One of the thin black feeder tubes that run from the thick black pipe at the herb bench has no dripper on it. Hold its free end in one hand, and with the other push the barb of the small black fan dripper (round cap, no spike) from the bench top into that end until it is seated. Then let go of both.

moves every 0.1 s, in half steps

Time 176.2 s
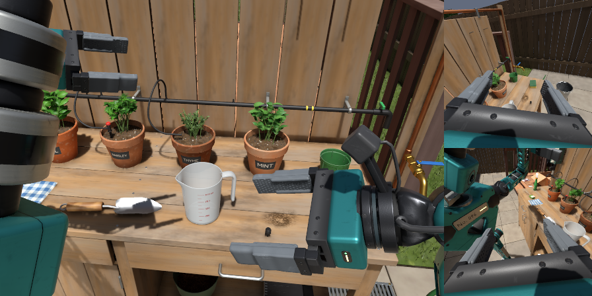C534 R510574319413534534530483594094e557612254 L463549385590519539532531411094e364588386

hold
R500506500 L500506500
R500520500e500518500 L500520500e500520502
R500536500e500534500 L500536500e500536500
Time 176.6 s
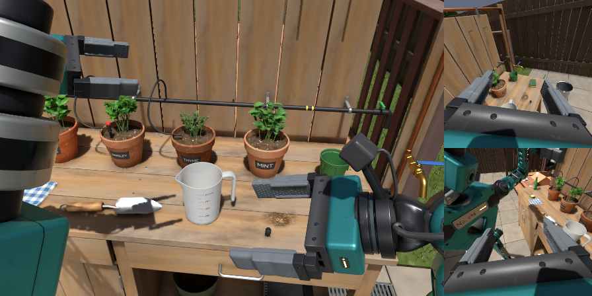C534 R510577319413535534530483594094e557614254 L463552385590519539532531411094e364590386

R500544500e500544498 L500544500e502546502
R500544500e500544498 L500546500e505548506
R500540500e500540500 L500540500e502542502
R500528500e500532504 L500528500e491524491
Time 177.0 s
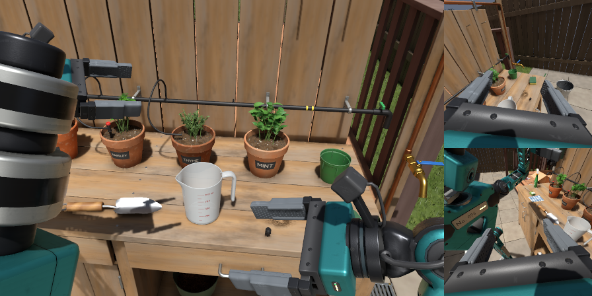C534 R510586319413534534530483594094e557624254 L463562385590519539532531410094e365601387

R500512500 L500512500e491508491
Le496500496
hold
hold
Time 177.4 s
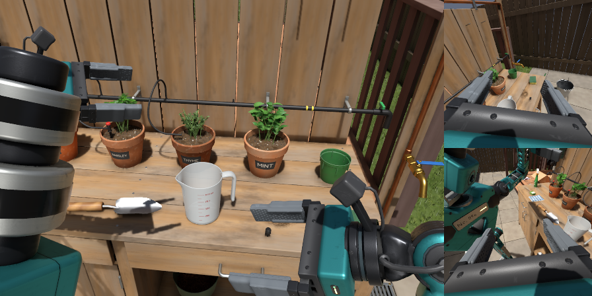C534 R510587319413534534530483594094e557625254 L463562385590519539532531411094e364601386

hold
R503506506498504500460 L503506510500500500466
R506514516496508498460 L506514520
R507526529494514499460 L511524535
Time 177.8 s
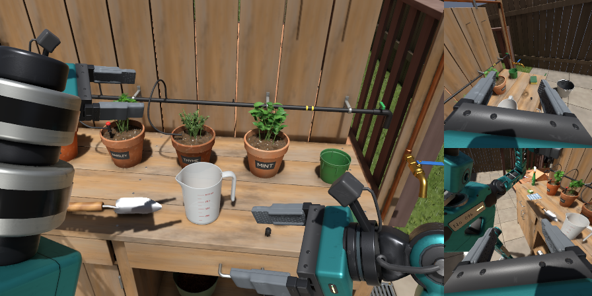C534 R511589322414536537534485593083e557626254 L464564388590519539532531411078e365604387

R510534539492522497462 L517532549500500502500
R513544547488526497500 L522540562
R515550553486530497500 L523546570498500502500
R516552557485532495500 L523550572
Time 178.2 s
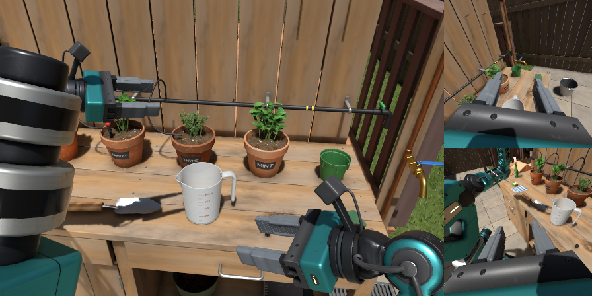C534 R513599333425542551553492585050e557627252 L469574402590521538531531410060e373617393

R516550557485532495500 L523548572500498502500
R517550555485532495500 L523548572500498502500e514540499
R517550555487532495500 L523548572
R517550555487532495500 L521548572498500504500
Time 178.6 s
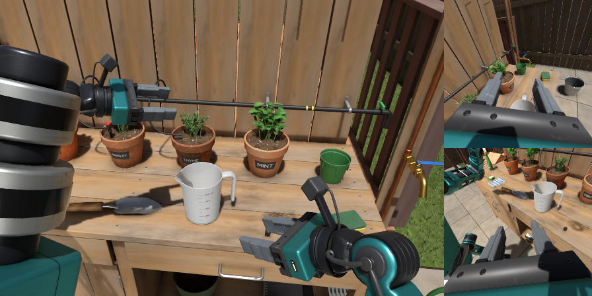C534 R517611345440550562571499570050e557627253 L474584418590522538531531410060e378628393

R515552555485532495500 L519548571499500506500
R515552555485532495500 L510548567497498510500
R517550553488532497500 L500548566496498517500
R519550552488532497500 L492548565494498523500
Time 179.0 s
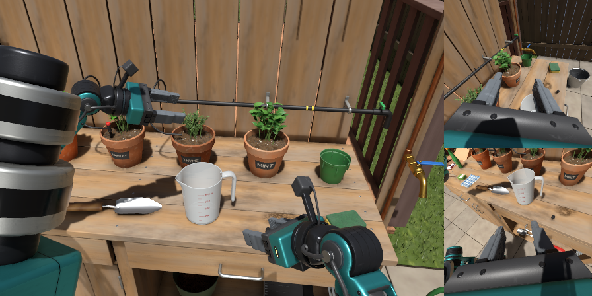C534 R521622357458559569586503550050e556627256 L476595434586533538528532409060e378628393

R517552553485532495500 L486548564493498527500
R517552553485530495500 L482550562493498529500e511478511
R517550551485532495500 L480550562493498529500
R517550551485532495500 L482550562491498529500
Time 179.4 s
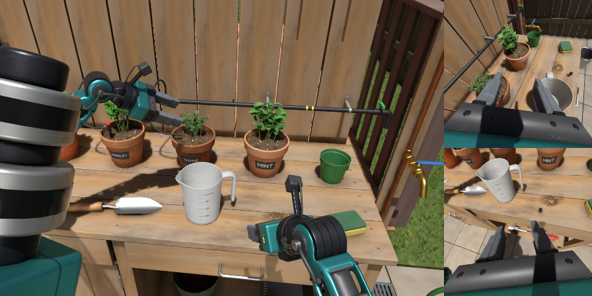C534 R525634369476568570596505528050e554626264 L472607448576553537522532408060e380623396

R517550551487532495500 L480550562491498529500
R519552550487532495500 L480550562493498531500
R519552550485532495500 L480548562493498531500
R517550549485532495500 L480548560491496529500
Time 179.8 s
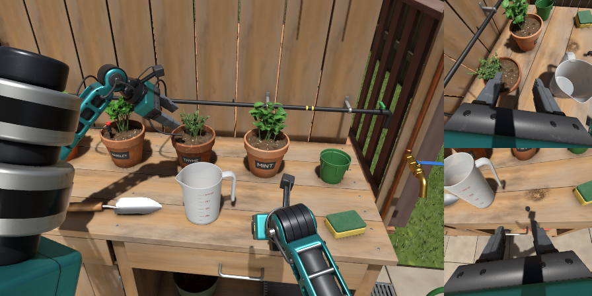C534 R529645381495576565600504503050e550625275 L468618462562571533516530406060e392622400

R515548547486530497500 L479548558493496529500
R514544541488528497500 L481542554495498527500
R513538535489524495500 L484534546494498523500
R510526525494516497500 L487524533496498517500
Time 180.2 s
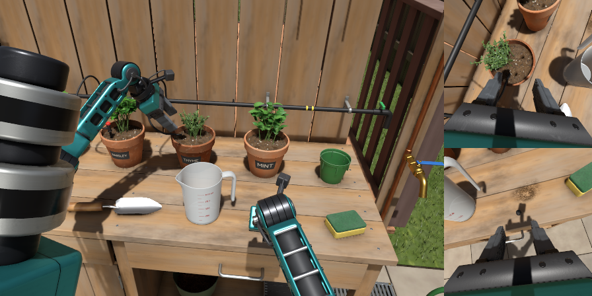C534 R532655389509581558599500484050e543624286 L464626473547583529511527404060e403619403

R506516516496510498500 L492516521499498510500
R503508506498506500500 L497508510
R500502502
hold
hold
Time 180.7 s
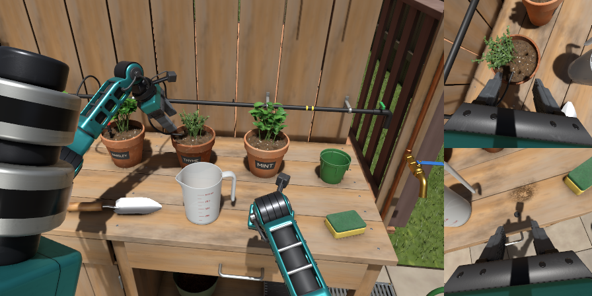C534 R533656391511582556598500480050e541624289 L463628475544585530511528405060e406617403

R501510508500500500480 L501510508500500500460
R502522518 L506522516500500500460
R505534528 L510534523500500500460
R505540532 L509542527
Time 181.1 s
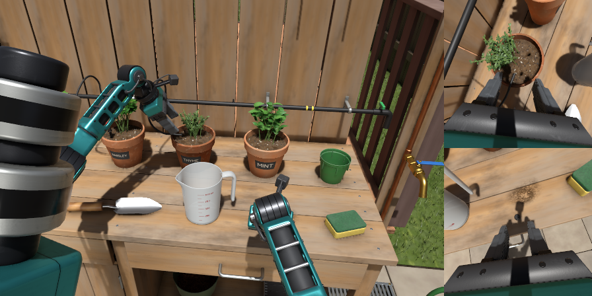C534 R533660394511582556598500480033e538625291 L464632478544585529511528404060e408618404

R505540532 L509544527
R505536528 L506540524500500500460
R504526520 L503528514
R503514510 L499516506
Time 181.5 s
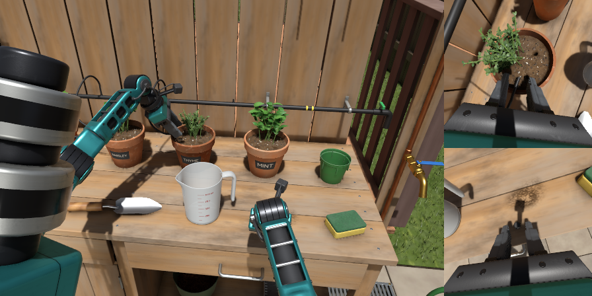C534 R534668400511582556598500480030e532627296 L466641483544585529511527404031e412618404

R500504504
hold
L500500500
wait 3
R500504502 L500504502
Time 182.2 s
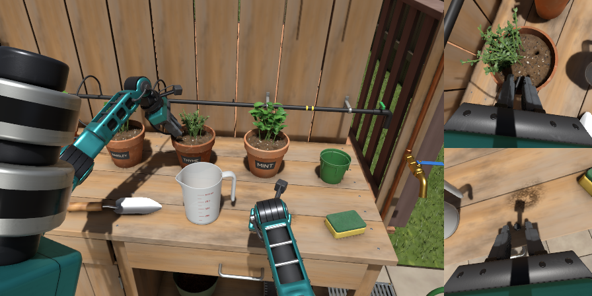C534 R534669401511582556598500480030e532627297 L466642483544585529511527404019e412619404

R500508504 L500506502
R499514508 L500510504
R499516510 L498514504
R499512508 L498512504
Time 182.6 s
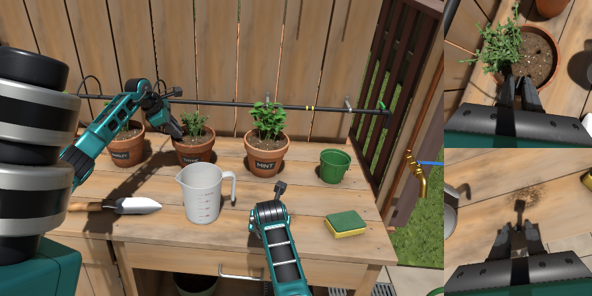C534 R534672403511582556598500480030e530628298 L466644484544585529511527404019e413619404

R501508506 L500508502
hold
hold
R498500500500500500483 L500500500500500500481
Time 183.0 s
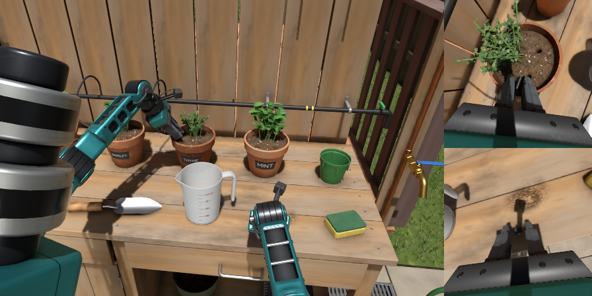C534 R534673403511582556598500480030e529628299 L466645484544585529511527404019e413620403

R500500500
hold
hold
hold
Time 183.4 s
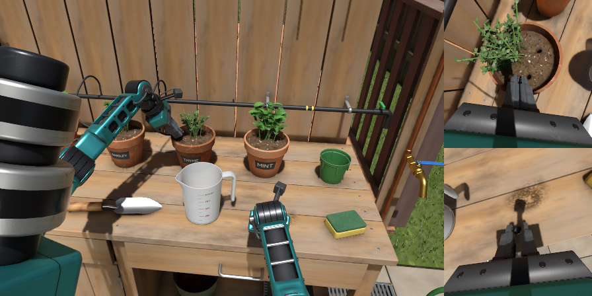C534 R534673403511582556598500480015e529628299 L466645484544585529511527404006e413620403

R500500500500500500497
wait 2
R500502500
R500504496
R497504490
R497506488
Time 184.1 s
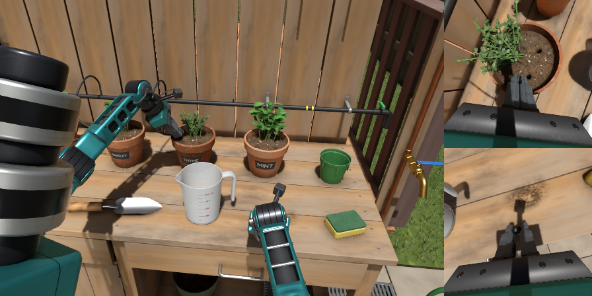C534 R534673402511582556598500480015e530629298 L466645484544585529511527404006e413619403

R499508488
R499510488
R499510488
hold
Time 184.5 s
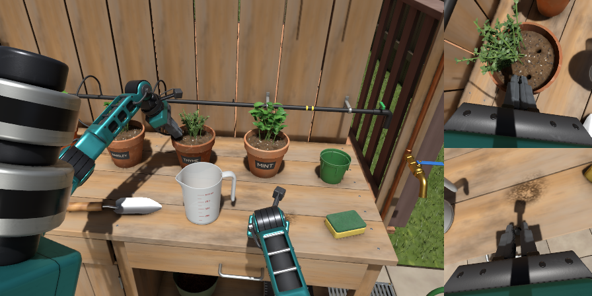C534 R534674400511582557598500480015e532630296 L466645484544585529511527404006e413620403

R500508498
hold
R500506498498500500493
R500506500498500500493
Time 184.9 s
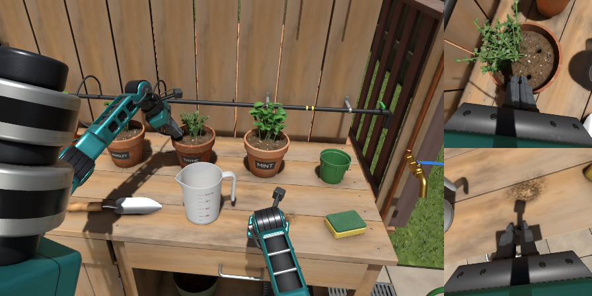C534 R534674400511582557598500480015e532630295 L466645484544585529511527404006e413620403

R500506500498500500493
hold
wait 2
R500498498500500502500 L500492498
R496488498502500504500 L500482496
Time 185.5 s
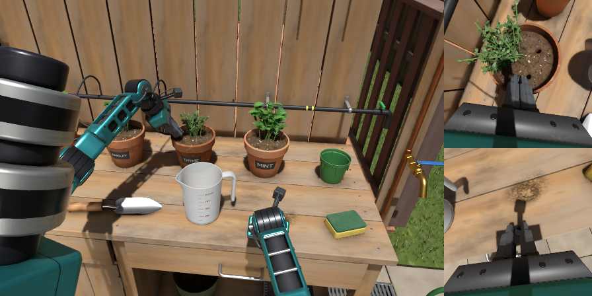C534 R534673400511582557598501480014e533630295 L466644484544585529511527404006e412619403

R492472499507500507500 L501468492500502500500
R490456499509500509500 L503458488502504500500
R488446499509500511500 L504454482502508498500
R484442500511500513500 L506456479502514498500
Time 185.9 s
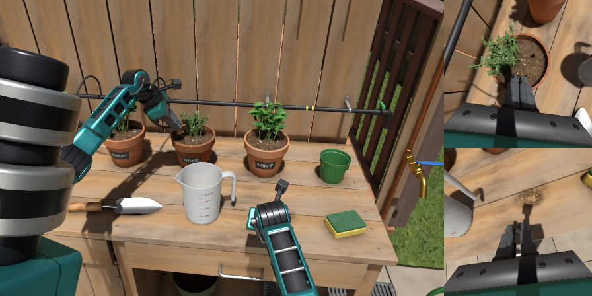C534 R531663400505578562598510480014e536629293 L466635480546584528506528404006e411617404

R480442502513500515500 L508464477506522495500
R476446506516500517500 L509474473508530495500
R473450513516500517500 L507480471508532495500
R471454515516500517500 L507482471505534493500
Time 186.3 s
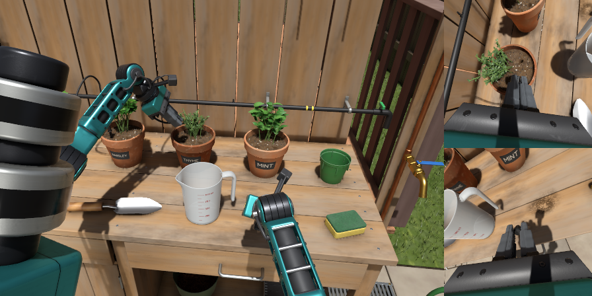C534 R525651401496570571595524482014e538628291 L468629474555581521486534407006e409617404

R469456515516500519500 L507484471505534493500
R469458517516502519500 L507484471508534495500
R467456517516502519500 L509482471508534495500
R467456517516500519500 L507482471508534495500
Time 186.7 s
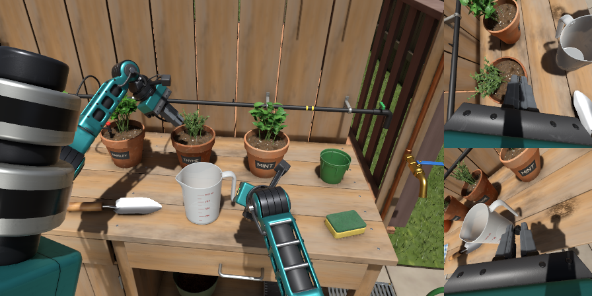C534 R518641405487560579591539485014e537628291 L470625468562578510464540416006e407617404

R469458517516500517500 L507482471507534493500
R469456517518500516500 L507482469507536493500
R467456517518500518500 L507484469508536495500
R469456515516500519500 L507484469508534495500e514496503
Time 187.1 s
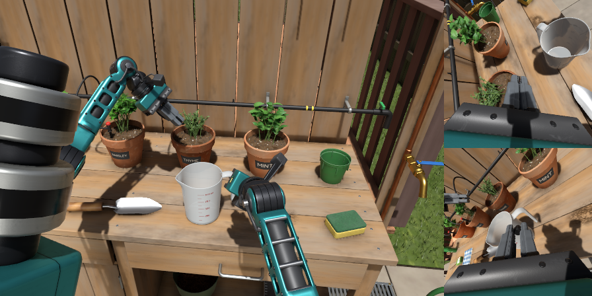C534 R512633408481549585585551490014e535630293 L471622462566575499447546429006e408616404

R471456515516500519500 L505482469508534495500e518496502
R469456517518502518500 L505484469508534495500e514494501
R467460517518502516500 L505484469508534495500
R464464518516500517500 L507484469505534493500
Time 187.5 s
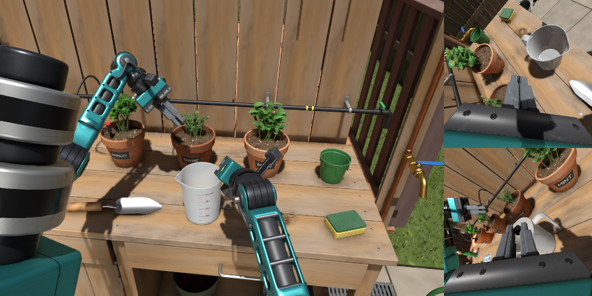C534 R504622413475533591576564498014e532631295 L472617454567572484431553450006e411614404

R460470522516500517500 L507484469506532495500
R458476526516500517500 L505486469506530495500
R454480526516500517500 L507488465506524495500e494498501
R450484527516502517500 L510492463504518498500e480502498
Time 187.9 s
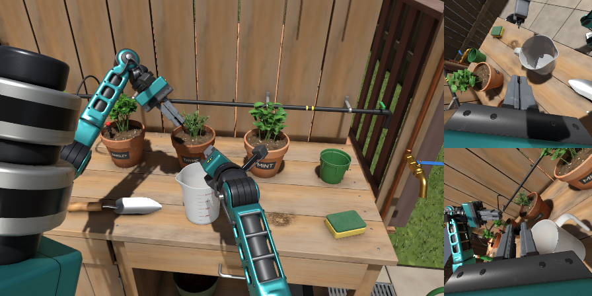C534 R494617418472518594567574506014e526634299 L474615447565571474425557467006e412613404

R451486529516502517500 L512496461e474508499
R453488529516500517500e462508520 L514498460500504498500
R458488524513500515500e471498517 L514500462
R464490520511500513500e473498515 L513500467
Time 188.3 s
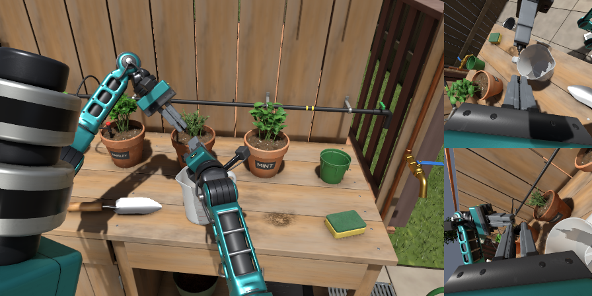C534 R484615425471505596558580514014e517636304 L476614440565571473424558470006e407615404

R473492513509500509500e479500510 L510500475498502500500
R485496508505502506500e488498505 L508498481
R494498503e494498503
hold
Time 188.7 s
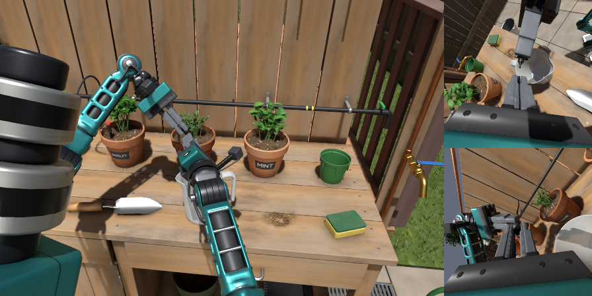C534 R481614426471500596555582516014e514635305 L477615437565571472424557469006e405617403

R500500498
hold
hold
R500498502
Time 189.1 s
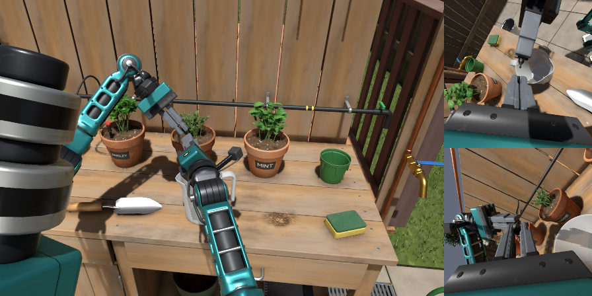C534 R481614427471501596555582516014e514635305 L477615437565571472424557469006e405617403

R498498504
R497500506
R497500508
R497500508
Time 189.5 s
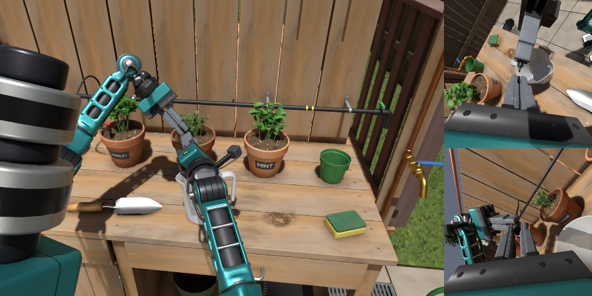C534 R481614429471501596555582516014e513634306 L477615437565571472424557469006e405617403

R497500506
R499500506
R499498506
R498498504
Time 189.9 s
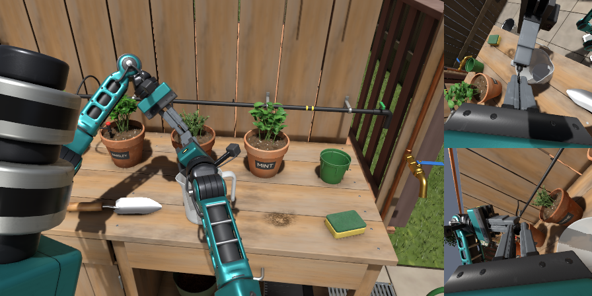C534 R480614430471501596555582516014e512632308 L477615437565571472424557469006e405617403

R498498504e504484504
R498500504
hold
R500498500
hold
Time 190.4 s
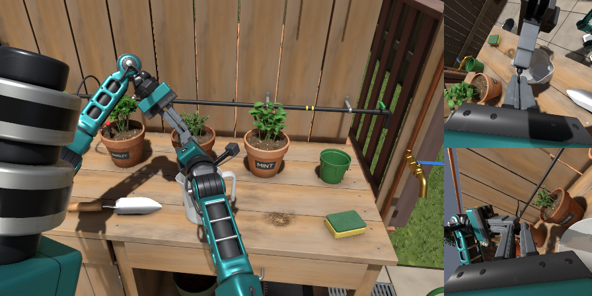C534 R480614431471501596555582516014e512629308 L477615437565571472424557469006e406617403

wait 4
R502498498
hold
hold
R498498504e504480504
R497498508e509462505
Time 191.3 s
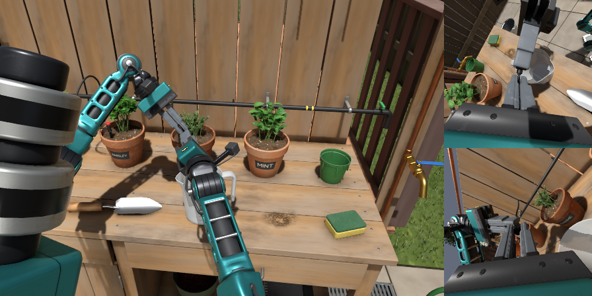C534 R479614432471500596555582516014e513628308 L477614438565571472424557469006e406617403

R495498511e505454508 L503500492
R497498510e501454508 L507500487
R499498508e500460504 L508500483
Re498466504 L510500481
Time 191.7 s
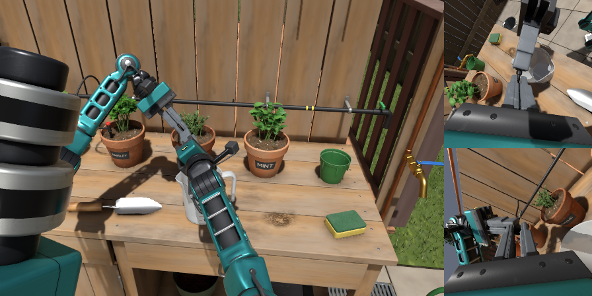C534 R479614433471500596555582516015e515619309 L477614438565571474425558468006e405617403

R497500508
hold
R496500504 L507502487
R498498500 L505502493
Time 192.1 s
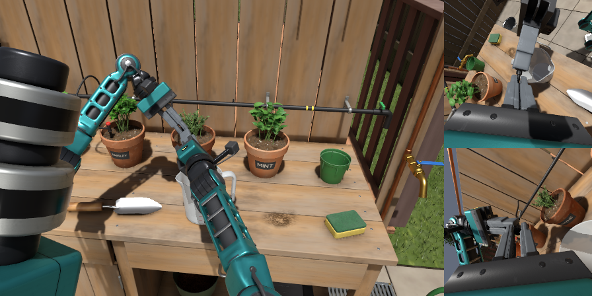C534 R479614432471500596555582516015e516618309 L477614438565571474425558469006e405617403

R500498498 L502502500
R501498494 L501502506
hold
L499502506
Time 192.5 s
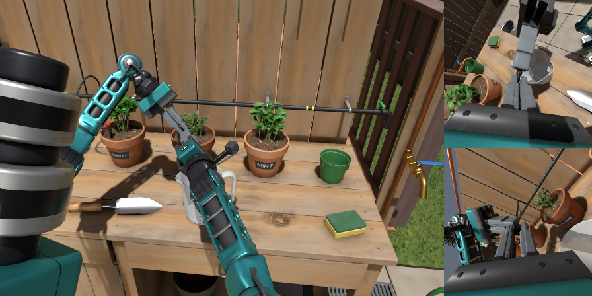C534 R479614432472501596555582516014e516618309 L477614438565570470424557470006e407616404

hold
L499500506
R503498494502498500520
hold
R503498494500500500500
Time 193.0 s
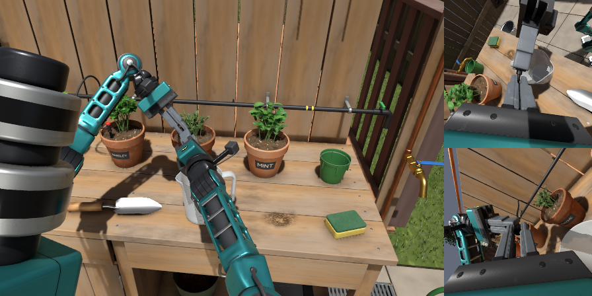C534 R479614432471500596555582517015e516618309 L477614438565570470424557470006e407616404

hold
hold
hold
L500500502
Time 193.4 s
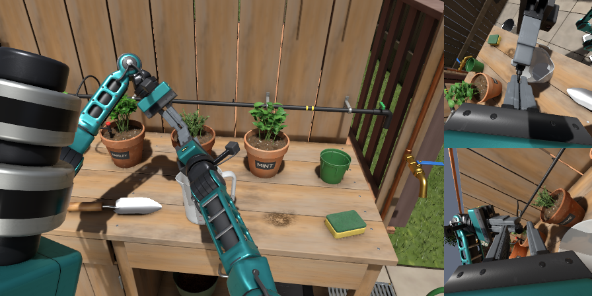C534 R479614432471500596555582516034e517618308 L477615439565571472424557470006e406616404

R501500492 L499500508
R504500483 L496500517500498500500
R515498468 L492500525500494500500
R521496452e549526467 L489504535498490502500
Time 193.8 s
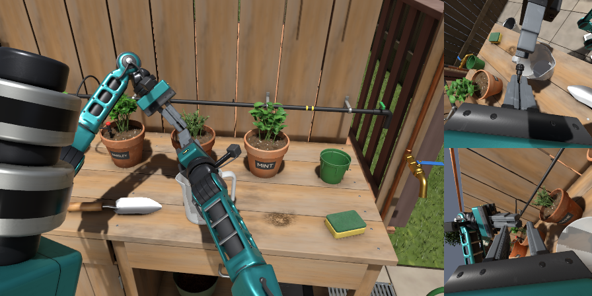C534 R481614428471501596555582516034e521622306 L476615442565571473425557468006e407615404

R534492436e564524454 L490510541496482504500
R543490428e569520445 L492514541494474505500
R543490428e565512444 L494516539492468505500
R540486438 L494520539492464505500
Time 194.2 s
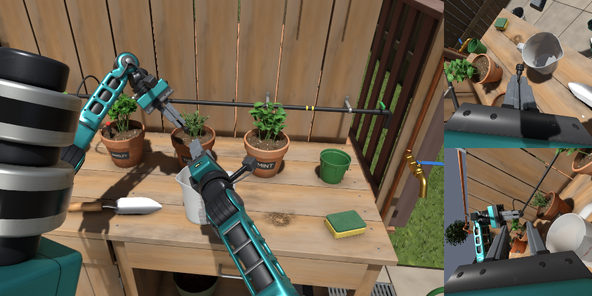C534 R489612412471500596556582516034e535627294 L474617451567572482430553452006e408614404

R530490455 L493522537492464505500
R519494472 L493522535493464507500
R509498487 L495520535493464507500
L493520537492464505500
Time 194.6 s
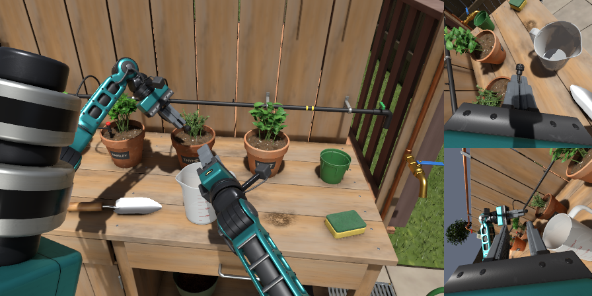C534 R494610405471500596555582516034e541627288 L473622459567574496444546431006e405615404

L493522537492464505500
R500500500 L493522535493464507500
L493520535493464507500
L491518535492464505500
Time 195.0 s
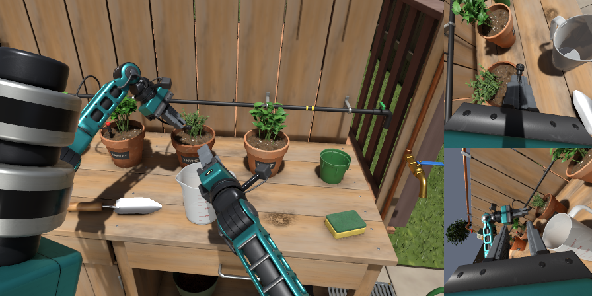C534 R494610405471500596555582516034e541627288 L471627467562578509464539416006e405616403

L491520535492464505500
L491522535493464507500
L493520533493464507500
L493520533493466507500
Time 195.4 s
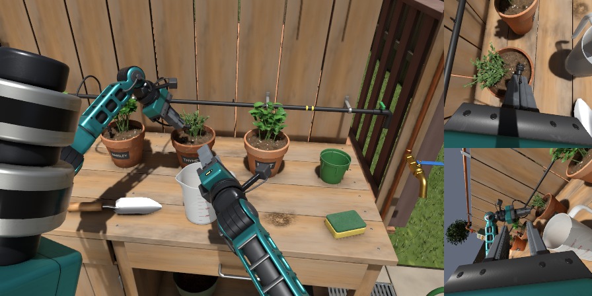C534 R494610405471500596555582516034e541627288 L469631474556581520484534407006e407616404

L491522531495468507500
L491524529494470505500
L492530525496476504500
L496532520498484502500
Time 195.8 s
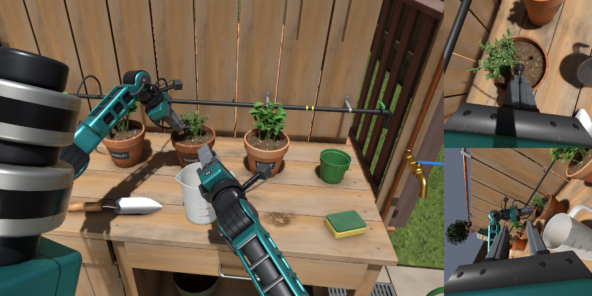C534 R494610405471500596555582516034e541627288 L468637481546584528507528404006e410615404

L496534517498492502500
L497530512
L499522506
L498514502500500500518
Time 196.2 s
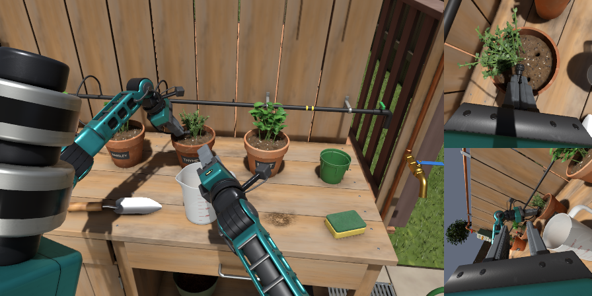C534 R494610405471500596555582516034e541627288 L467644484544585529510528404006e412617404

L498506502
hold
hold
hold
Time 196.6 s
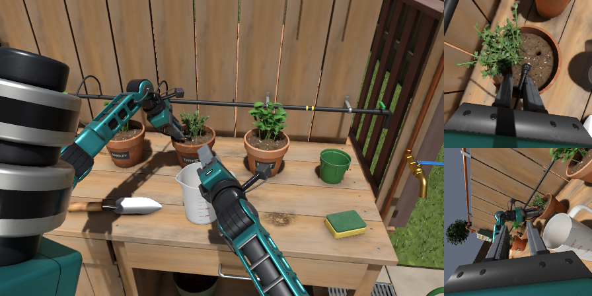C534 R494610405471500596555582516034e541627288 L467644484544585529510528404024e412617404

hold
L500498498
L502492498
L501482494
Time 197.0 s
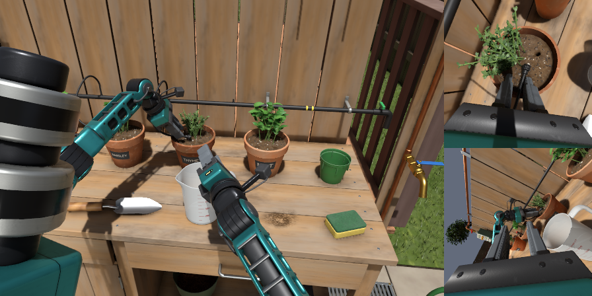C534 R494610405471500596555582516034e541627288 L467643484544585529510528404024e412617404

L503464486
L502448478
L503438470
L503438468
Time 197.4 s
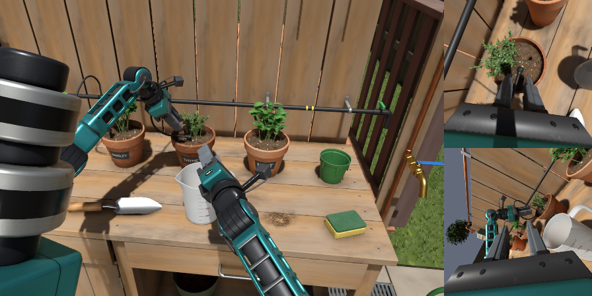C534 R494610405471500596555582516034e541627288 L468631478544585529510528404024e409614404

L503450472
L502468480
L501484492
hold
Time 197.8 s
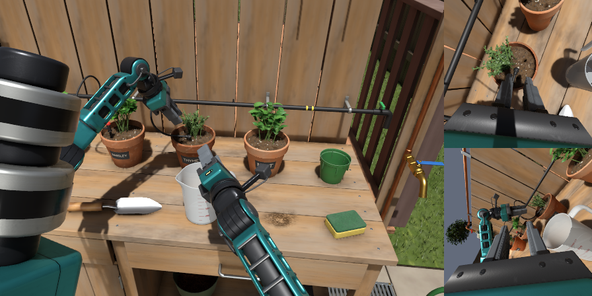C534 R494610405471500596555582516034e541627288 L468625475544585529510528404024e408612404

hold
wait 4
R500502502
hold
hold
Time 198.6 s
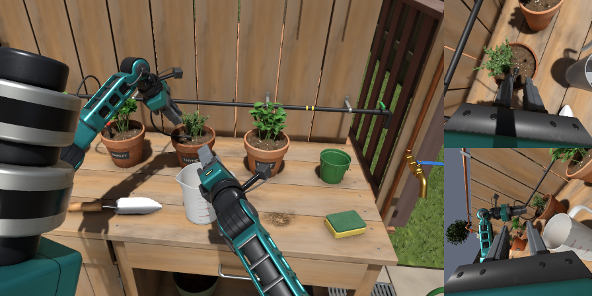C534 R494610405471500596555582516034e541627288 L468625475544585529510528404024e408612404

hold
L500498500500496498506
L498498502499492494500
L498496504501484492500
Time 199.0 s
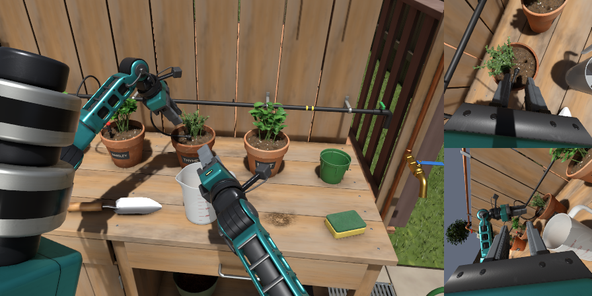C534 R494610405471500596555582516034e541627288 L468625475545584531516527405030e407613404

L499494506501478490500
L497492508501474486500
L497490508500472484500
L497492508500470484500
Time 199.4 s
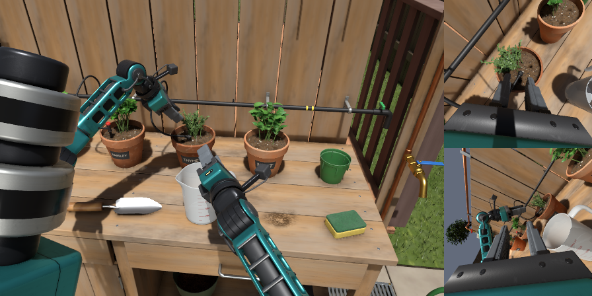C534 R494610405471500596555582516034e541627288 L467623477546578541537525411030e403615403

L497490510500470484500
L495490511500470482500
L495492509502468482500
L495492509502468484500
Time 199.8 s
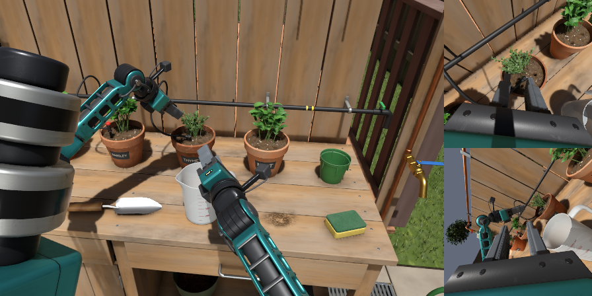C534 R494610405471500596555582516034e541627288 L466621479545572553561519423030e398617402

L495490509500470484500
L495490511500470484500
L495492509500470484500
L495492509500470484500
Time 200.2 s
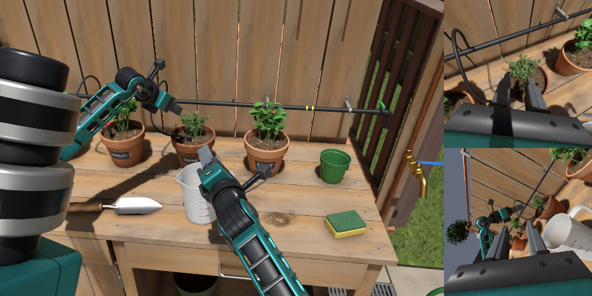C534 R494610405471500596555582516034e541627288 L465619481540566563579510439030e396618402

L495492511500470484500
L496494518504470483500
L499498532507472485516
L503502550511474487500
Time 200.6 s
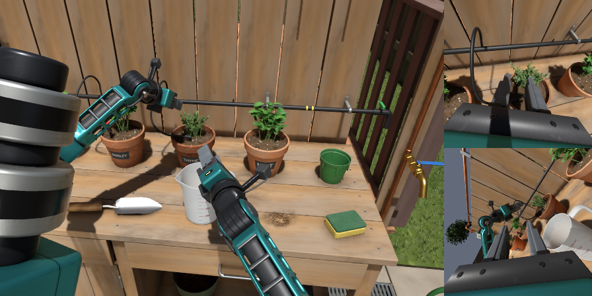C534 R494610405471500596555582516034e541627288 L465618487532559574591502459030e398619402

R500500500 L504506566515474491500
L503510576519478492500
L502512580523480492500
L493510573524482494500
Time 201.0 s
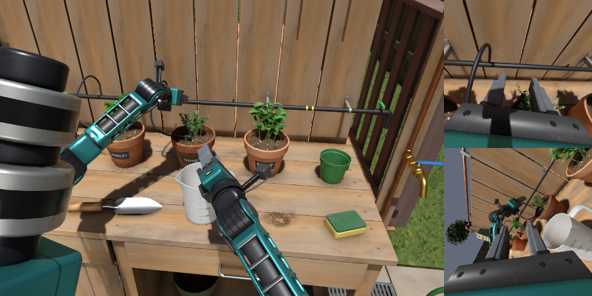C534 R494610405471500596555582516034e541627288 L465620503522546586597500475046e407621403

L484508562522486496500
L473508549520490496500
L463508538518494496500
L459508532516494498500
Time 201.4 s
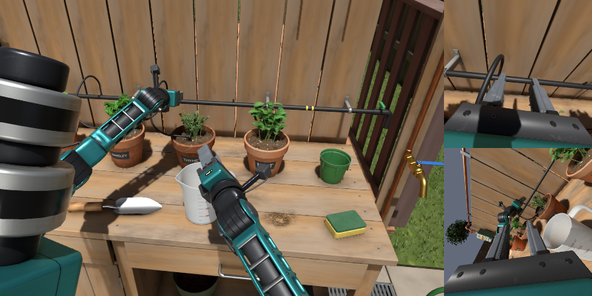C534 R494610405471500596555582516034e541627288 L459622514517532593598500482046e410622403

L459508530516494498500
L462508526514496499500
L468504521512496497500e490502499
L477504516510496497500e490490501
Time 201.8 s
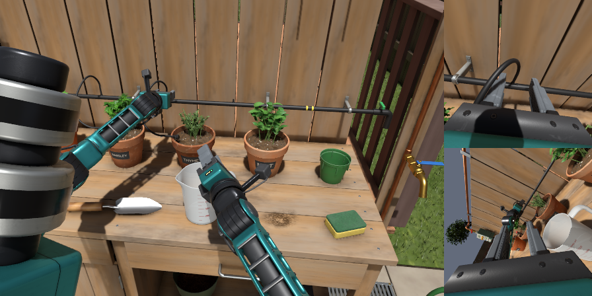C534 R494610405471500596555582516034e541627288 L451623519514523596599500485046e408623403

L487502511506498499500e490484499
L492500505
hold
hold
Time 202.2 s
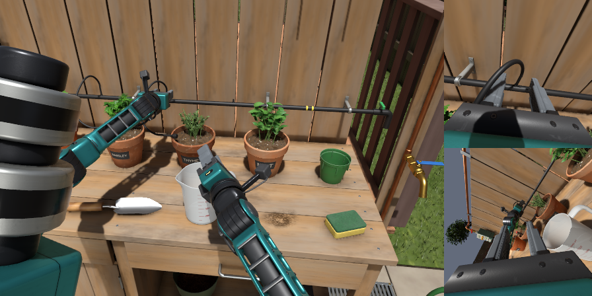C534 R494610405471500596555582516034e541627288 L450623520514521597599500486046e407621403

L503504506504500500500e502490502
L503506512506500499500e504476502
L503506512506500499500e506470503
L503504510504500500500e510476503
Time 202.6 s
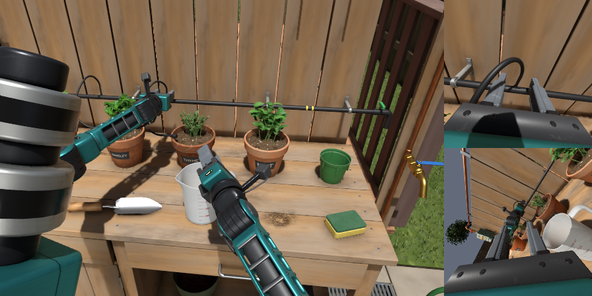C534 R494610405471500596555582516034e541627288 L450625522514517598599500486046e408617404

L501504510504502500500e510474503
L507510507504502498500e514470503
L503508508504500500500e518468504
L499508510504500500500e528470499
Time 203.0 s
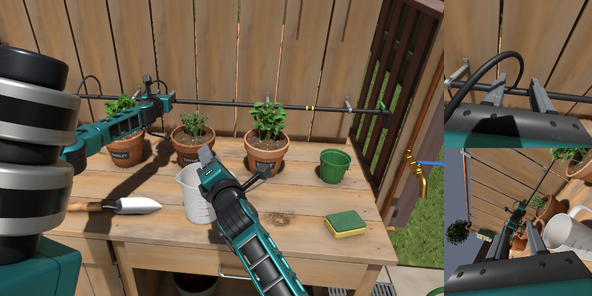C534 R494610405471500596555582516034e541627288 L451626524514514598599500485046e411611404

L499516510e536480499
L499512508502500500500e536482499
L495494509504498500500e534482497
L494486505504498500500e520486500
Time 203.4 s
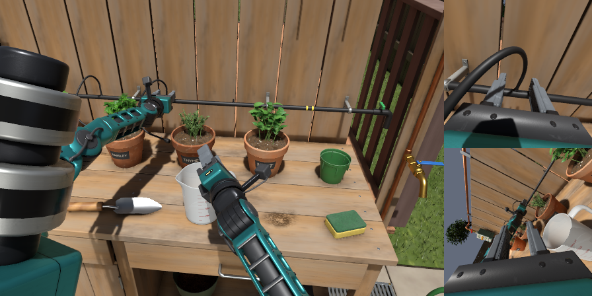C534 R494610405471500596555582516034e541627288 L451626526514511598599500486046e419607404

Le506492499
hold
L498502500500500500462
hold
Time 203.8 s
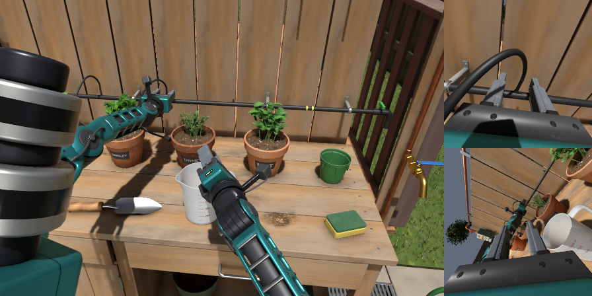C534 R494610405471500596555582516034e541627288 L450626526514510598599500486046e420606404

hold
hold
L500500500
hold
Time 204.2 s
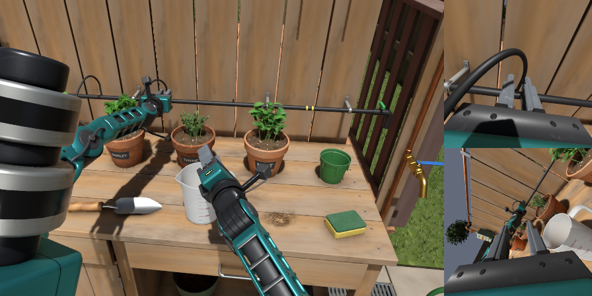C534 R494610405471500596555582516034e541627288 L450626526514510599599500486014e420606404

hold
hold
L500502500498500500497
L498502502494500501500
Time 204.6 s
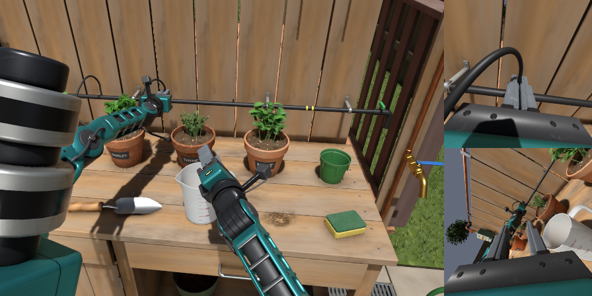C534 R494610405471500596555582516034e541627288 L450626526514511598599500486006e420606403

L500502502490500503500
L498504502490500503508
L500502502490500501500
hold
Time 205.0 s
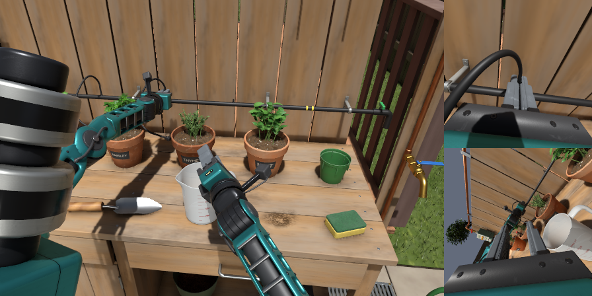C534 R494610405471500596555582516034e541627288 L450626527514519597599500486006e422606403

hold
hold
L500502500500502500490
hold
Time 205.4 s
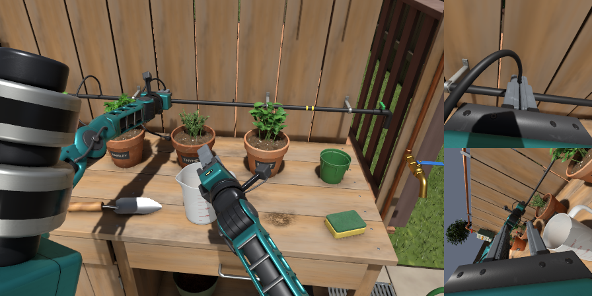C534 R494610405471500596555582516034e541627288 L450626527514519597599500485006e422606403

hold
hold
L500504500
L500508500
L500512500
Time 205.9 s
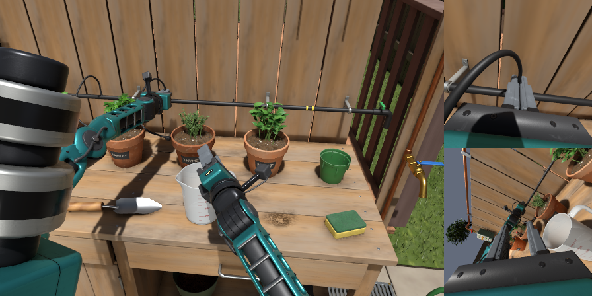C534 R494610405471500596555582516034e541627288 L450626527514518597599500485005e422606403

L500520502
L500530502
L502538504
L502546504
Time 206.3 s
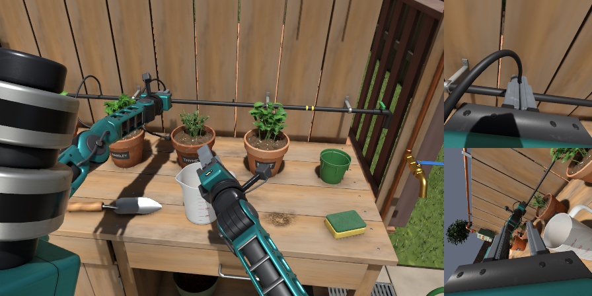C534 R494610405471500596555582517034e541627288 L450626527514516598599499486006e424609403

L502554504
L502560504e512534499
L502562504e514534495
L502566504488500505500e510524497
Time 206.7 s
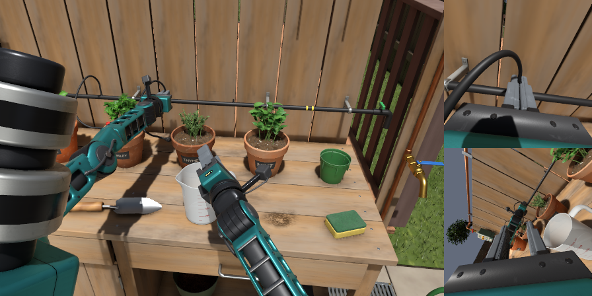C534 R494610404471500596555581517034e541627288 L450627527515514598599499485005e428616402

Le502512498
L502560504
L500546504e486482503
L500530502
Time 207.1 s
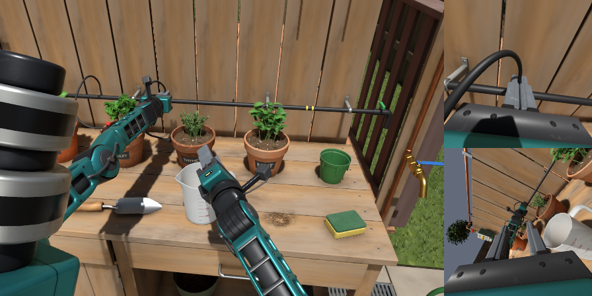C534 R494610404471500596555581517034e541627288 L450628527514514598599499486005e428616402

L500514500e447452509
L500498498e443464512
L500492498
L500488496
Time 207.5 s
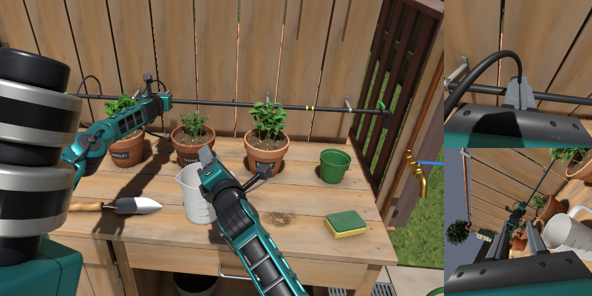C534 R494610406471500596555582516034e541627288 L450628527514519597599500486005e421609404

L500486496
hold
hold
L500488498
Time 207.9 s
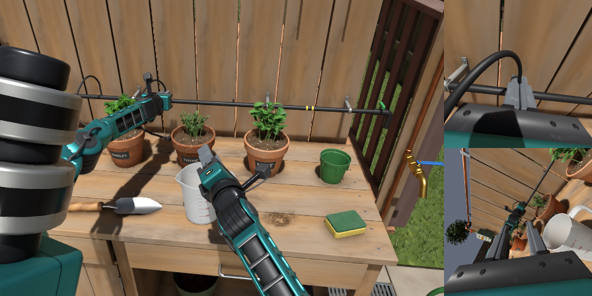C534 R494610406471501596555582516034e541627288 L450627527514520597599501486005e420608404

hold
hold
L500494500
L500500500502500498533
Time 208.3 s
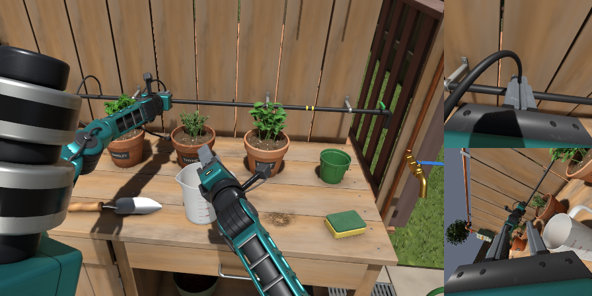C534 R494610406471500596555582516034e541627288 L450627527514520597599501486005e421609404

hold
hold
hold
hold
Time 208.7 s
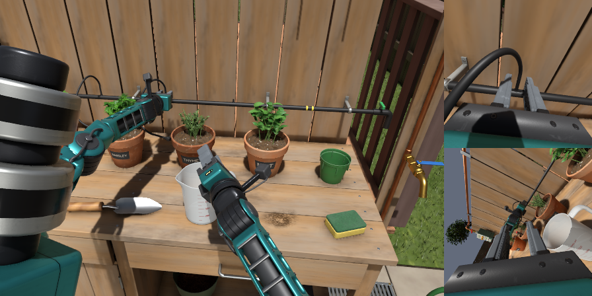C534 R494610405471500596555582516034e541627288 L451627527514519597599500486031e421609404

hold
hold
L497500494
L497496486
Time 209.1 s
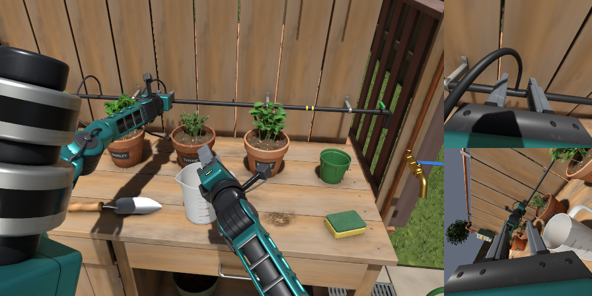C534 R494610405471500596555582516034e541627288 L451628527514519597599500486038e419609404

L500486474498500500500
L507482463496502500500
L520482460490504503500
L534484461484504504500
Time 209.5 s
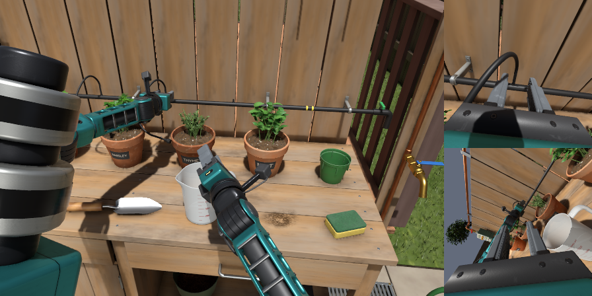C534 R494610405471500596555582516034e541627288 L452624519515523596599500485038e407602403

L548486459480506504500
L550488459478506504500
L546486455480506504500
L537482448484506502500
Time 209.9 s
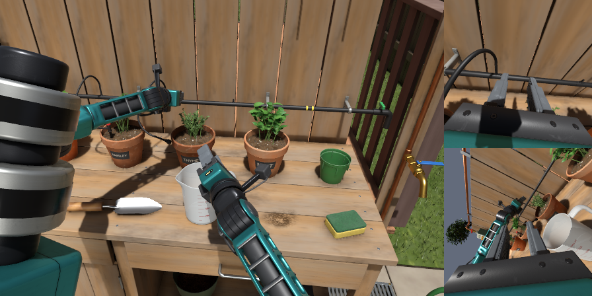C534 R494610405471500596555582516034e541627288 L462621510518537591598501480038e406596402

L518478434490504501500
L503474423494502501500
L494470420
L491472423
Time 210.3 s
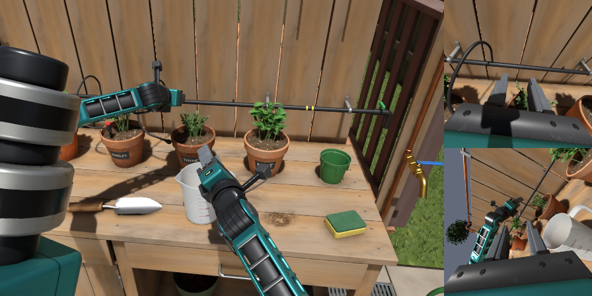C534 R494610405471500596555582516034e541627288 L464615493520542588598500478038e395594400

L490480443
L495488464
L498494484
L498498496
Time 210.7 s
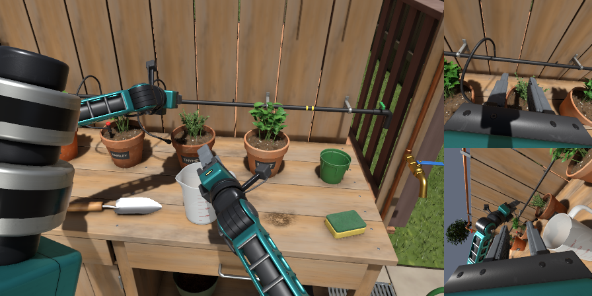C534 R494610405471500596555582516034e541627288 L463612484520542588598500478038e389595399

hold
hold
L500502500500502502492
L500504498499508506500
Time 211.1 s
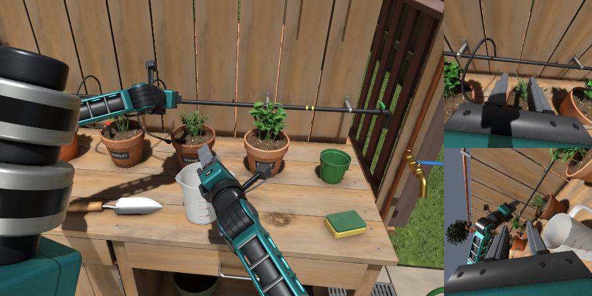C534 R494610405471500596555582516034e540627288 L463612484520542588598500478038e388595398

L500506498499514508500
L500506498497520510500
L500508496497526514500
L498510496498528516500
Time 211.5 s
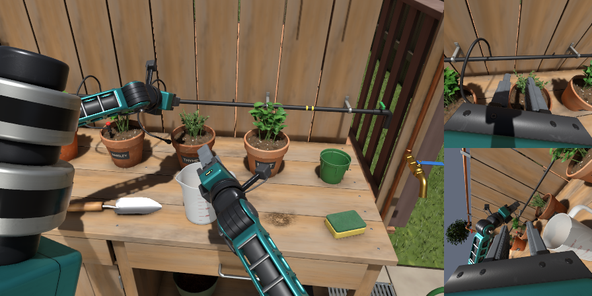C534 R494610405471500596555582516034e540627288 L463613483529546584593508464030e385596398

L498512496496530518500
L497512494496530518500
L497512494496530518500
L497512494496530518500
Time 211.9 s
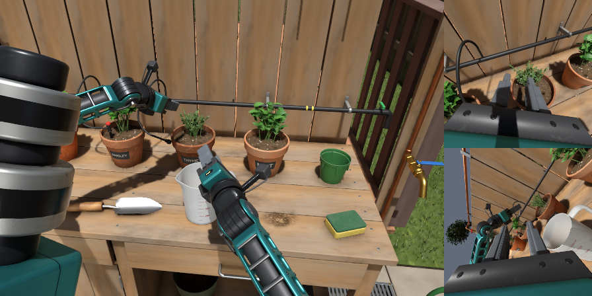C534 R494610405471500596555582516034e540627288 L462616482540553574580519443030e382598397

L497514494496530518500
L497514494496530518500
L495514494496530518500
L497512494496532518500
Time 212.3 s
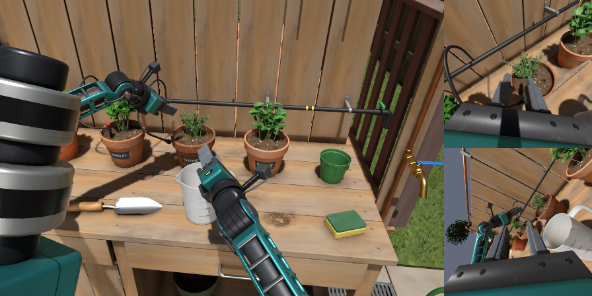C534 R494610405471500596555582516034e540627288 L461619481548562562562527426030e382598397

L497512494496532517500
L495514492496530518500
L493514493498530518500
L491516495498530518500
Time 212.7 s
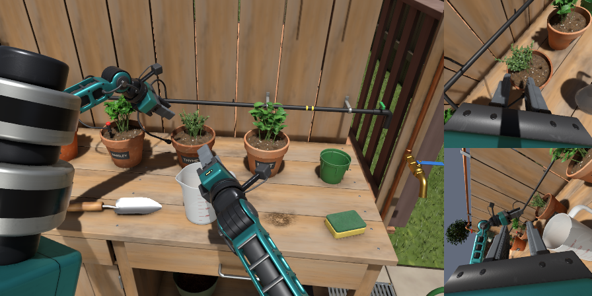C534 R494610405471500596555582516034e540627288 L460622479552570548538531413030e385597398

L488522497496530518500
L486528497496530518500
L482534498496530518500
L478540500496530518500
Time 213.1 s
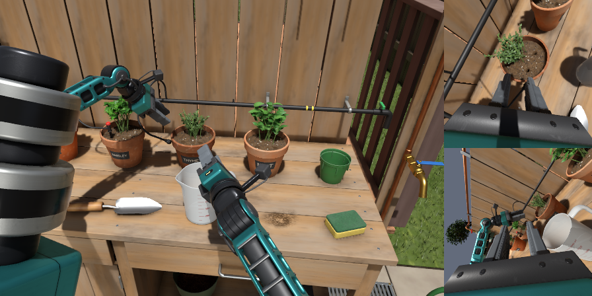C534 R494610405471500596555582516034e540627288 L457628479551579534513532406030e389597399

L476542502496530518500
L474542504496530517500
L478538502497528514500
L482532500497522512500
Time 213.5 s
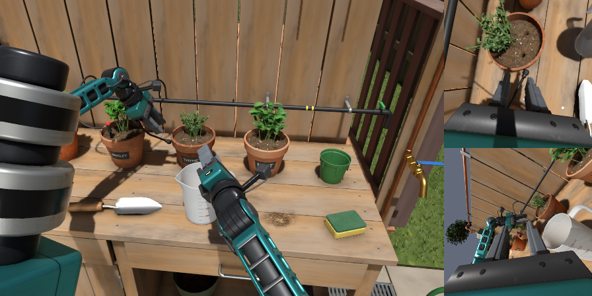C534 R494610405471500596555582516034e540627288 L452636479548585521490530405030e396598401

L486522501499516510500
L492514501499510508500
L494508501
L498502500
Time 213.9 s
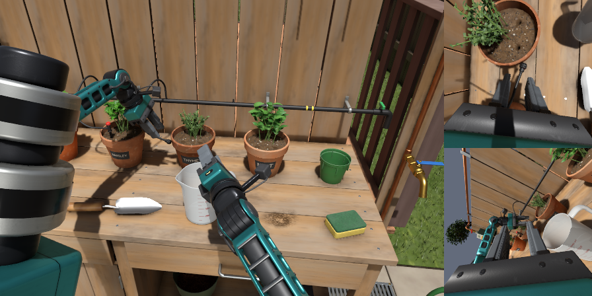C534 R494610405471500596555582516034e540627288 L450641479544589515477527406030e400599402

hold
hold
L500504502
L500508502
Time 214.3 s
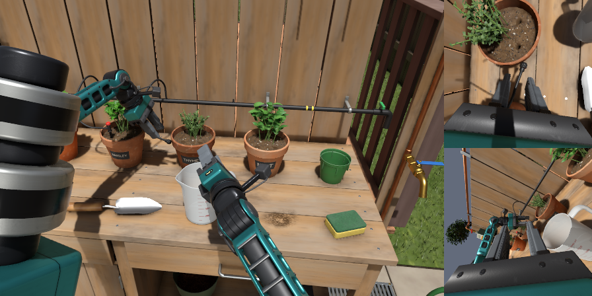C534 R494610405471500596555582516034e541627288 L450641480543589515478527406030e400599402

L502516504
L503522506
L501524506
L501522506
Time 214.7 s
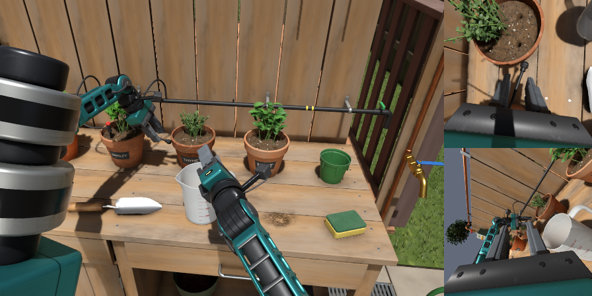C534 R494610405471500596555582516034e541627288 L450646481544589515478527406030e402601403

L500516504
L502510502
hold
L500502500
L500500500500500500470
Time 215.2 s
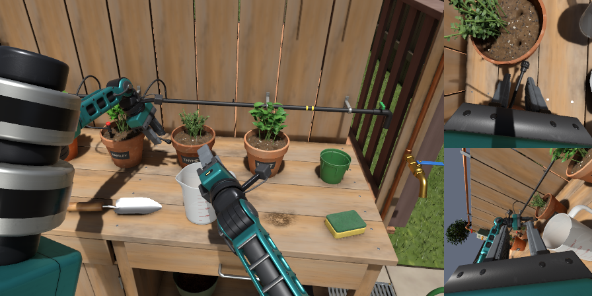C534 R494610405471500596555582516034e540627288 L450648481543589515478527406030e403602403

hold
hold
hold
hold
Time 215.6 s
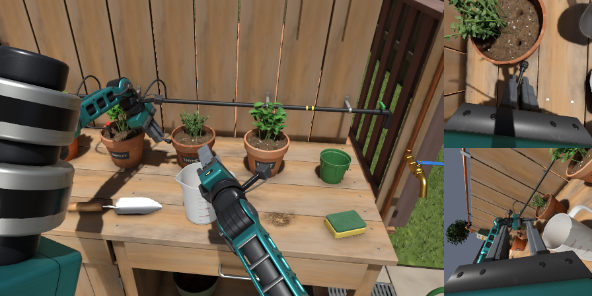C534 R494610405471500596555582516034e540627288 L450648481543589515478527406007e403602403

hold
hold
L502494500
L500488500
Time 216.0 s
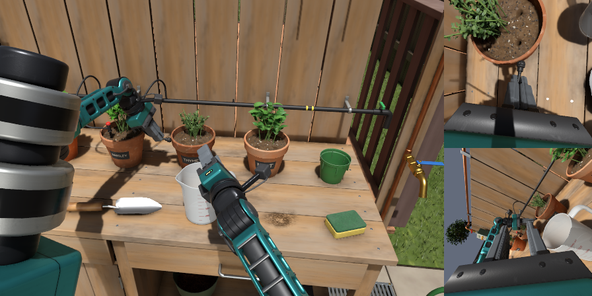C534 R494610405471500596555582516034e540627288 L450647481543589515478527406006e403602403

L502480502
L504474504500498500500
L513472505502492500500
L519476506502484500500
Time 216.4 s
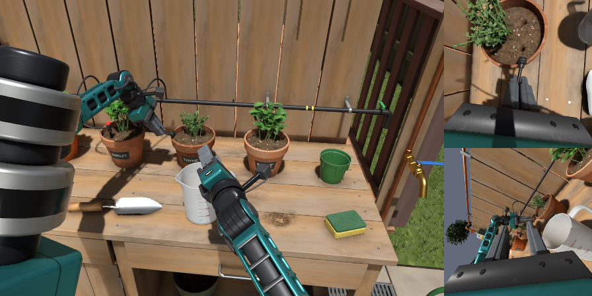C534 R494610405471500596555582516034e540627288 L452642482543589518482528406007e404600403

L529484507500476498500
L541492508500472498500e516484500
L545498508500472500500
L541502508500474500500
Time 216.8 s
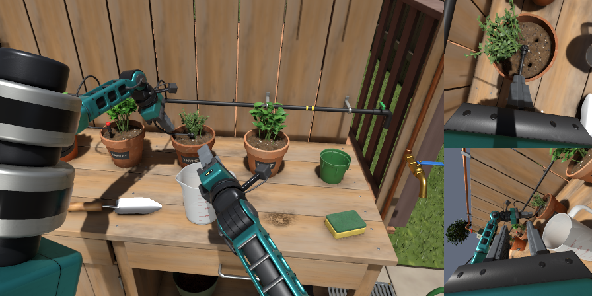C534 R494610405471500596555582516034e541627288 L461640483539588526502527404000e408597403

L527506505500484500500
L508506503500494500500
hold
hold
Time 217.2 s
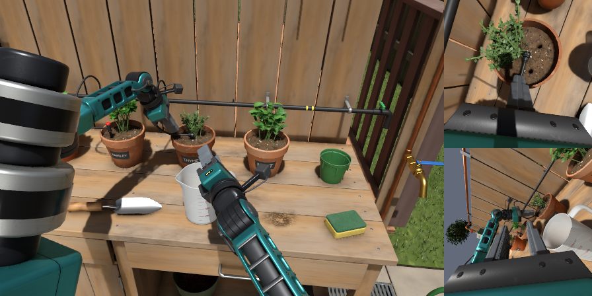C534 R494610405471500596555582516034e541627288 L463641484538588528507527404000e410597403

L502490496
L503476490500500500540
L506460475
L510446461
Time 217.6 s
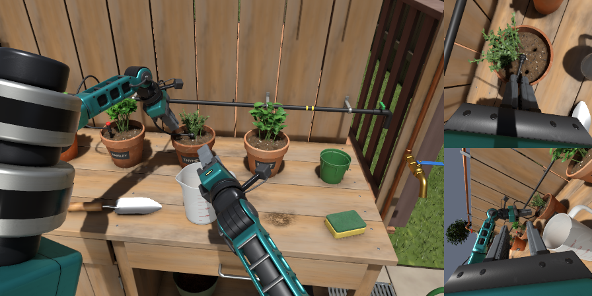C534 R494610405471500596555582516034e541627288 L464634480538588528507527404014e407594402

L515440448
L515442446
L512456457
L507472473
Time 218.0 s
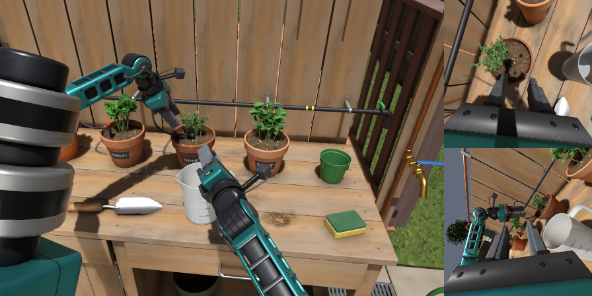C534 R494610405471500596555582516034e541627288 L467623470538588528507528404040e399589400

L503488488
L502496496
hold
hold
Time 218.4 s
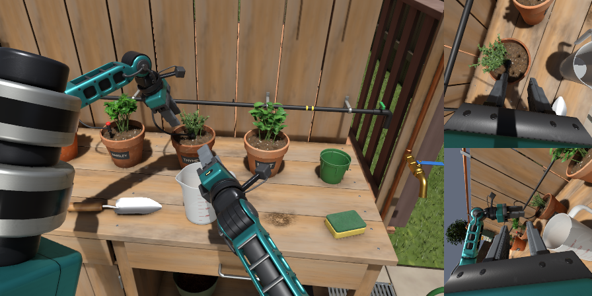C534 R494610405471500596555582516034e541627288 L467622469538588528507527404040e399588399

hold
hold
hold
hold
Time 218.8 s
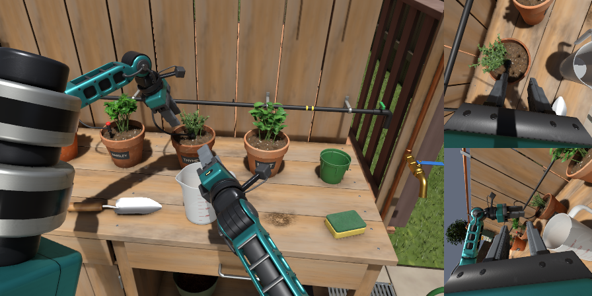C534 R494610405471500596555582516034e541627288 L467622469538588528507527404040e399588399

hold
hold
hold
hold
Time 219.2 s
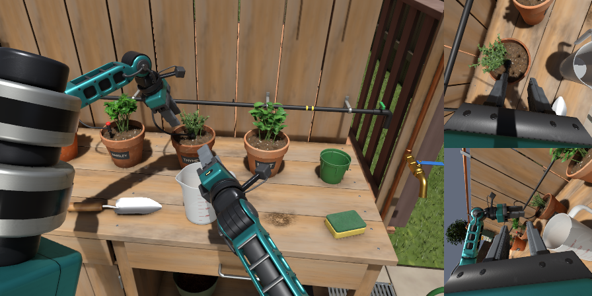C534 R494610405471500596555582516034e541627288 L467622469538588528507527404040e399588399

done
